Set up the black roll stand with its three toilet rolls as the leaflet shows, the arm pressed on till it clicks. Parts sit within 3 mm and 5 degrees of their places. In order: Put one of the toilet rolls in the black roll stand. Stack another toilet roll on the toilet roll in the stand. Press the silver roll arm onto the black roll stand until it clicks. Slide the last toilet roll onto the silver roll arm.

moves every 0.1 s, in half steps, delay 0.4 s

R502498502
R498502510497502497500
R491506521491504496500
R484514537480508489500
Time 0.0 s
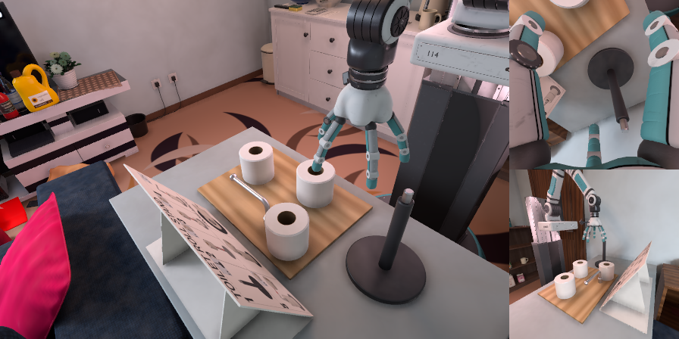C539 R544595373500600500563500422158t500410647i585472647m553573647r447573647l415472647e600459418

R477522556471512483500
R472528570466514480500
R472530572462516477500
R471532574462518477500
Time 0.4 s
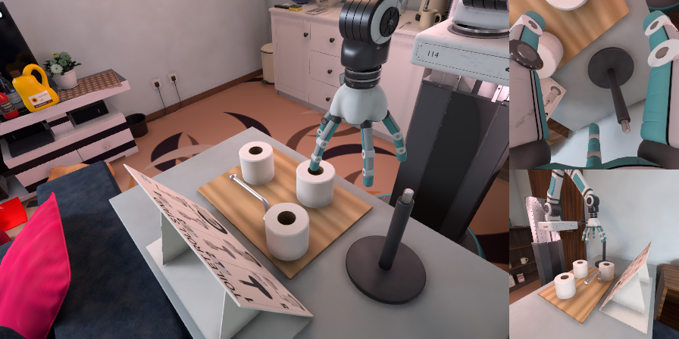C539 R543596375503600495561494421158t500410647i585472647m553573647r447573647l415472647e598459419

R469532573460518479500
R470530571460516479500
R473530568464516480500
R480526555471514483500
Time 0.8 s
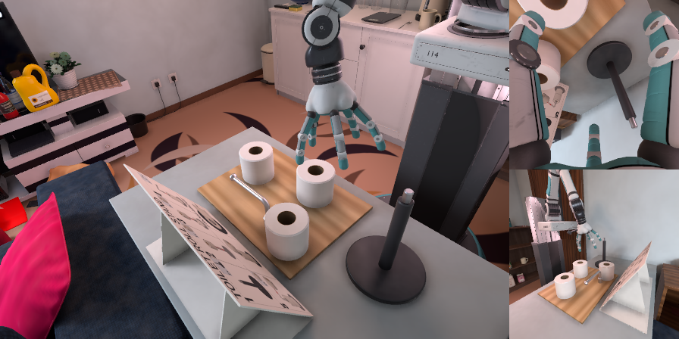C539 R538602387515595471550468420158t500410647i585472647m553573647r447573647l415472647e588462428

R487518538480508489500
R493508521489504493500
hold
hold
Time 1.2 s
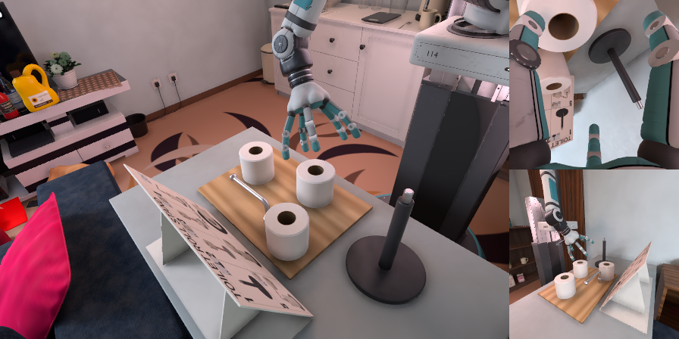C539 R532608402524578443532438429158t500410647i585472647m553573647r447573647l415472647e571473441

hold
hold
hold
R504498501
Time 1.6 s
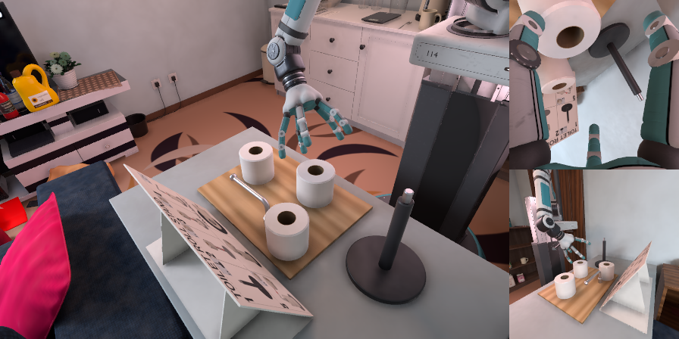C539 R529611407526571434525429434158t500410647i586472647m553573647r447573647l415472647e566479447

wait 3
R502510500
R500524500
R500542502
R500556502
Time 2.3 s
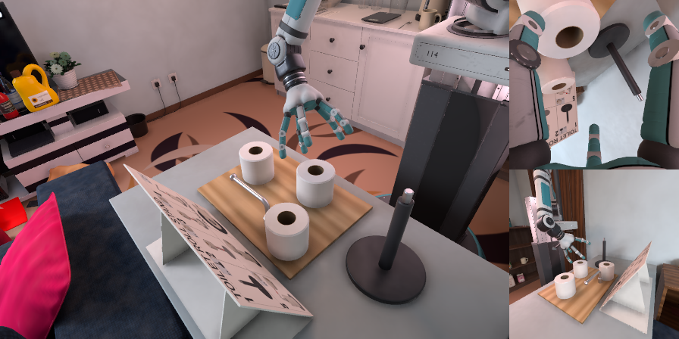C539 R530611407526571434525429434158t500410647i585472647m553573647r447573647l415472647e566479447

R502560500
R502556500
R504548501
R502538500
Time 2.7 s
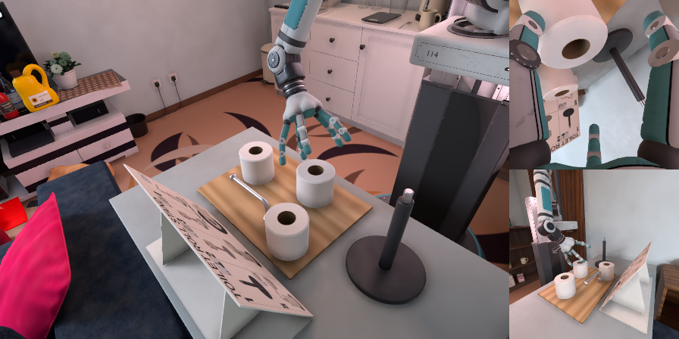C539 R529618407526571434525429434158t500410647i586472647m553573647r447573647l415472647e563483447

R502524500
R502514500
R502506500
hold
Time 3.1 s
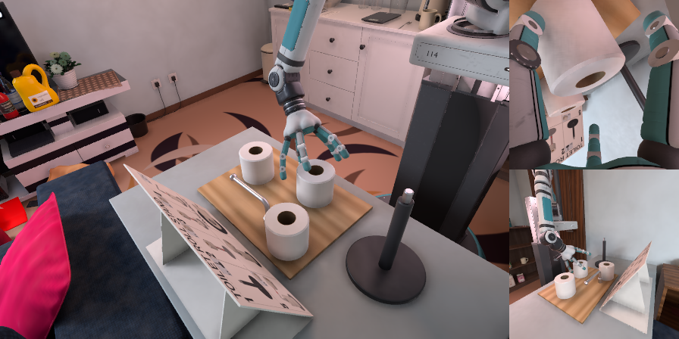C539 R529630407526571434525429434158t500410647i585472647m553573647r447573647l415472647e556492447

hold
Rt500506500i499500499l501500499
Ri487504504l513504504
Ri483506505l517506505
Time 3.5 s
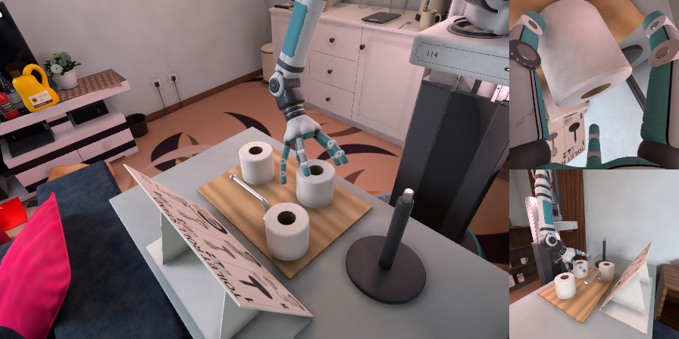C539 R529633407526571434525429434158t500410647i585472647m553573647r447573647l415472647e555496447

Ri483506505l517506505
Ri482506503l518506503
Ri486505502l514505502
Ri489504500l511504500
Ri492503499l508503499
Ri494502499l506502499
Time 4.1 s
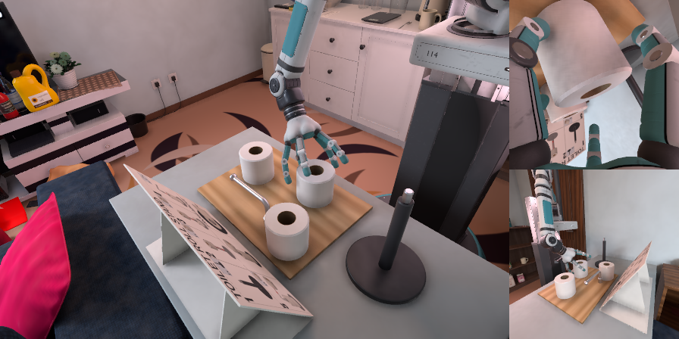C539 R529633407526571434525429434158t500416647i571477651m553573647r447573647l429477651e555496447

Ri492502499l508502499
Ri489502499l511502499
Ri488502499l512502499
R502496500
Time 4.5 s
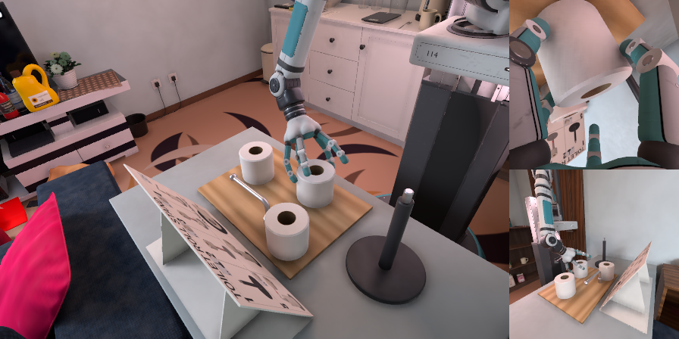C539 R529633407526571434525429434158t500416647i557482652m553573647r447573647l443482652e555496447

R502484500
R502466500
R502444500500498500500
R504428499500496500500
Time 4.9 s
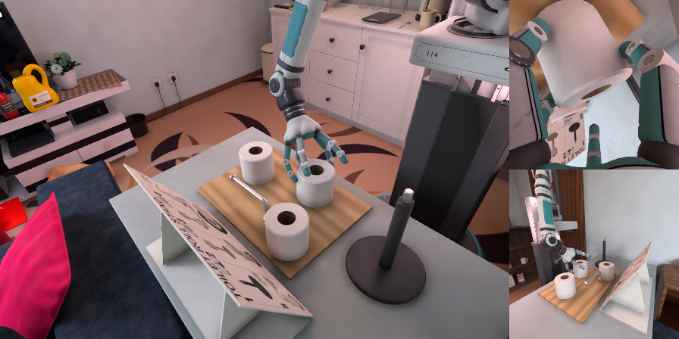C539 R529633407526571434525429434158t500416647i555483651m553573647r447573647l445483651e555496447

R506420493
R508424490500496500500
R507442487
R507462489498498500500
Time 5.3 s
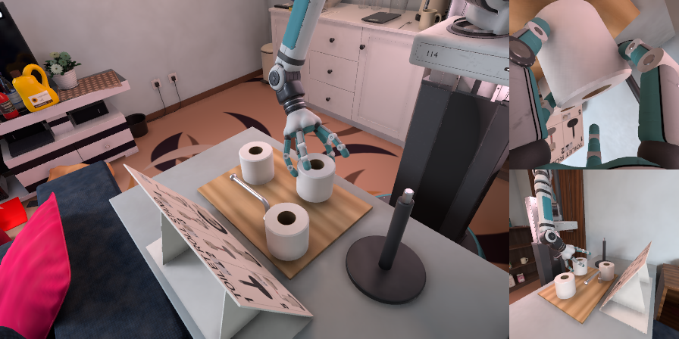C539 R529628407526571434525429434158t500416647i555483651m553573647r447573647l445483651e558490447

R505480495498498500500
hold
R502498500
hold
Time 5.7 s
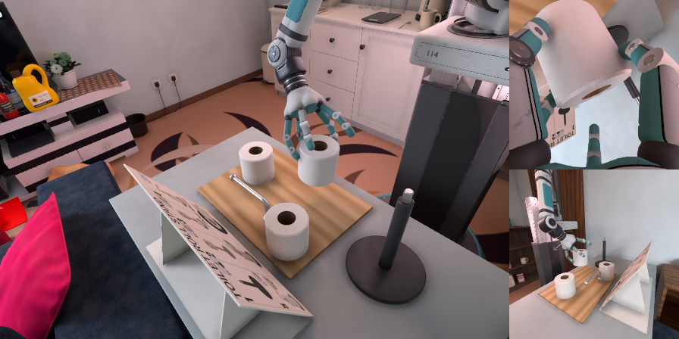C539 R531611405527571435527430434158t500416647i555483651m553573647r447573647l445483651e566479445

R502496498
R506482491500498500500
R513466480
R523446460498496500500
R531430443496494499500
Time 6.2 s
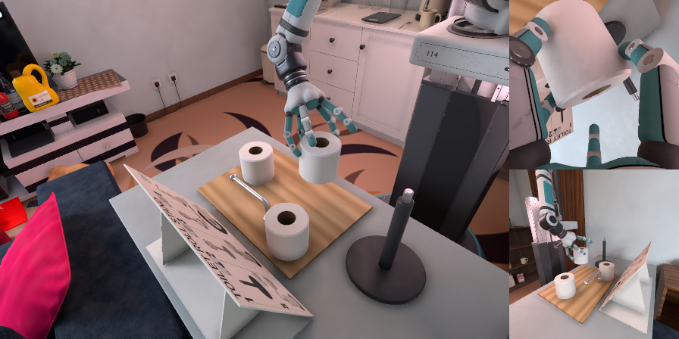C539 R531609404528571435528429435158t500416647i554483651m553573647r447573647l445483651e567478445

R535426434498492498500
R538428429498492498500
R539430427496492499500
R541432427496492499500
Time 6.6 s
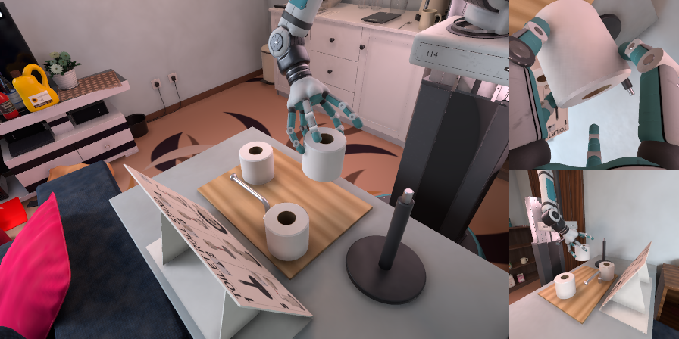C539 R533604401529571435528429435158t500416647i554483651m553573647r447573647l445483651e572473442

R541434425497494497500
R542438423497494497500
R543446419498494500500
R543456417498496500500
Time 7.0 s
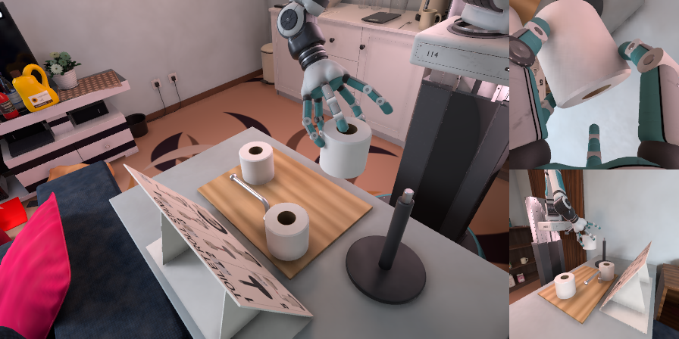C539 R542586383534569436532428438158t500416647i554483651m553573647r447573647l445483651e584464436

R543474419498498500500
R541490425498498500500
R531500445
R517506469
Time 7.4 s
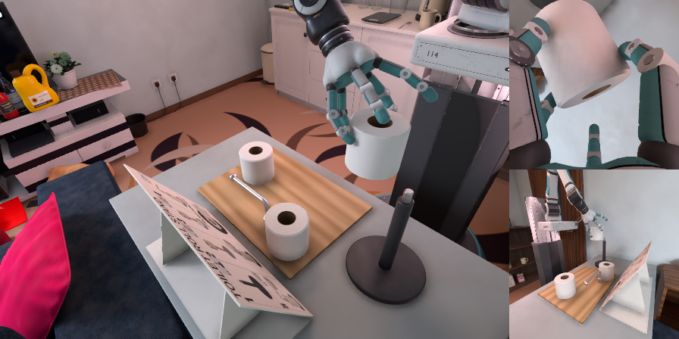C539 R551573365537568437534427441158t500416647i554483651m553573647r447573647l445483651e595458431

R507504489
hold
hold
hold
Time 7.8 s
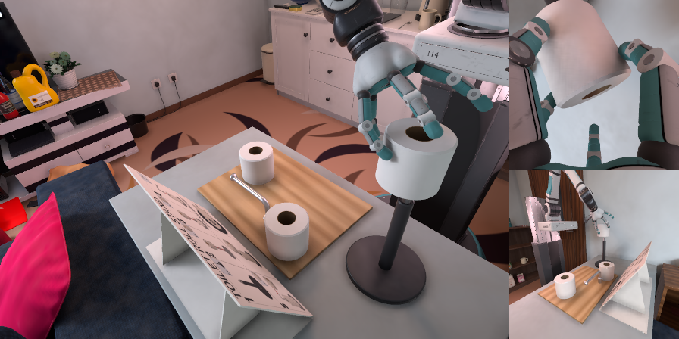C539 R559570350538568438535427442158t500416647i554483651m553573647r447573647l445483651e599457425

hold
hold
R499498504
R499498506
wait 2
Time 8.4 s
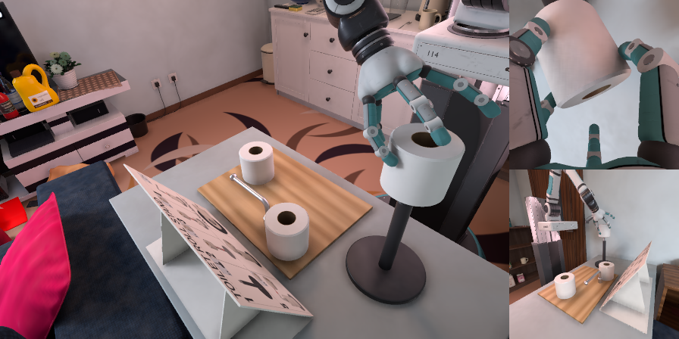C539 R560571347538568437535426442158t500416647i554483651m553573647r447573647l445483651e599457425

R502498502
hold
R502504502
R502514502
R502532502
R500550502
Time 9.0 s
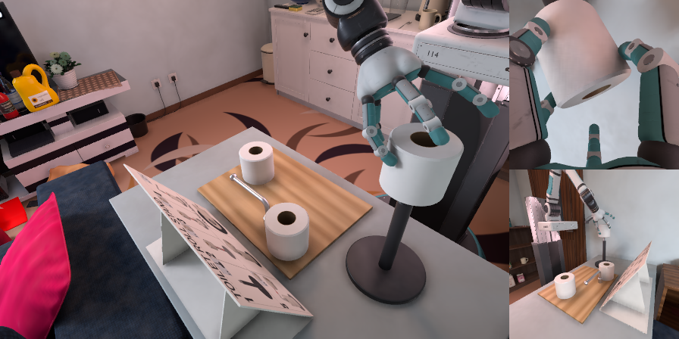C539 R560571348538568437535426442158t500416647i554483651m553573647r447573647l445483651e599457425

R500564502
R502572502
R501574504
R501574504
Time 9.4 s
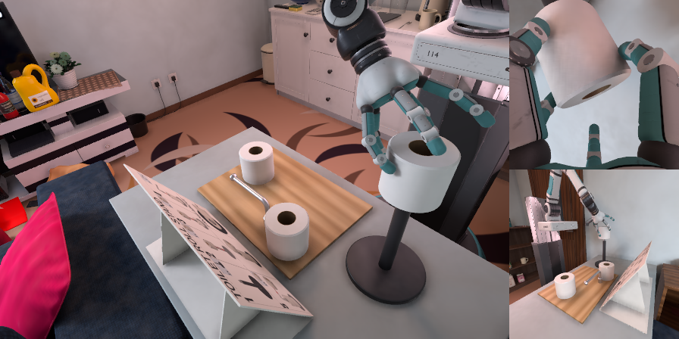C539 R560576347538568437535426442158t500416647i554483651m553573647r447573647l445483651e597459423

R501574504
R502574502
R500574502
R500574502
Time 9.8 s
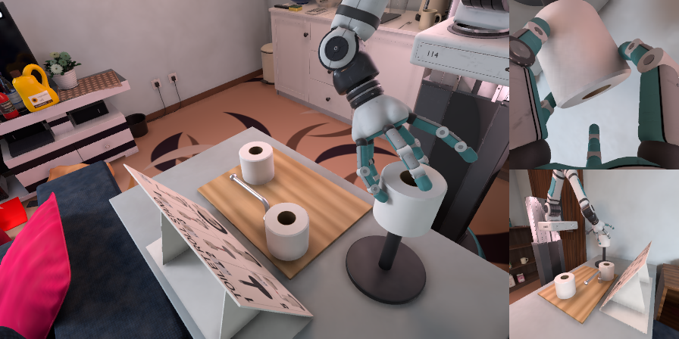C539 R560591347539568437535426442158t500416647i554483651m553573647r447573647l445483651e587466418

R502572502
R501572504
R500564502
R502554502
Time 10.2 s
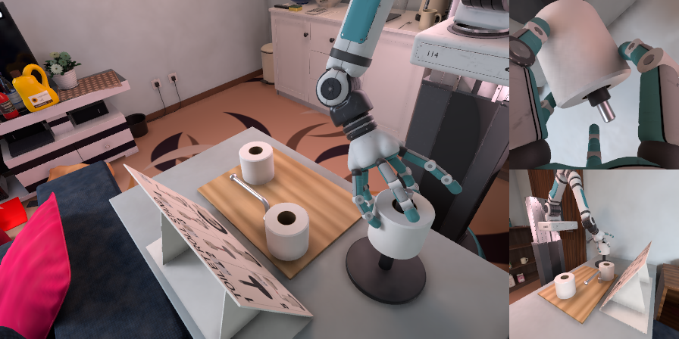C539 R560610347539568437535426442158t500416647i554483651m553573647r447573647l445483651e578476412

R502540502
R501528504
R500518502
R500510502
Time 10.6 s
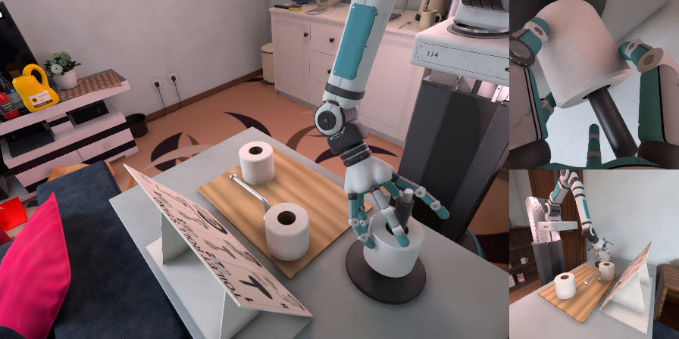C539 R560624347539568437535426442158t500416647i554483651m553573647r447573647l445483651e570488407

R502506502
hold
hold
Rt500499501i512496500l488496500
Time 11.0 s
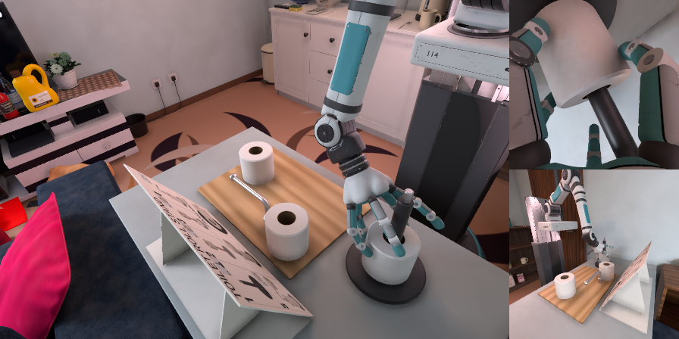C539 R560632347538568437535426442158t500416647i554483651m553573647r447573647l445483651e566494405

Ri518494498l482494498
Rt500498501
Rt500496500i516495497l484495497
Rt500495499i507497497l493497497
Ri503499498l498499498
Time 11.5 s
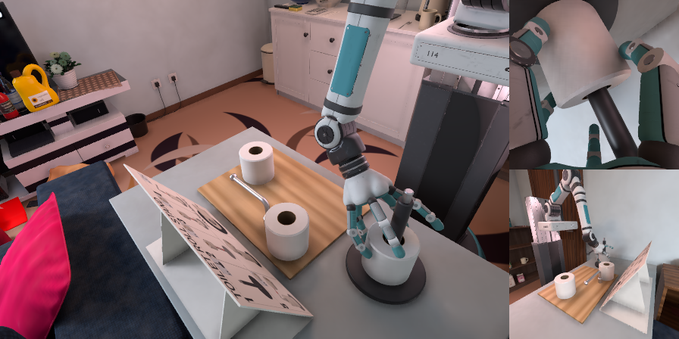C539 R560633347538568437535426442158t500416647i555483651m553573647r447573647l444483651e566495405

Rl500500498
Ri499500499l501500499
hold
hold
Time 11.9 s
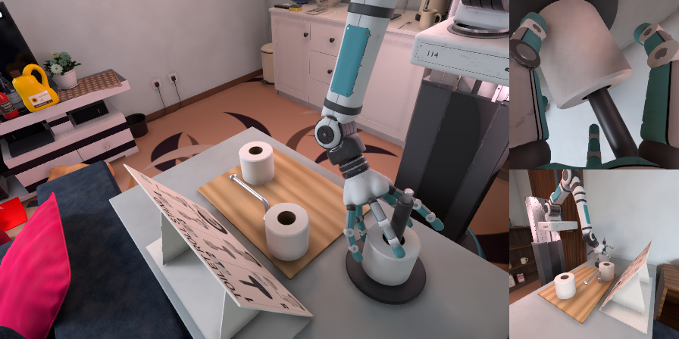C539 R560633347538568437535426442158t500411647i575476648m553573647r447573647l425476648e566495405

R493490513502498502500t500505500m498497500r502497500l502500499
R486482528505496505500t500508500i496501500m496494500r504494500l504501500
R474470545508494508500t500510500m494492500r506492500
R464460560512492511500t500510500m494492500r506492500l505502500
R456454568515490514500t500510500i496501500m494492500r506492500
R452454567517488516500t500509500m494492500r506492500l504501500
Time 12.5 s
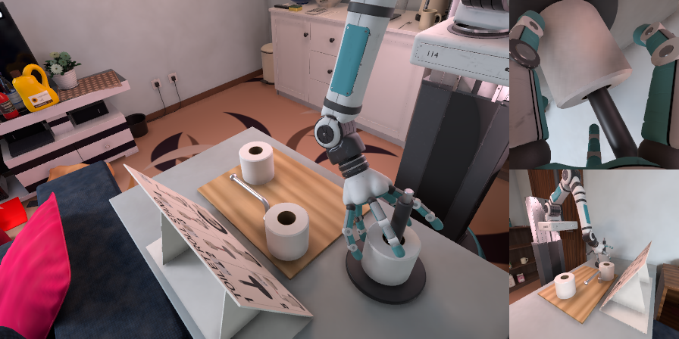C539 R560632348538568438536427442158t500411647i574476647m552572647r448572647l427476647e566494406

R442460559520484519500t500506500i496501500m498497500r502497500
R432468546524482522500t500499500m498497500r502497500
R423482526527482526500t500500499
R415496506528480529500t500500499i501500500m500501500r500501500
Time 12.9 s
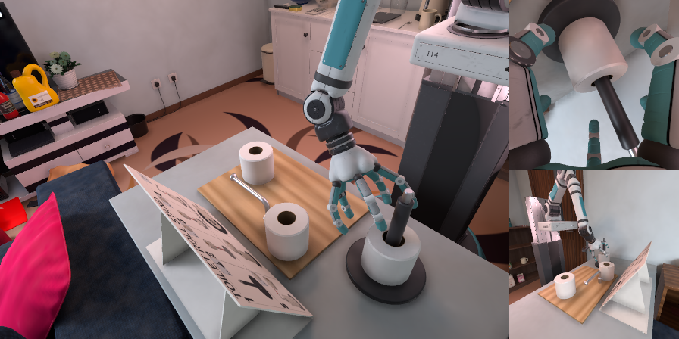C539 R552625361536576446545436438137t500424647i570477647m545562647r455562647l432478647e569484414

R413506487530478529500t500506500i491503500m495493500r505493500l510503500
R411514476530478529500t500501501i500500499m500499500r500499500l500501500
R416518471528480529500t500505501i495502500m497495500r503495500l505502500
R422518472526480528500t500499500i504499500m502502500r498502500l495499500
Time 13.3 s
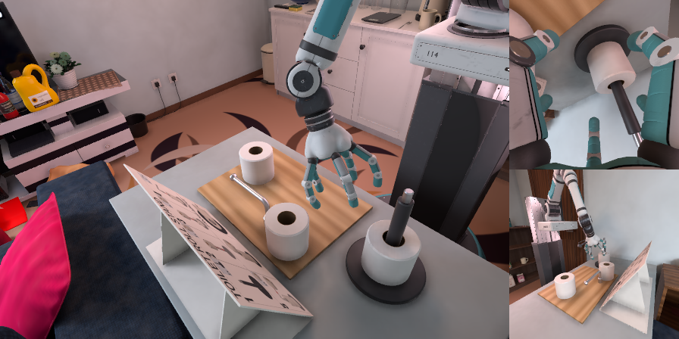C539 R539618371529587461559452435127t500428647i566478647m542558647r458558647l434478647e572478418

R441512479522486521500
R462508485513492515500
R483504494506494510500
R496500499
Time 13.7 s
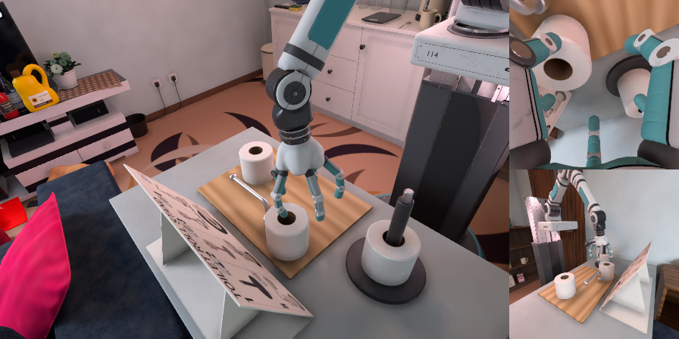C539 R519621369513598485577480439120t500431647i563479647m540554647r460554647l438480647e571485410

hold
hold
R502510502
R502522502
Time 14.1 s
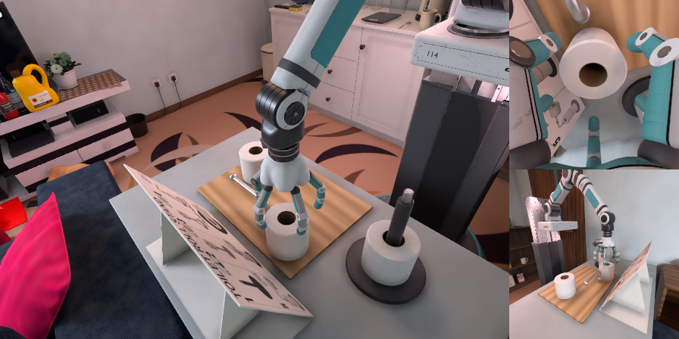C539 R507624365500600500584500446122t500431647i566479647m541556647r459556647l434479647e569490405

R500536502
R502546502
R502542502
R500532500
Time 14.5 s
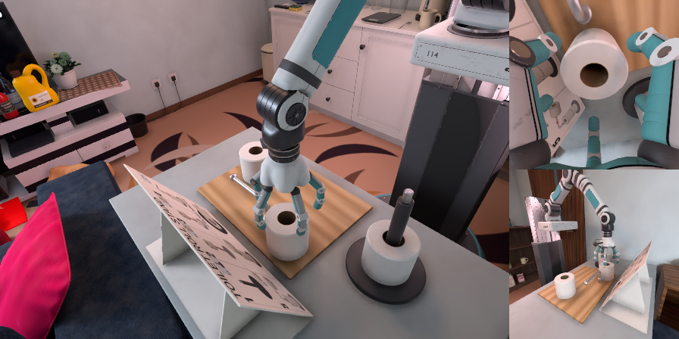C539 R507624365500600500584500446123t500431647i566479647m541556647r459556647l434479647e569491404

R502522502
R502512502
R502504502
hold
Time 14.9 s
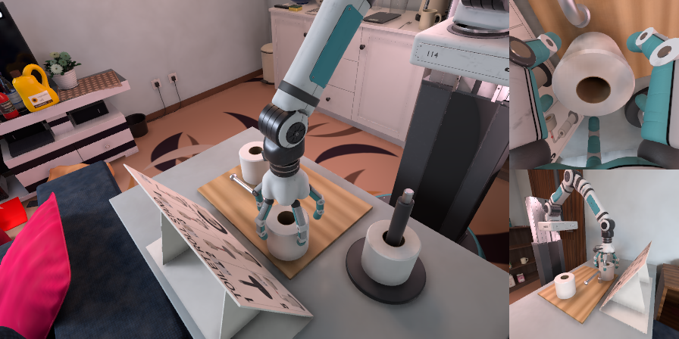C539 R507634365500600500584500446123t500431647i566479647m541556647r459556647l434479647e566497403

hold
hold
Rt500506500i497501500m498498500r502498500l502501500
Rt500509500i494502500m496496500r504496500l506502500
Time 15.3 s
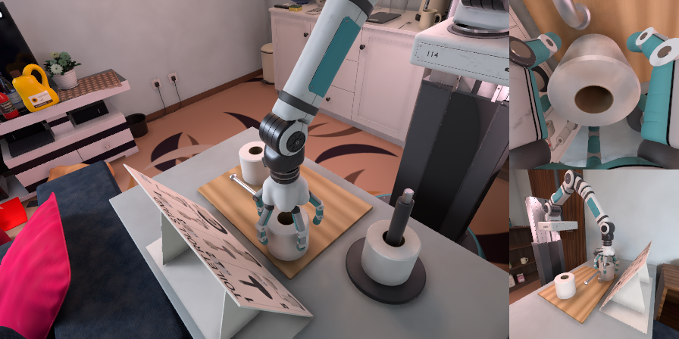C539 R507637365500600500584500446123t500431647i566479647m541556647r459556647l434479647e565499402

Rt500512500i491503500m494493500r505493500l509503500
Ri490503500m494491500r506491500l511503500
Rt500505500i489503500m494491500r506491500l511503500
Rt500491500i490503500m494491500r507491500l510503500
Rt500497500i496502499m497496499r503496499l505502499
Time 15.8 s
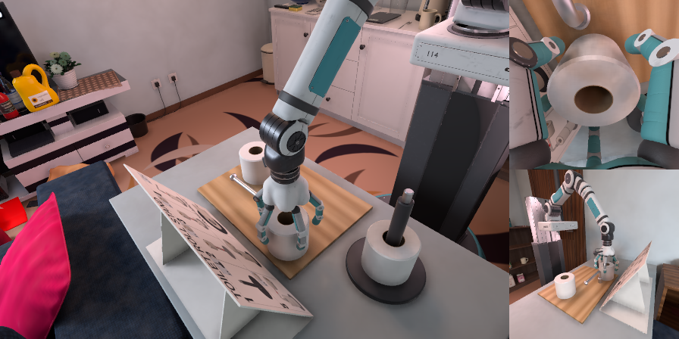C539 R507637365500600500584500446114t500437647i562480647m539553647r461553647l437480647e565499402

Rt500506500i486505498m491488498r509488498l515505498
Rt500517498i476508495m485481495r515480495l524509495
Rt500515498i476509495m485480495l524509495
hold
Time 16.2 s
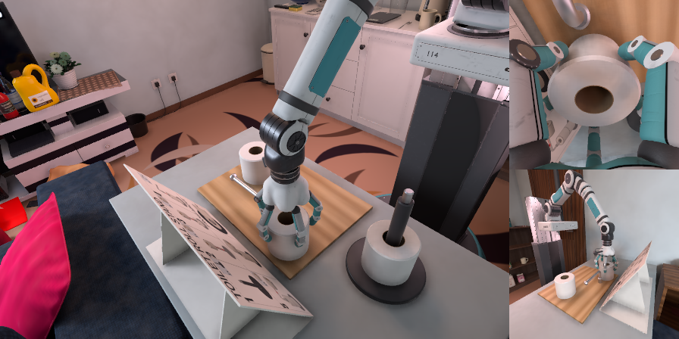C539 R507637365500600500584500446102t500438647i554482647m534546647r466546647l445482647e565499402

Rm485481495
R500490502500502500500
R500478502i480508495
R502458500500502500500
R504436501500504500500
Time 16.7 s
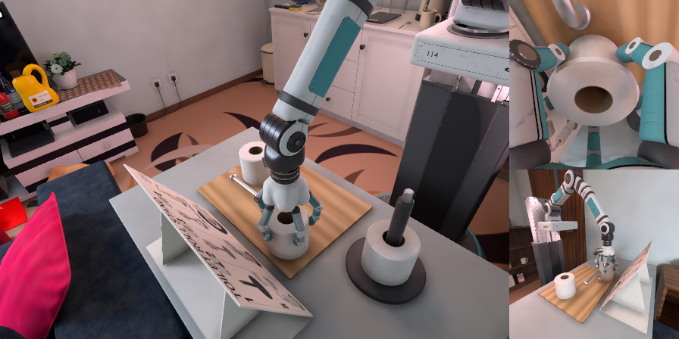C539 R507637365500600500584500446095t500443647i551482646m533544646r468544647l448482646e565499402

R504422501500506500500
R508422500500506500500
R511434498500506498500
R511452498500506498500
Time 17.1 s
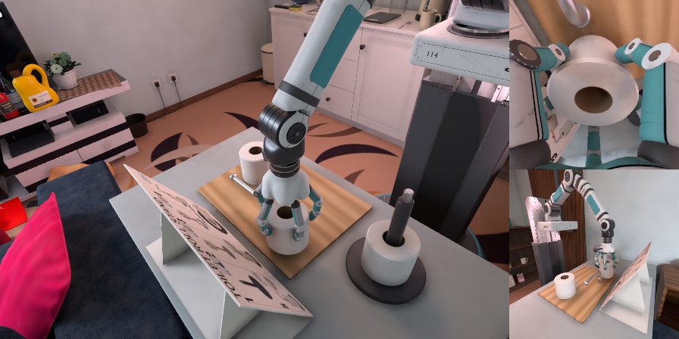C539 R507631365500600500583500445095t500443646i550483646m533544646r468543646l448482646e567496403

R506472499
R504486501
hold
hold
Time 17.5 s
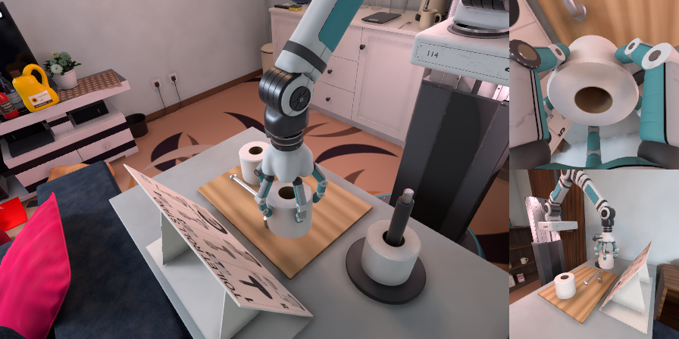C539 R509617364500600500581500441095t500443646i550483646m533544646r468543646l448482646e572486406

Ri481508496
R504490499
R513474497500504500500
R526454493500506500500
R541436489500510500500
R553424483500512500500
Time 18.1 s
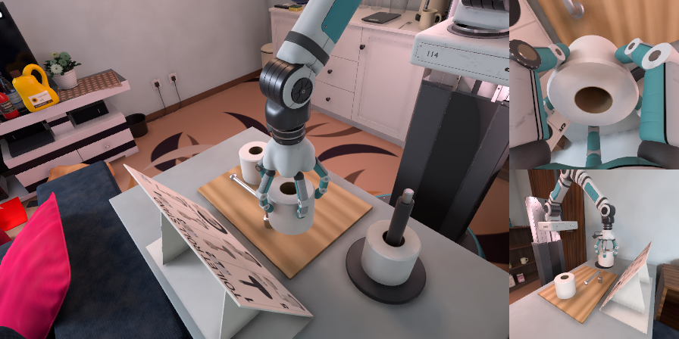C539 R510613364500600500580500440095t500443646i550483646m533544646r468543646l448482646e574483406

R562422481500514500500
R564426479500514500500
R566428480500512500500i482509496m485481495r515484496l521509496
R568430478500512500500
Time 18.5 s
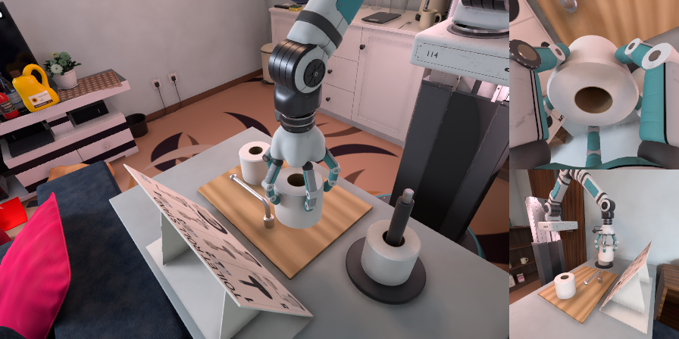C539 R515604362500600500577500436095t500443646i550483646m533544646r468543646l448482646e580477407

R571434477500512498500
R575442476500512498500
R579452475500510498500
R581466475500506500500
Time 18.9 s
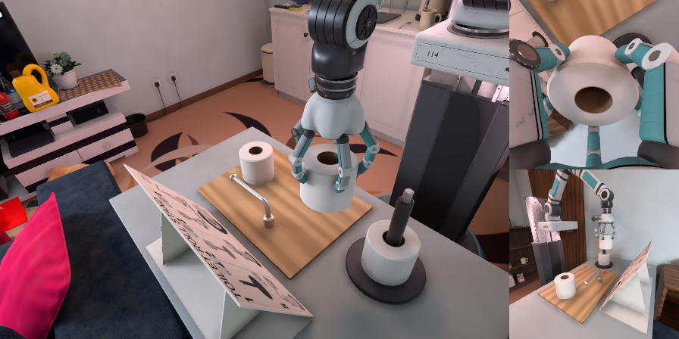C539 R527590358499600500571501429095t500443646i550483646m533544646r468543646l448482646e593466411

R579484475
R566498480
R543506489498500498500
R521506497
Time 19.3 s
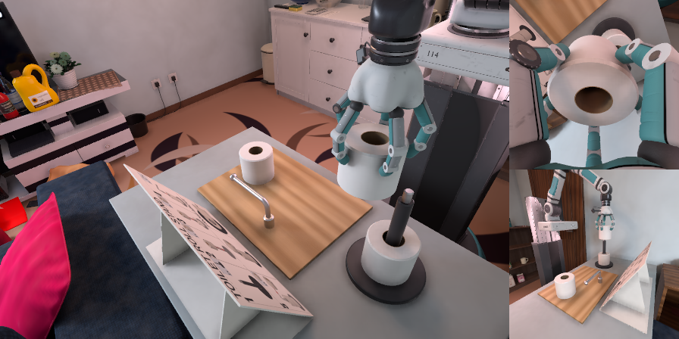C539 R546575351499600501563501423095t500443646i550483646m533544646r468543647l449483646e605458414

hold
hold
hold
R502510502
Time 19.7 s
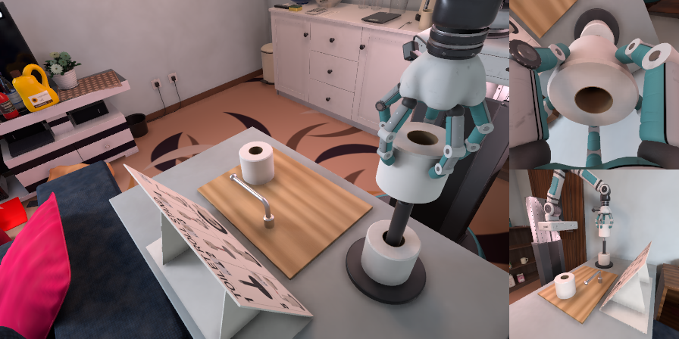C539 R560574346499600501563501422095t500443646i550483646m533544646r468543647l449483646e611456415

R501524504
R499544504
R499558504
R499570504
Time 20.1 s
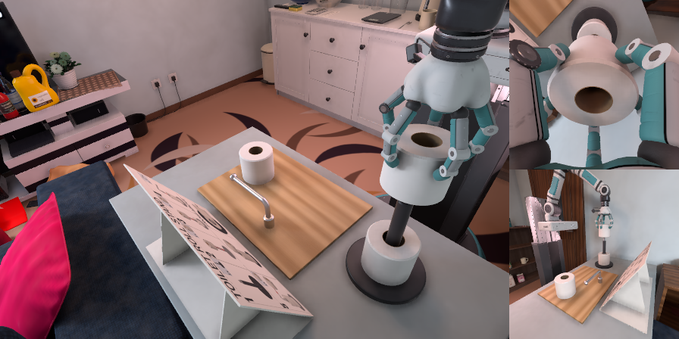C539 R561575346500600500562500422095t500443646i550483646m533544646r468543647l449483646e611456415

R500574502t500511499i482510496m484481495r514483495l521510495
R502574502
R501572504
R501562504
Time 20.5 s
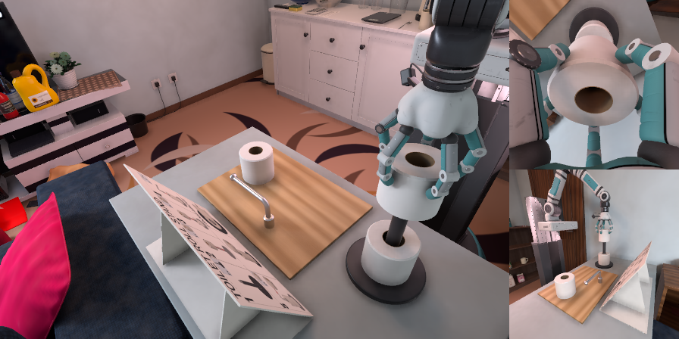C539 R561587346500600500562500422095t500443646i550483646m533544646r468543647l449483646e608459411

R501550504
R502534502
R500522502
R500514502
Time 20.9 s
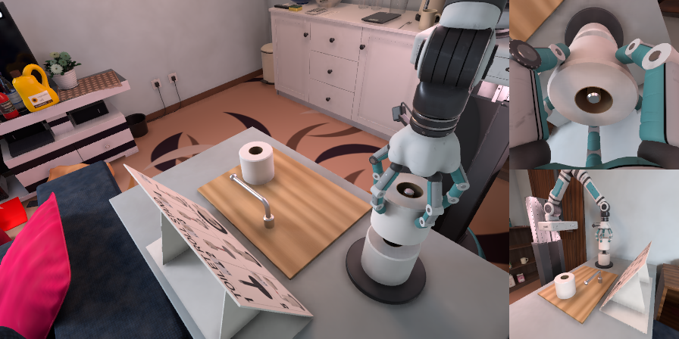C539 R561604346500600501563501422095t500443647i550484646m533545646r468543646l449483646e602465403

R499508504
hold
hold
R502498502
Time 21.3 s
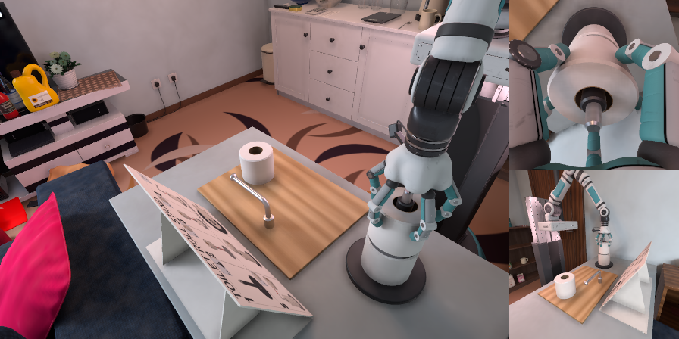C539 R561611346500600500562500422095t500443647i550484646m533545646r468543646l449483646e599469398

hold
Rt500508499i486507497m488485497r511487497l515508497
Rt500503500i495503500m496495500r504496500l505503500
Rt500499500i501500500m500501500r500501500l499500500
hold
Rt500499500m500501500r500500499
Rt500499500i500500499r500500499l501500500
Rt500497500i502500500m501502500r499501500l498499500
Rt500493500i507498500m504505500r496506500l493498500
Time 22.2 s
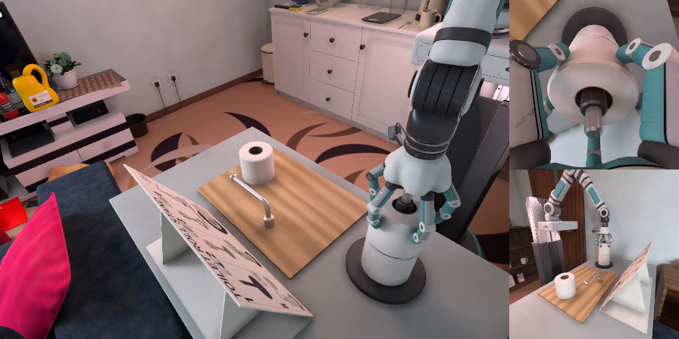C539 R561612346500600500562500422098t500442647i552483647m534546647r467545647l447482647e599470398

Rt500491500i512496500m506508500r493510500l489497500
Rt500490500i513496500m506509500r493510500l489497500
Rt500495500i508498500m504506500r496506500l493498500
Ri503499500
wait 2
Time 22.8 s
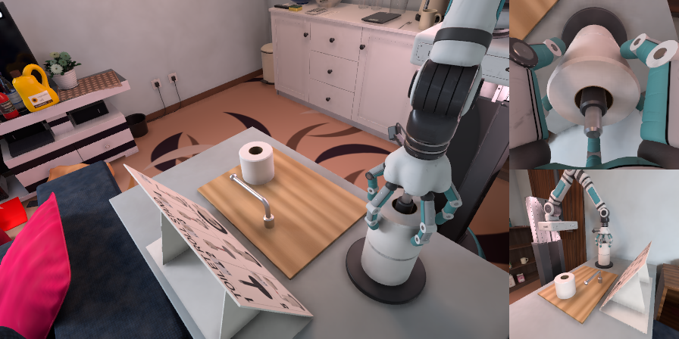C539 R561612346500600500563500422111t500435647i559481646m537551647r463551646l440480647e599470398

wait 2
R500482502500502500500t500506500i496501500m498498500r502497500l503501500
R499462504500504500500t500509500i493502500m496495500r504494500l506502500
R495438511500506500500t500512500i490503500m494492500r506492500l509503500
R489424520500510500500i489504500m494491500r507491500l510504500
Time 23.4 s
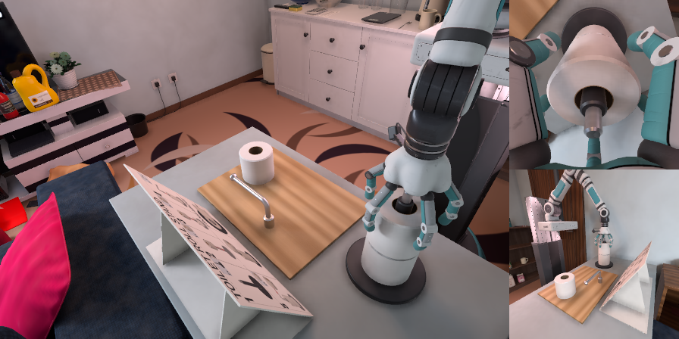C539 R561612346500600500562500422124t500430647i566478646m541557647r459556646l433478647e599470398

R477438540498516500500t500505500i489504500m493491500r507490500l511504500
R462466559498518498500t500503500i489504500m493491500r507490500l511504500
R451500573500518498500t500504500i489504500m493490500r507490500l511503500
R443526580500520500500t500506500i489504500m493490500r507490500l511503500
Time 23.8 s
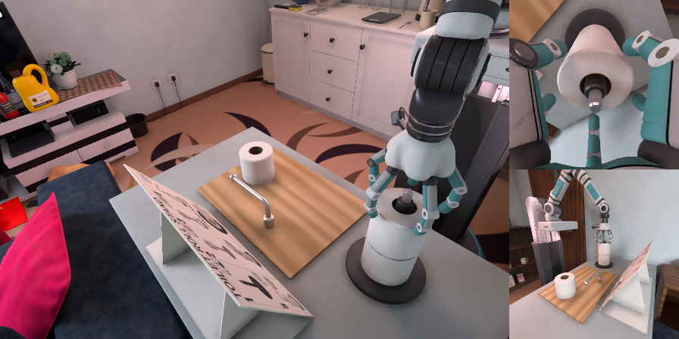C539 R560602347500600500559501420107t500440647i559481646m537551647r463550646l440480647e601466402

R436540576500520500500t500509500i489504500m493490500r507491500l512504500
R431544569500520500500t500510500i495501500m496494500r503496500l511503500
R421546558500520500500t500511500i495501500m497495500r503496500l505502500
R415546549500520500500t500505500i499500500m499498500r501499500
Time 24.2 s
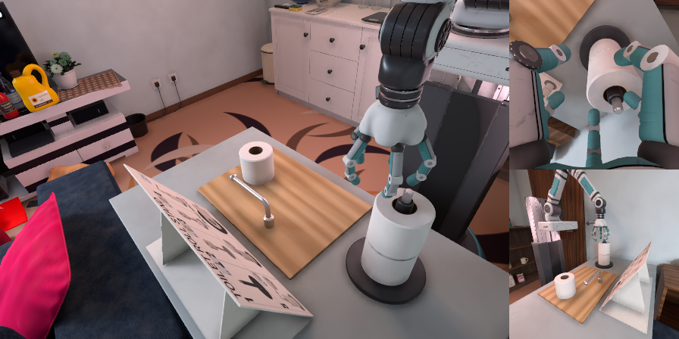C539 R553597358500600499549499413088t500445647i547485647m530542647r471540646l451484647e601461411

R412546538500520500500t500508498i487504496m492489496r508489496l512504496
R410544529500520500500t500502500i499500500m499499500r501499500l502501500
R405544522500520500500t500502500i500500501m499499500l501500500
R404544516500518502500t500509498i490503497m494492497r506492497l510503497
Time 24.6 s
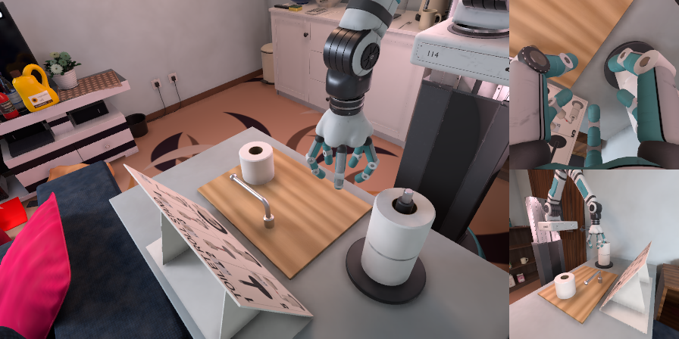C539 R535608374501600499533498406065t500458647i538488647m523532647r477532647l463488647e590466413

R407542512500518502500t500501501i501500501m501502501r499501501l497499501
R414536508500516502500t500500501m502503501
R436528504500512502500
R460516503500508502500t500499500
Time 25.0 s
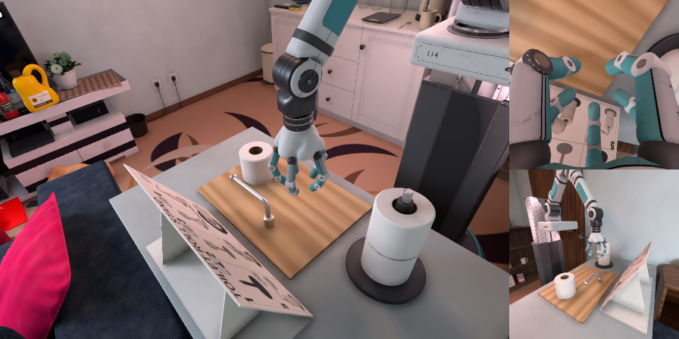C539 R514619380502600499518498402057t500461646i534489646m521528646r479529646l467489646e575478413

R484506500
R496500499
hold
hold
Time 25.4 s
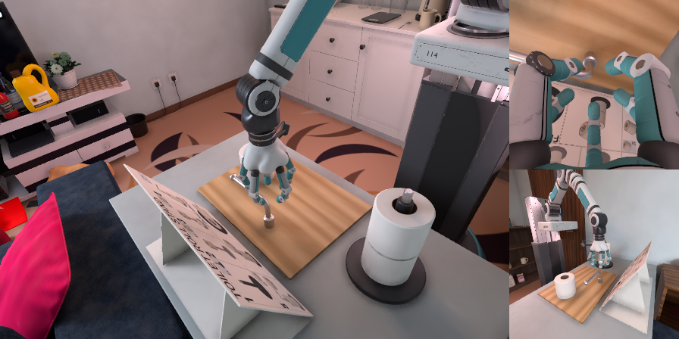C539 R497626381502600498508498400056t500463647i534489647m521529646r479529647l465489647e564492413

hold
R502498502
R502504502
R502516500
R502534500
R502552500
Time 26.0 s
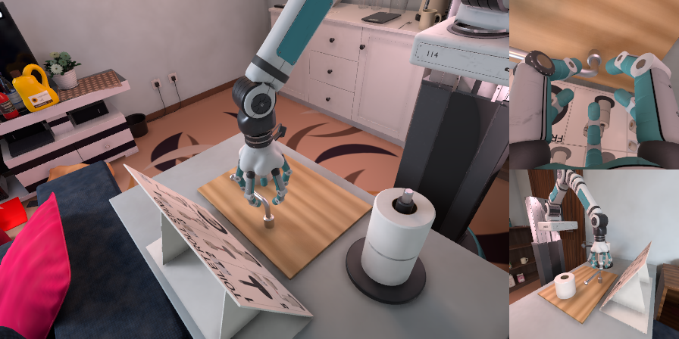C539 R496627381501600498507498400057t500463647i535489647m521530647r479529647l465489647e562494413

R504562501500502500500
R502562498
R502554498
R502546500
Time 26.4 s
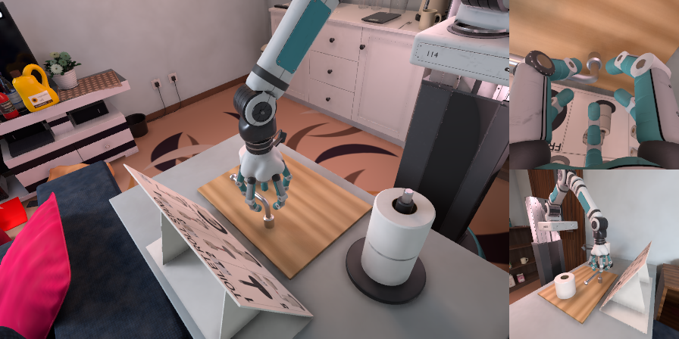C539 R496633381502600498507498400057t500463647i535489647m521530647r479529647l465489647e561497413

R502534500
R502520500
R502510500
R502502502
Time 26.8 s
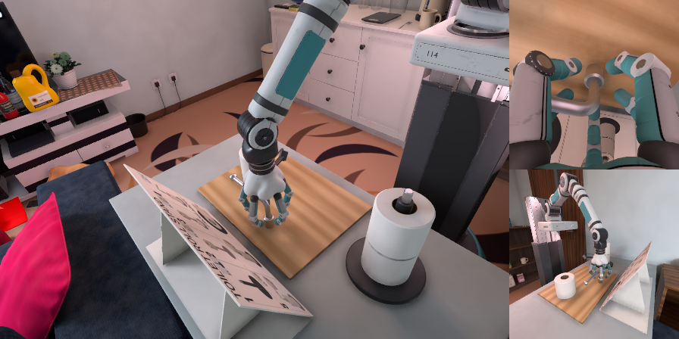C539 R496645381502600498506498400057t500463647i535489647m521530647r479529647l465489647e557506411

hold
hold
hold
hold
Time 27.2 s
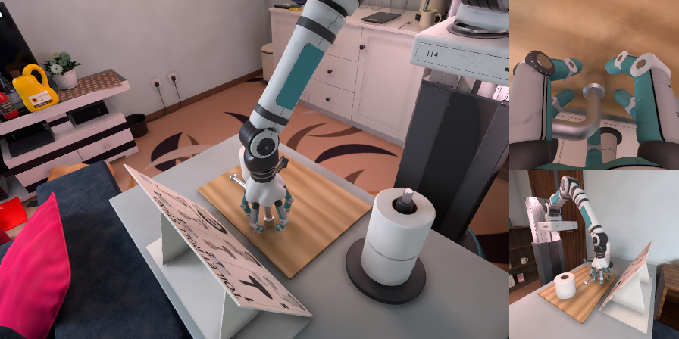C539 R496651381502600498506498400057t500463647i535489647m521530647r479529647l465489647e556511410

hold
R502498500
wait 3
Rt500504500i496501500m498497500r502497500l504501500
Rt500505500i495502500m497496500r503496500l505502500
Rt500505500i495502500m497496500r503496500l505502500
Rt500505500i495502500m497496500r503496500l506502500
Rt500505500i495502500m497496500r503496500l506502500
Rt500505500i495502500m497496500r503496500l506502500
Rt500505500i494502500m497496500r503496500l506502500
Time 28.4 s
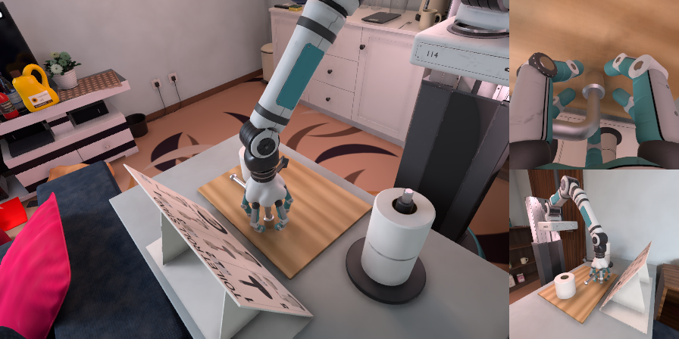C539 R496651381502600498506498400051t500467647i531490647m520527647r480527647l468490647e556511410

Rt500505500i494501500m497496500r503496500l506502500
Rt500505500i494501500m497496500r503496500l506502500
Rt500505500i494502500m497496500r503496500l506502500
Rt500505500i494502500m497496500r503495500l506502500
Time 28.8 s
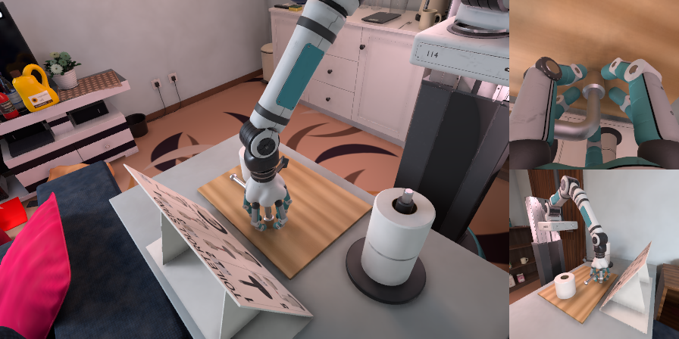C539 R496651381502600498506498400039t500473647i526492647m516523647r484522647l475492647e556511410

Rt500505500i494502499m497496500r503495500l502500499
R502498500t500501500i498501499m497495500r504495500
Rt500506497i490503495m495493496r505493496l511504495
Rt500517490i475508484m486481485r515480484l527509484
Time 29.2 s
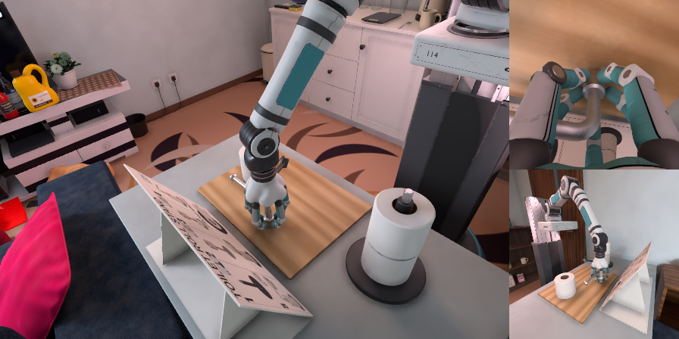C539 R496651381502600498506498400028t500479647i519494647m513518647r487518647l480494648e556511410

Rt500527481i463512470m479471472r522471471l538513470
R502492500t500529479i461513466m477469469r523469468l540514466
R502482500
R502466500i461511467
R502450500t500527481
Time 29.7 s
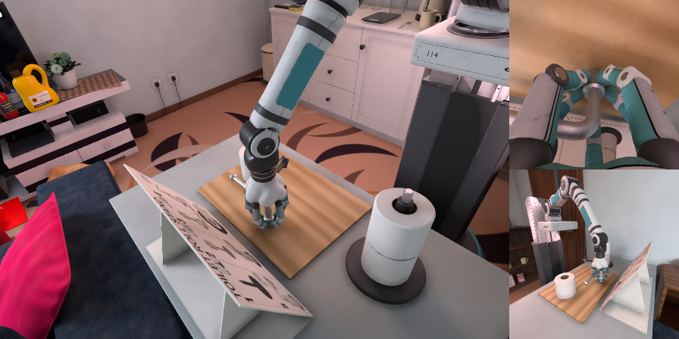C539 R496651381502600498506498400022t500481647i517494647m511515647r489515647l482494647e556511410

R505432497r523469468l538515466
R511418494
R515420495
R515438495500502500500
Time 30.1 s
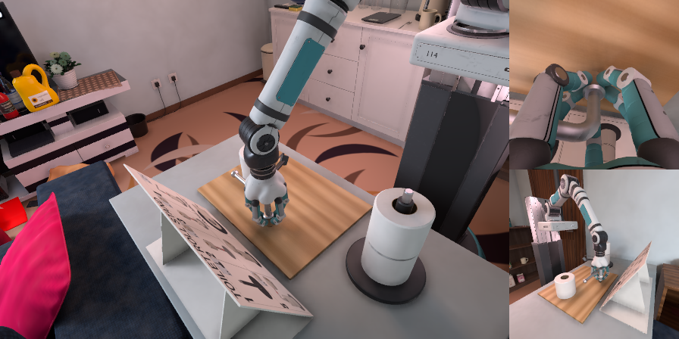C539 R496647381501600498506498400020t500483646i516496646m511514646r489514646l483493647e557508410

R511464496
R505484497
R502496500i461509467m477471470l538516467
hold
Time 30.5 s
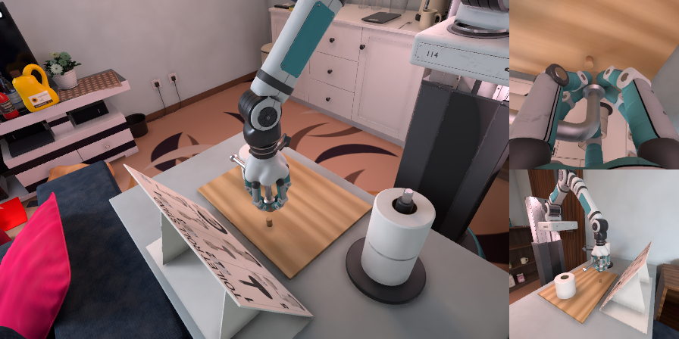C539 R498631380501600498506498400020t500483646i516496646m511514646r489514646l483493647e562496412

hold
hold
R513482495
R530466486
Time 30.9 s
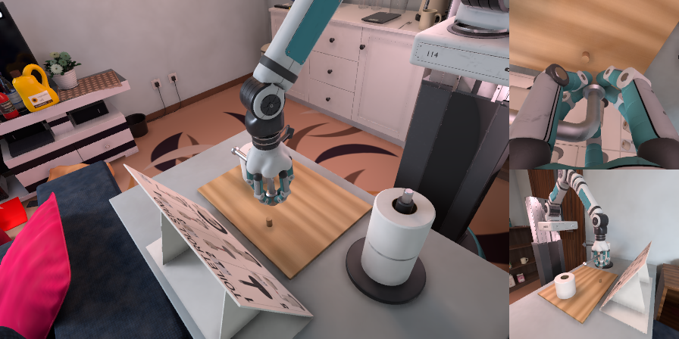C539 R500627379501600498505498400020t500482646i516495646m511514646r489514646l483494647e564492412

R551452474502502502500
R569444464
R581442459502502502500
R585446458
R588446456502502500500
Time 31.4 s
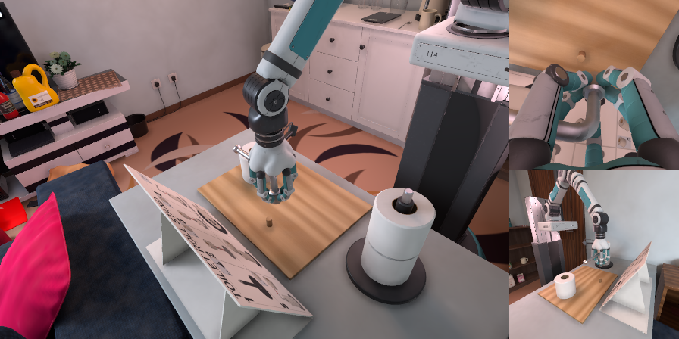C539 R503623377501600498505498400020t500482646i516495646m511514646r489514646l483494647e567489411

R586446456502502500500i461508467m476472470l538517466
R586448456
R585448458500502500500
R585446458
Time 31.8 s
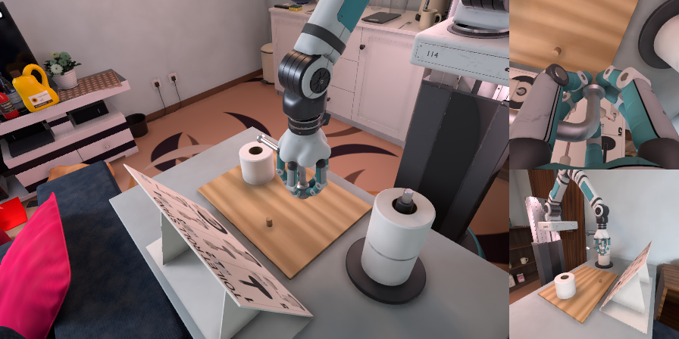C539 R519612368499600499504499400020t500482646i516495646m511514646r489514646l483494647e579476409

R585446458500502500500
R581452459
R576460464502502500500
R555474473
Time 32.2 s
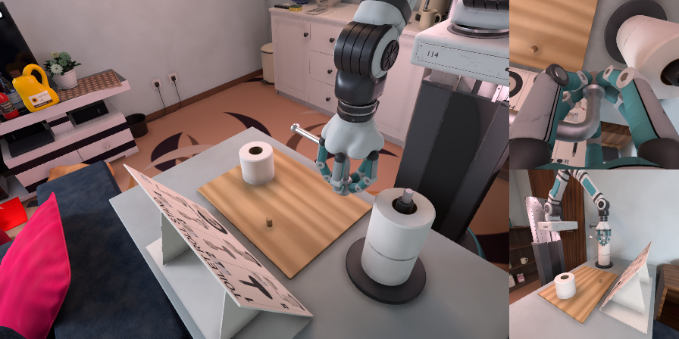C539 R539600358498600500502500400020t500482646i516495646m511514646r489514646l483494647e593466408

R534486483
hold
R502498500
hold
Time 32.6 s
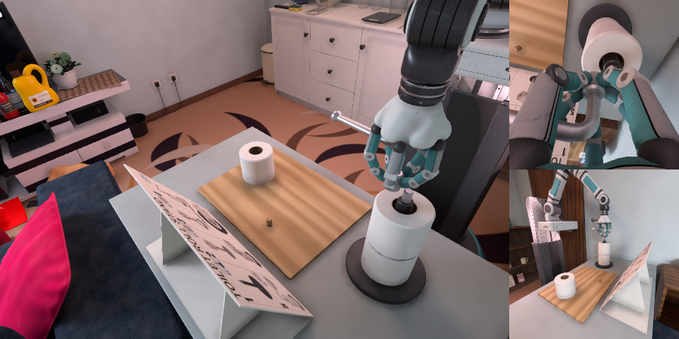C539 R557590348497600500500501400020t500482646i516495646m511514646r489514646l483494647e606460409

Ri461507468m475472470r523469467l537517467
hold
R501500504
R501504504500500498500
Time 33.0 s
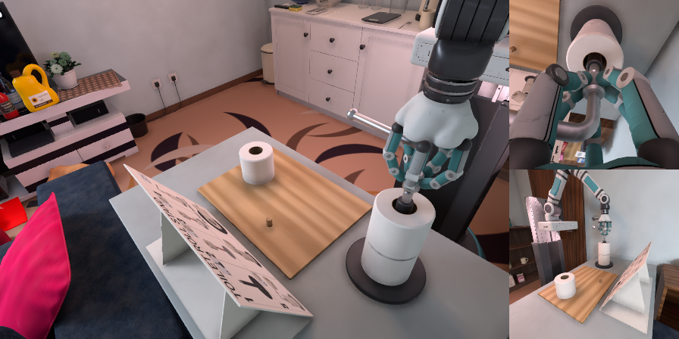C539 R561589346497600501500501400020t500482646i516495646m511514646r489514646l483494647e608460409

R501508504502500498500
R499512504
R501514504
R501514504
R501512504
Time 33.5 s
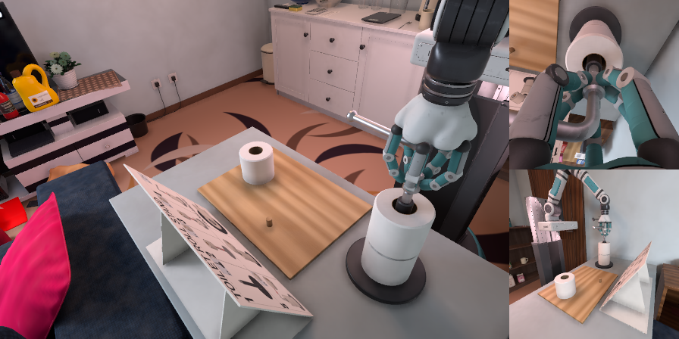C539 R561590346498600501500501400020t500482646i516495646m511514646r489514646l483494647e607460409

R502508502
R502504502
Rt500527482i461506468m474473470r523468467
hold
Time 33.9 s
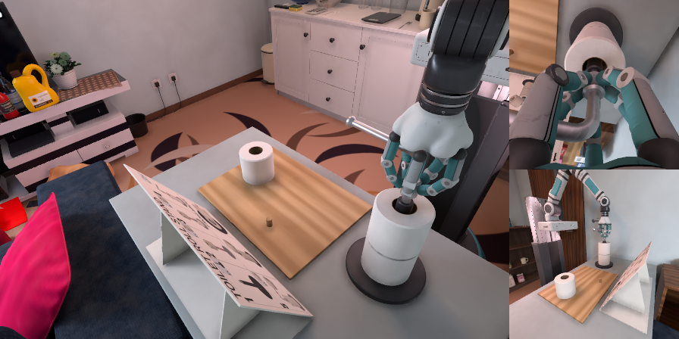C539 R561593346498600502500502400020t500482646i516495646m511514646r489514646l483494647e606461407

hold
R500504502
R500512502
R502516502
R502514502
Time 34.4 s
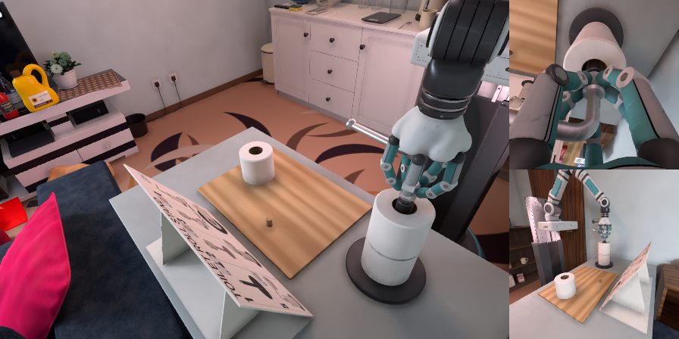C539 R561594346498600502500502400020t500482646i516495646m511514646r489514646l483494647e606462406

R502514502
R502522502
R501526504t500528480i462512467m478470470r523469469l539514466
R502530502
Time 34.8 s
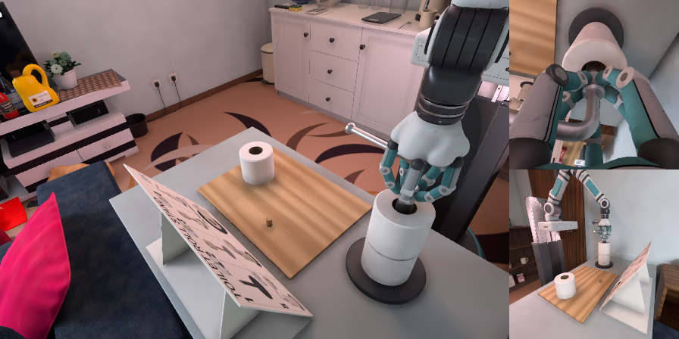C539 R561597346498600502500502400020t500482646i516495646m511514646r489514646l483494647e605463405

R502532502
hold
hold
R502528502
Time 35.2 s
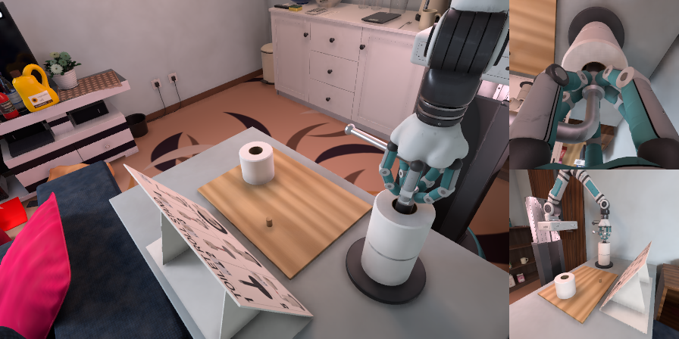C539 R561597346497600501500501400020t500482646i516495646m511514645r489514646l483494647e604463404

R502520502
R502512502
R502504502
R502498502
R502492502
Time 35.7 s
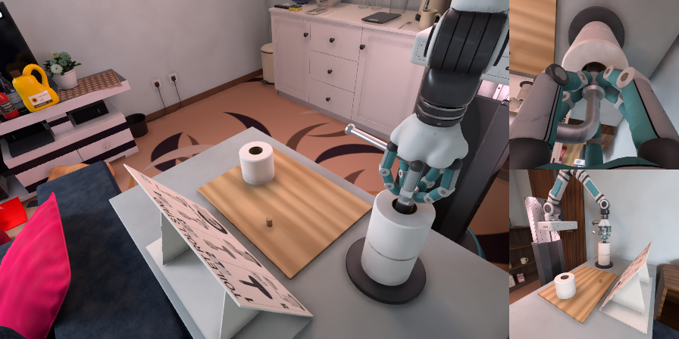C539 R561597346497600501501501400020t500482645i516495646m512513645r489514646l483493646e604464404

R502490502
R502488502
hold
hold
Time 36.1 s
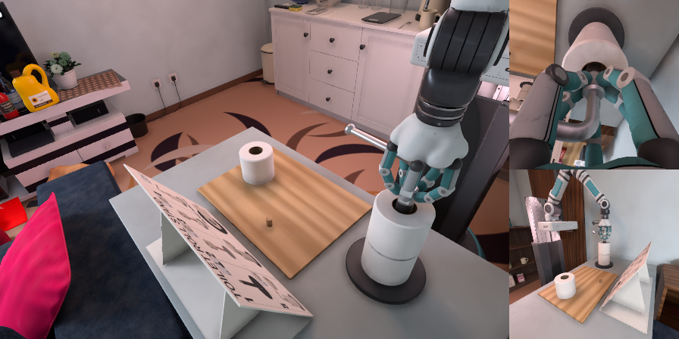C539 R561597346498600502501502400020t500482646i516495646m512514645r489514646l483493647e605463405

R502492502t500515492i478507486m487483487r513482487l522508486
Rt500499500i499500500m500499500r501500500l501500500
R500494502i501500500m501500500r500501500l499500500
R500498502
Rt500500499i500500499m500500499r500500499
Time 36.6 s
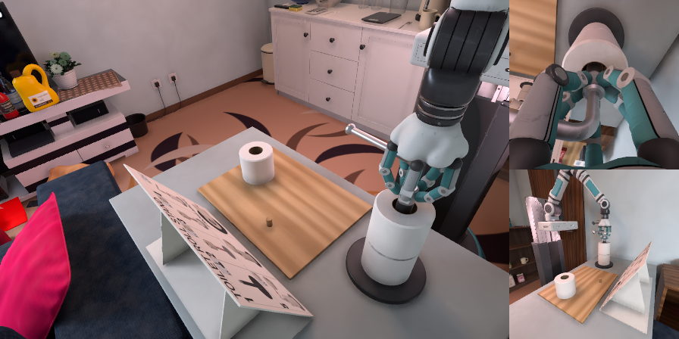C539 R561597346498600502501502400020t500482646i516496646m512514645r489514646l483493647e605463405

R500500502i500500499m500500499r500500499l500500499
Rt500496499i504499499m502503499r498503499l496499499
R502496502t500490500i510496499m505508500r495508499l490498499
R502486502t500487500i513495499m507511500r493510500l487497499
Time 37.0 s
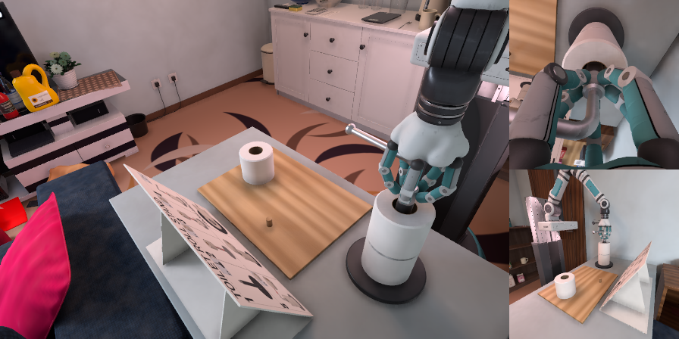C539 R561597346498600502500502400025t500480646i518495647m513515646r488516647l481493648e605463405

R502474502t500487501i513495501m507512501r493510501l488497500
R502456502t500489501i511496501m506511501r493510501l489497501
R502438502t500490501i510496501m506510501r493509501l490497501
R502428502t500489500i511496500m507509500r493510500l489497500
R499426504t500489500i511496500m507509500r493510500l489496500
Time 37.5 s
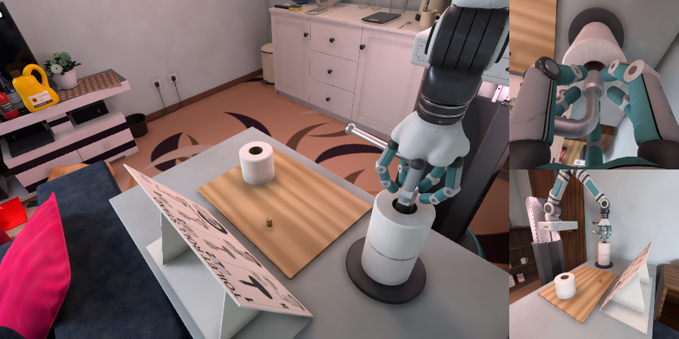C539 R561596346498600502500502400040t500471646i526492646m517522646r484522646l473491646e605463405

R491430514498502500500t500489500i511496500m507510500r493510500l489496500
R479438528494504501500t500489500i511497500m507510500r493510500l489496500
R462458551489504502500t500489500i512497500m507510500r493509500l488496500
R446476570487506501500t500489500i512496500m507510500r493509500l488496500
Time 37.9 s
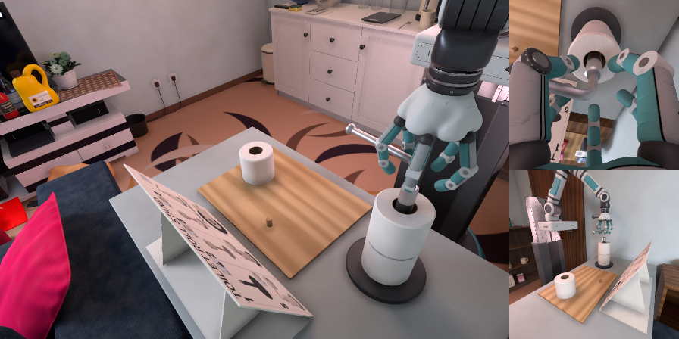C539 R562586346498600502500502400065t500459647i538488647m524533647r477532647l462488647e609458411

R437488580485508503500t500489500i512496500m507510500r493510500l488496500
R434498586483508502500t500489500i511496500m507510500r493510500l489497500
R433504588483508502500t500489500i511496500m507509500r493510500l489497500
R432508585483508504500t500488500i511496500m507509500r493509500l489497500
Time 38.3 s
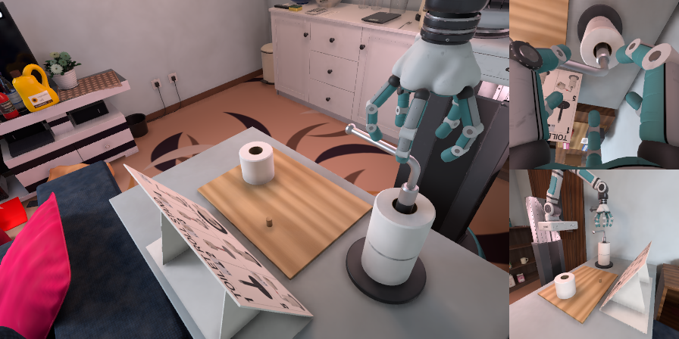C539 R557571352497600497498497400097t500443647i552483647m533545647r467545647l448483647e613454421

R432514585483510504500t500487500i511496500m507509500r493509500l489496500
R434522584483510502500t500489499i511497499m507509499r493509499l489496499
R437530582483508502500t500491499i511497499m507509499r493509499l489496499
R439538581483508504500t500494500i509497499m505507499r495508499l491497499
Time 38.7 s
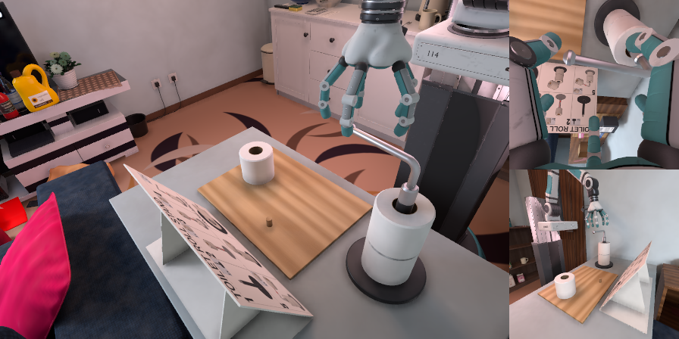C539 R542570369495599484492484402125t500429647i566478647m541557647r459557647l434479647e613452430

R439544581485510505500t500495500i506498500m503504500r497505500
R439546579485510505500
R442550575483508504500
R445554574483508504500
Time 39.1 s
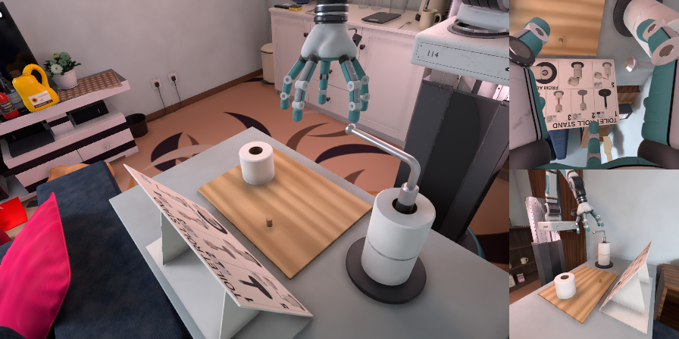C539 R527575387492595471486470406153t500415646i580474647m550568646r450568647l420474647e607453435

R445556572483510504500
R445558572483510504500
R446562570483508502500
R448562568485508503500
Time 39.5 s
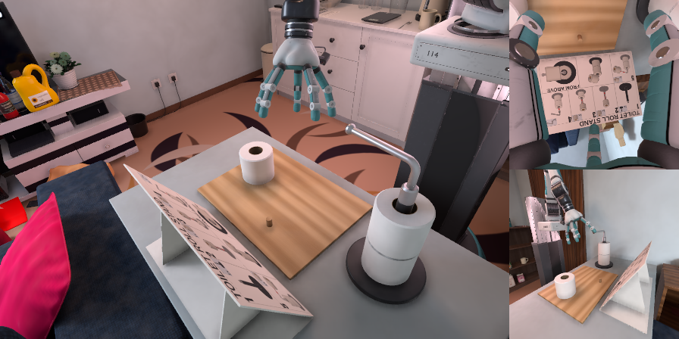C539 R513585404487591459481458411158t500410646i586472646m553573646r447573647l414472646e593458440

R451560565485508505500
R456554560485508505500
R467540546489508502500
R479526528494506501500
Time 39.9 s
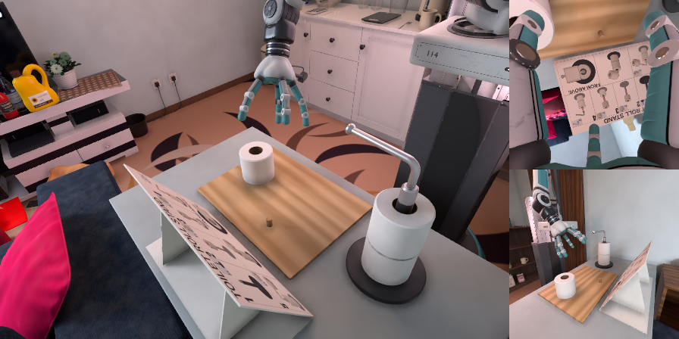C539 R502597418483585450477447419158t500410646i586472647m553572646r447573647l414472646e577468448

R491510512
R500500502500500502500
hold
hold
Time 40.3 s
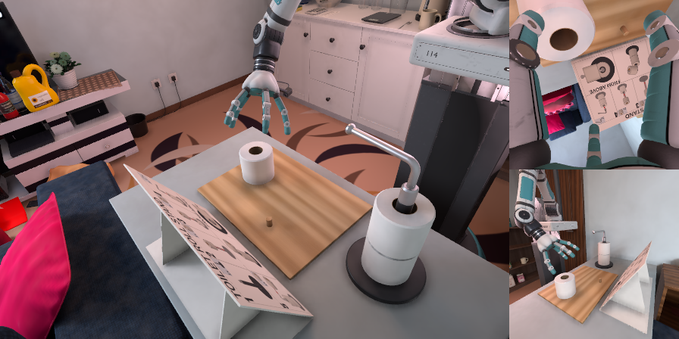C539 R491610431479578441473437427158t500410646i586472647m553572646r447573647l414472646e565481458

R502498500
hold
R504506501
R504518499
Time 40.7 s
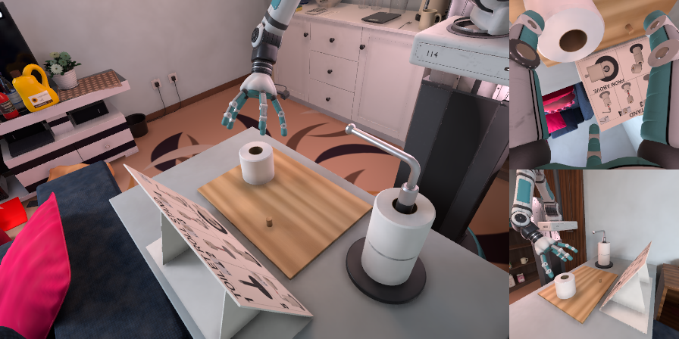C539 R489612434477577440473436428158t500410646i586472647m553572646r447573647l414472646e564483459

R502536498
R502554498
R502562500
R502564500
R502560500
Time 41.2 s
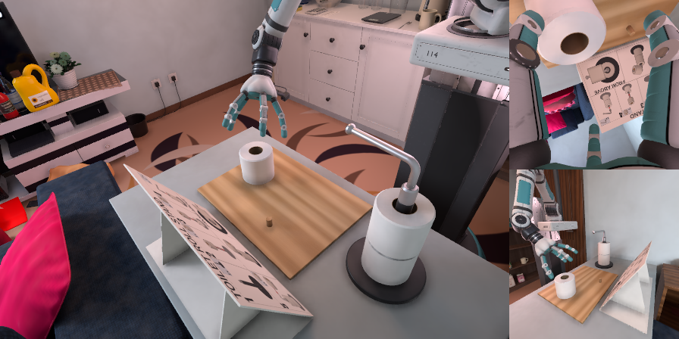C539 R489614434477577440473436428158t500410646i586472647m553572646r447573647l414472646e563485459

R502550500
R504534501
R504520501
R502510498
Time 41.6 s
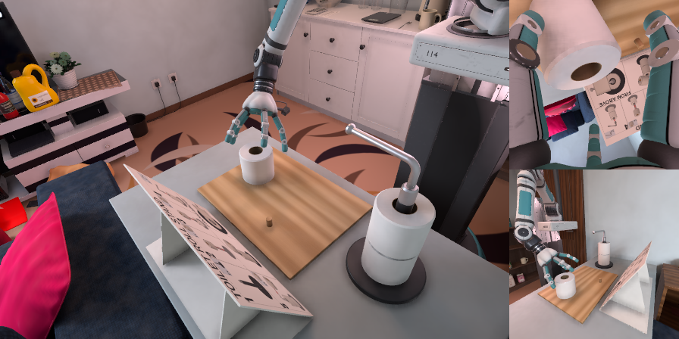C539 R489628433478577440473436428158t500410646i586472647m553572646r447573647l414472646e557494460

hold
hold
hold
hold
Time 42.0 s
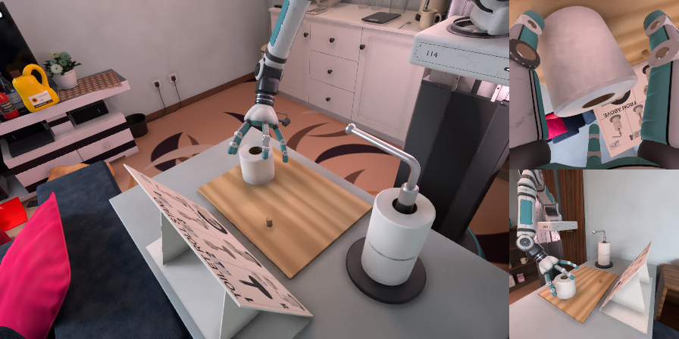C539 R489637434478577440473436428158t500410646i586472647m553572646r447573647l414472646e554501461

Rt500506501i500500499m498498500r500500499l503501500
Rt500507500i489504503m495494501r503495501l515505504
Rt500505500i483506505m495494502r504495501l517506505
Ri483506505m495493502r505494502l517506504
Ri482506503m495493501r504494501l518506503
Ri484505502r504494501l516505501
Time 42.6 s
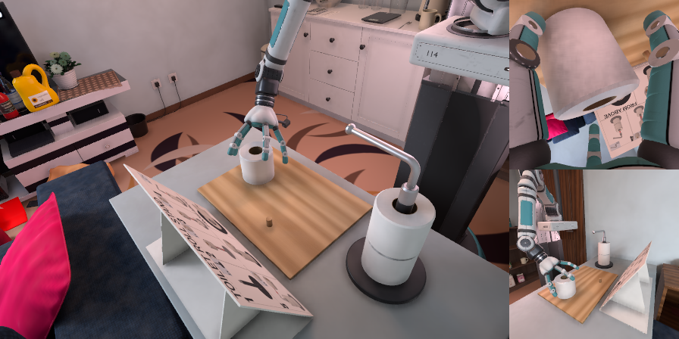C539 R489637433477577440473436428158t500413647i585472646m552571647r448572647l416473647e553501461

Ri487504501m497496500r503495500l513504500
Ri490503499m497496499r503495500l509503499
Ri492502499m497496499r503495500l511503499
R502498500i490502499m497495499r504495500l514503499
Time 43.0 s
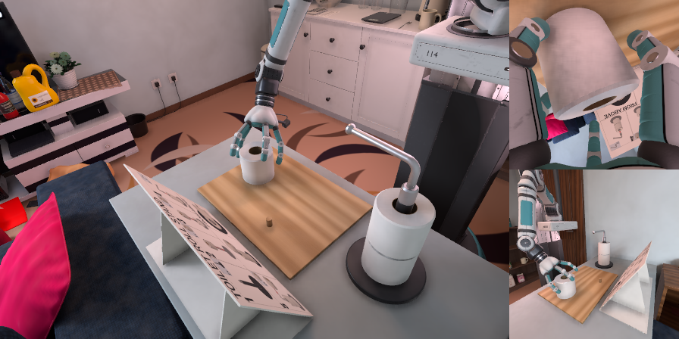C539 R489637433477577440473436428147t500416647i567478651m546564649r452566648l435479651e553501461

Ri485503499m496495499r504496499l515503499
Rt500499500i483503499m496495499r503496499
Rr503496499
Rt500499500r503496499
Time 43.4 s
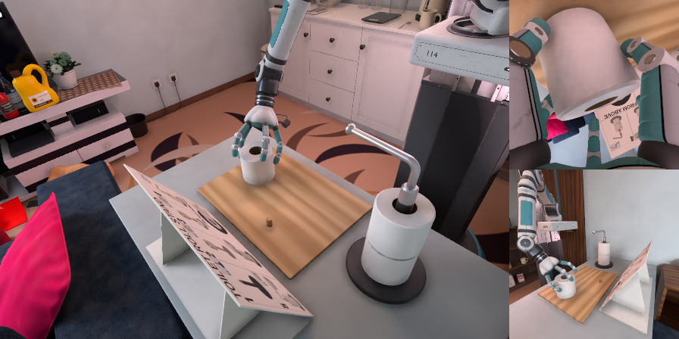C539 R489638433477577440473436428137t500416647i558482652m542558648r456560648l444483651e553501461

hold
R504496499
hold
hold
hold
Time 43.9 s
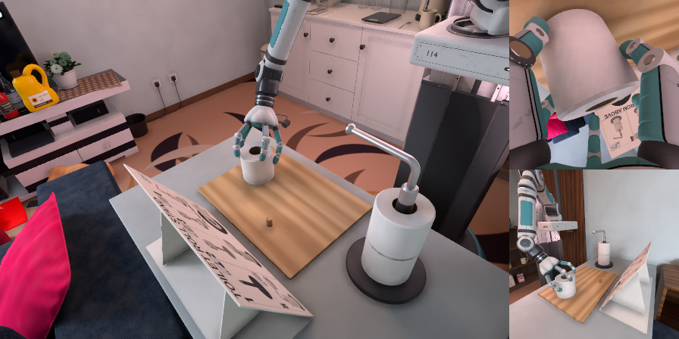C539 R489638433477577440473436428127t500415647i556483651m537552647r462553647l446484651e553501461

R502480500499504494500
R502460498497510487500
R505438495495516478500
R512424490493522468500
R516424485492524463500
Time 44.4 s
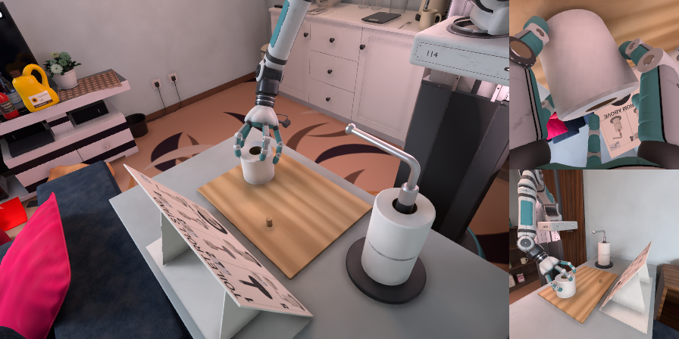C539 R489637433477577440473436428126t500415647i555483651m537552647r463552647l446484651e553501461

R520436482491524465500
R520454486494518472500
R515472489496512481500
R508486493496506491500
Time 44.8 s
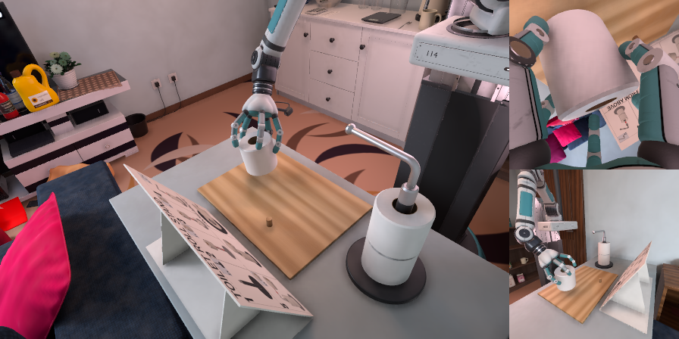C539 R490628433482578440458438434126t500415647i555483651m537552647r463551647l446484651e558493460

hold
hold
hold
R508490493499504494500
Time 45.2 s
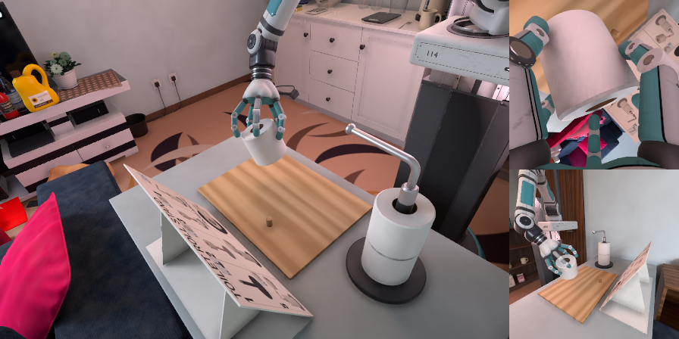C539 R494615429491578438433449446126t500415647i555483651m537552647r463551647l446484651e561486457

R515482487497510485500
R523474480493518474500
R530468476491524465500
R533464472492526463500
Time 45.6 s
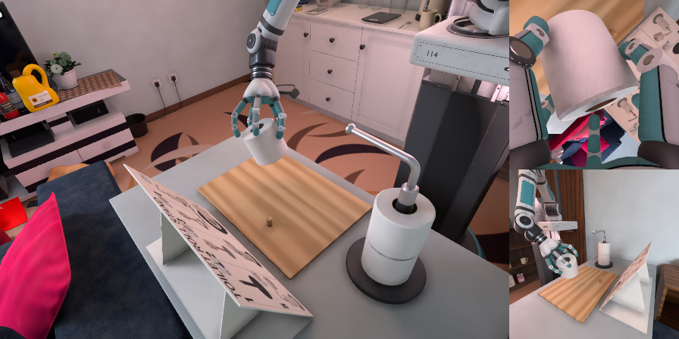C539 R494615429491577437432449447126t500415647i555483651m537552647r463551647l446484651e561486458

R533462472492526463500
R535464473490528461500
R533464472490528461500
R533466472490526461500
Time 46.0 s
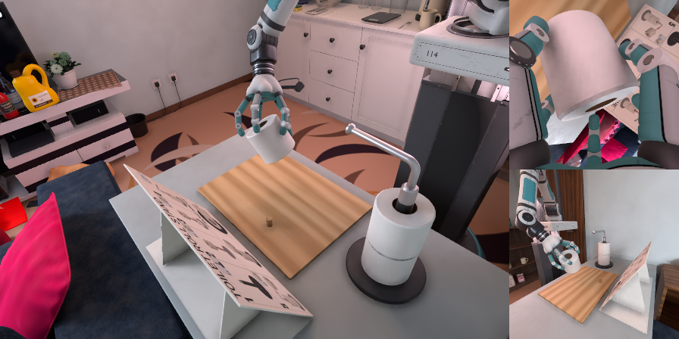C539 R498610424497576435417461459126t500415647i555483651m537552647r463551647l446484651e563483456

R531466472490526463500
R533466472490528463500
R535466473490528461500
R535466473490526461500
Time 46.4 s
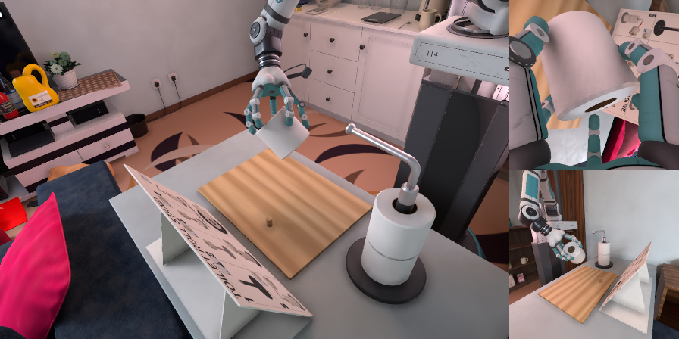C539 R506602418504571430403486481126t500415647i555483651m537552647r463551647l446484651e567478454

R533464472490526463500
R535464471490526463500
R538464469490526463500
R539466464489524465500
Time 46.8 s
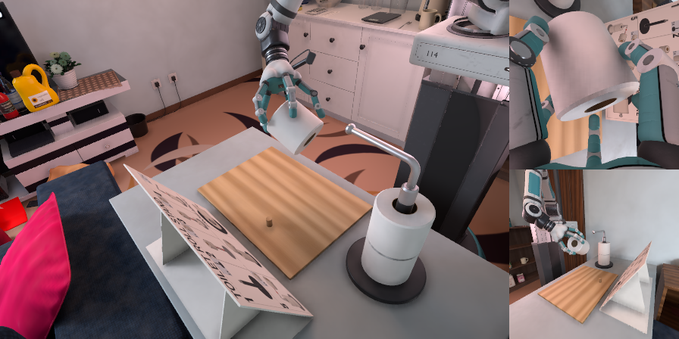C539 R513595412508564423401515502126t500415647i555483651m537552647r463551647l446484651e570475452

R539470462490520469500
R532478466494512480500
R524488477498506491500
R513494489
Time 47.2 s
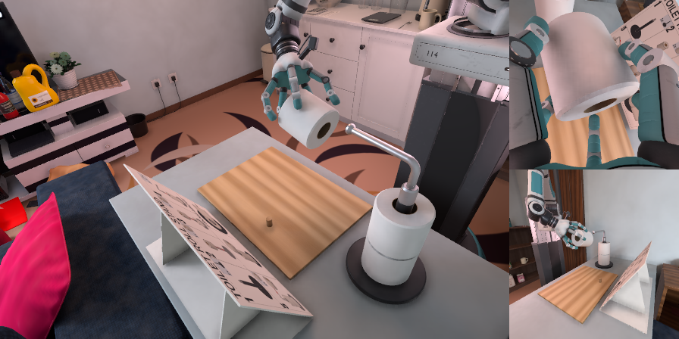C539 R520587405509555417412543520126t500415647i554483651m537552647r463551647l445485651e575470451

R504498499498500500500
hold
hold
hold
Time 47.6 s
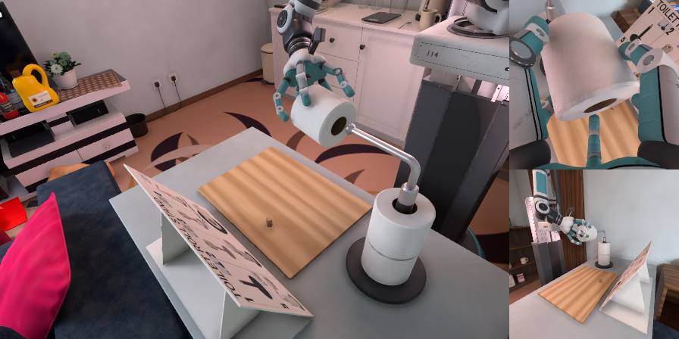C539 R527582397508551414423558527126t500415647i554483651m537552647r463551647l445485651e579467448

hold
R505498495498498500500
R511498488495496497500
R518498473493494494500
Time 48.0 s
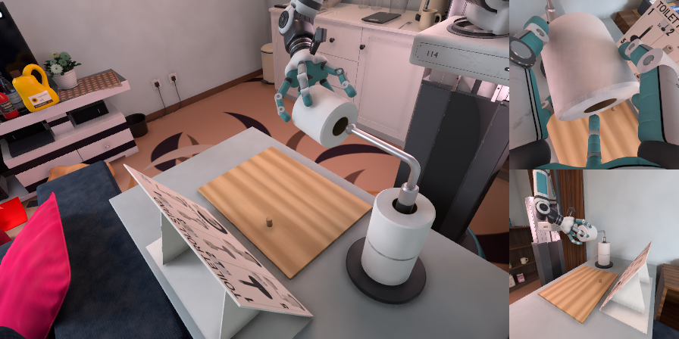C539 R527582397508550414423558526126t500415647i554483651m537552647r463551647l445485651e579467448

R527500461495494497500
R535500453496496499500
R538498449
R540496448
R540496448
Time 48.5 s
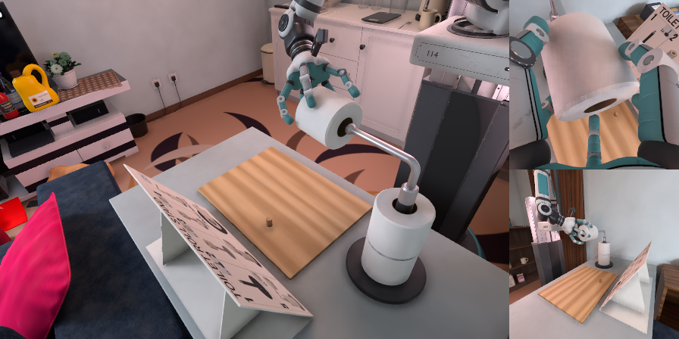C539 R529582393512547413424561522126t500415647i554483651m537552647r463551647l445485651e577468447

R538498449
R535498453
R531500462
R523504470
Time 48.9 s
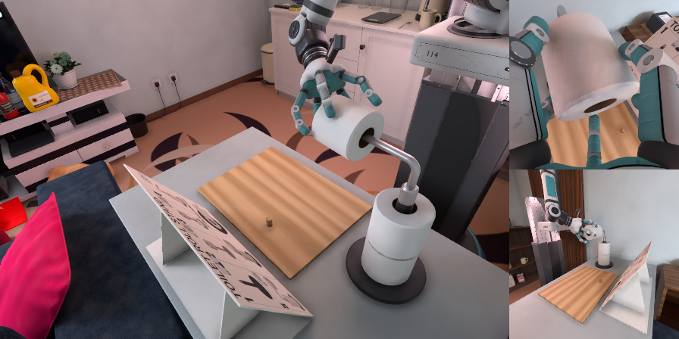C539 R537582382514546412424561520126t500415647i554483651m537552647r463551647l445485651e580466441

R516508481
R511512488
R505510495
R504506501
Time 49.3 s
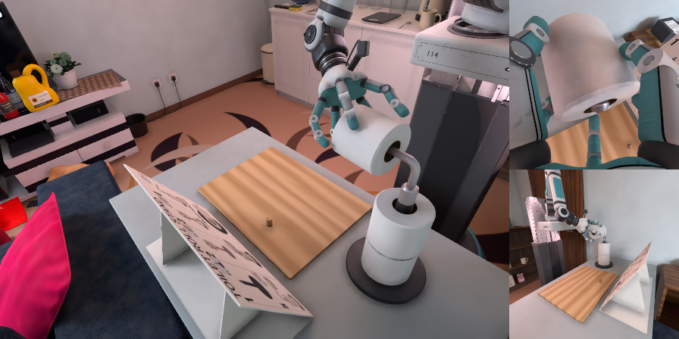C539 R544583371513546412424561520126t500415647i555484651m537552647r463551647l444485651e583464436

R502502502
hold
hold
hold
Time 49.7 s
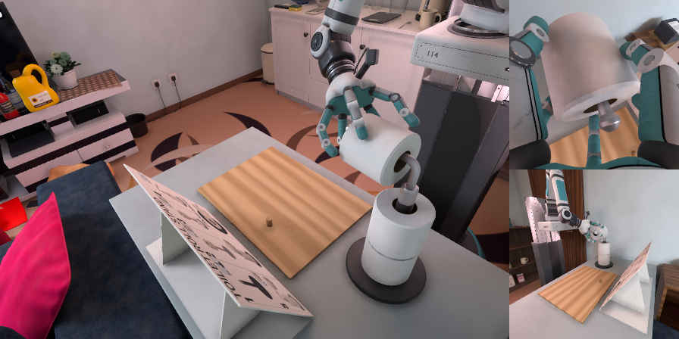C539 R547585367514546412424561520126t500415647i556484651m537552647r463551647l444485651e582465433

hold
hold
R501500504
hold
R502498502
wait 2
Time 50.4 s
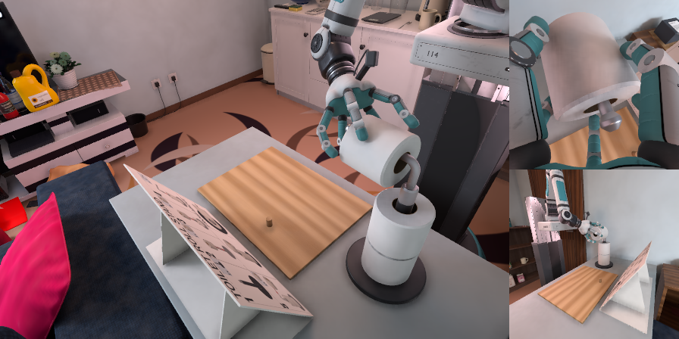C539 R547586368514546412424561520126t500415647i556484651m537552647r463551647l443485651e581466433

Rt500494499i512496499m504505501r496505501l488496499
Ri517494498l483494498
Rt500494499i518494498m504505501r496505501l482494498
Rt500493498i516494497m504505501r496505501l484494497
Rt500493497i512495497m503505500r497505500l489495497
Rt500495498i506497497m503505500r497505500l494496497
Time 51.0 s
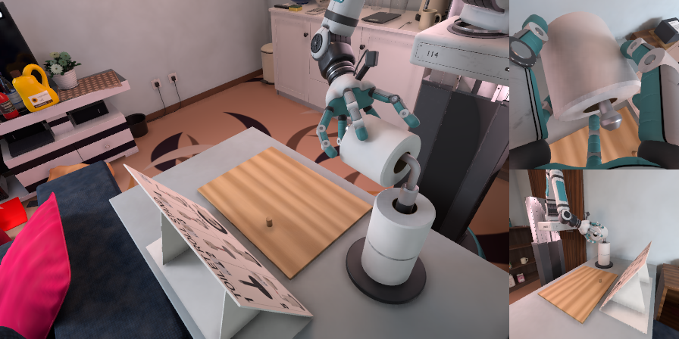C539 R547586368514546412424561520132t500411646i560482651m539554647r461554647l440483651e581466433

Rt500499499m503505500r496505500
Rt500502501m503504500l500499499
Rt500503501m503504500r497504500
Rm503504500r497505500
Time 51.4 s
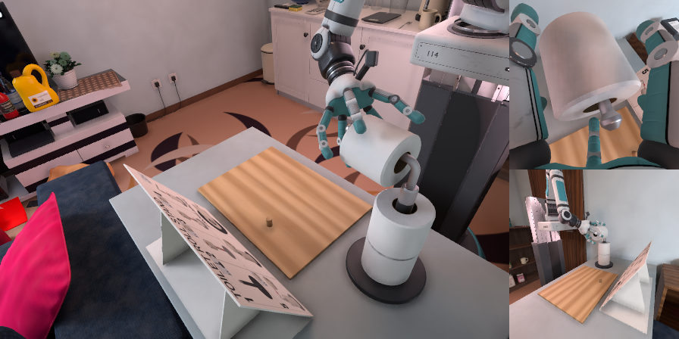C539 R547586368514546412424561520148t500403644i579475648m543560648r457560648l421476648e581466433

Rm503504499r497505499
Rm504504499r496505499
R499498504m504504499r497504499
R497494512m503504499
R494490525
R490482545
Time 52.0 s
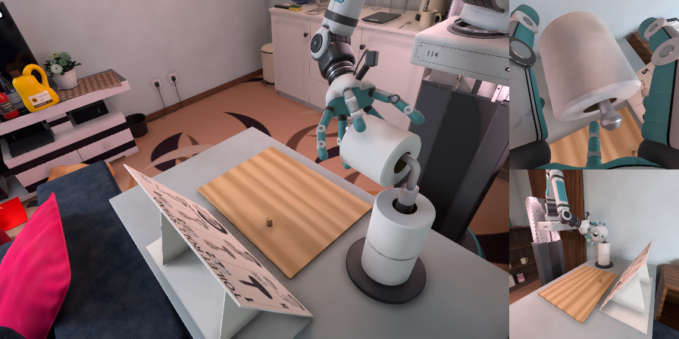C539 R547586368514546412424561520158t500405644i580474647m549568648r451568648l420475647e581466433

R487474561
R485470568
R482470570
R483472568
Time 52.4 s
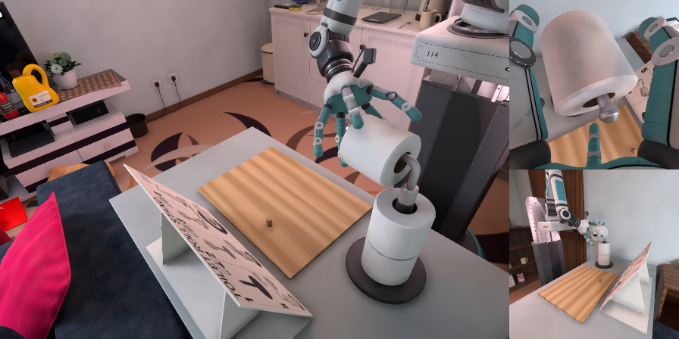C539 R546585370513546412424561520158t500405644i580474647m552572647r447572647l420475647e582465435

R484474564
R489480549
R493486531
R497492514
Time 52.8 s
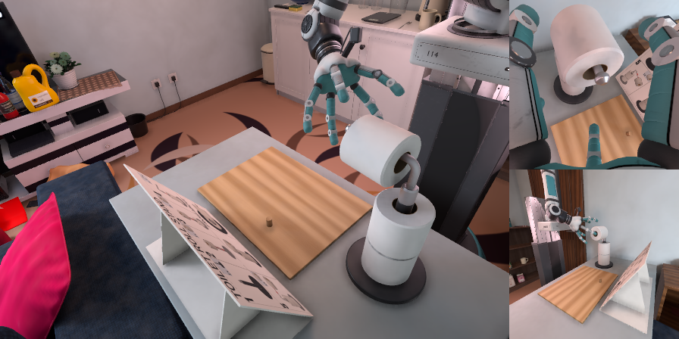C539 R542579385513546412424561520158t500405644i580474647m552572647r447572647l420475647e585462443

hold
R502498500
hold
hold
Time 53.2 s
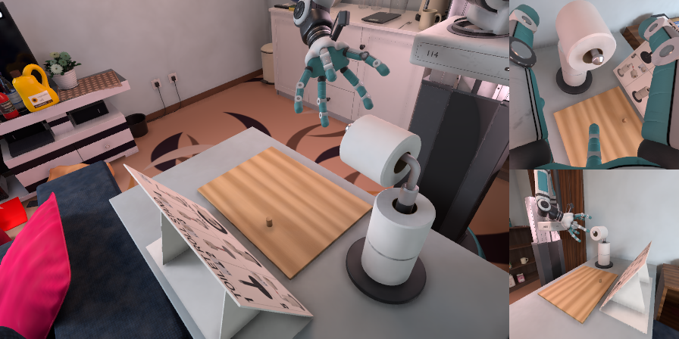C539 R539575396513546412424561520158t500405644i580474647m552572647r447572647l420475647e587461448

hold
hold
hold
hold
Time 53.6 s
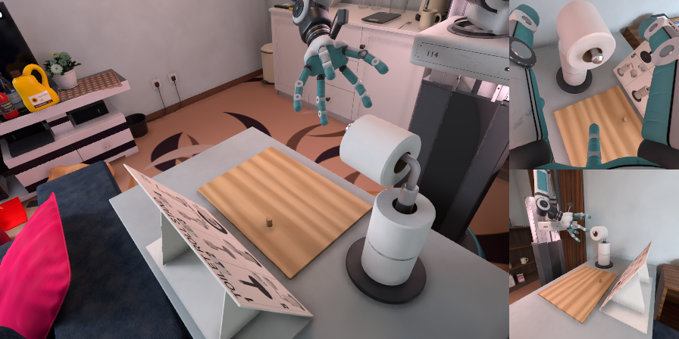C539 R539574396514546412424561520158t500405644i580474647m552572647r447572647l420475647e587461448

hold
hold
hold
hold
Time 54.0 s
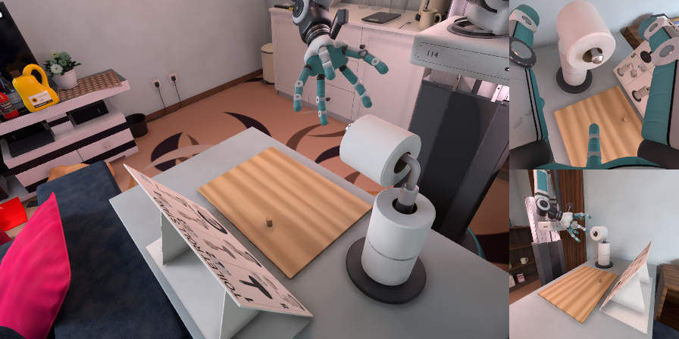C539 R539574396514546412424561520158t500405644i580474647m552572647r447572647l420475647e587461448

done
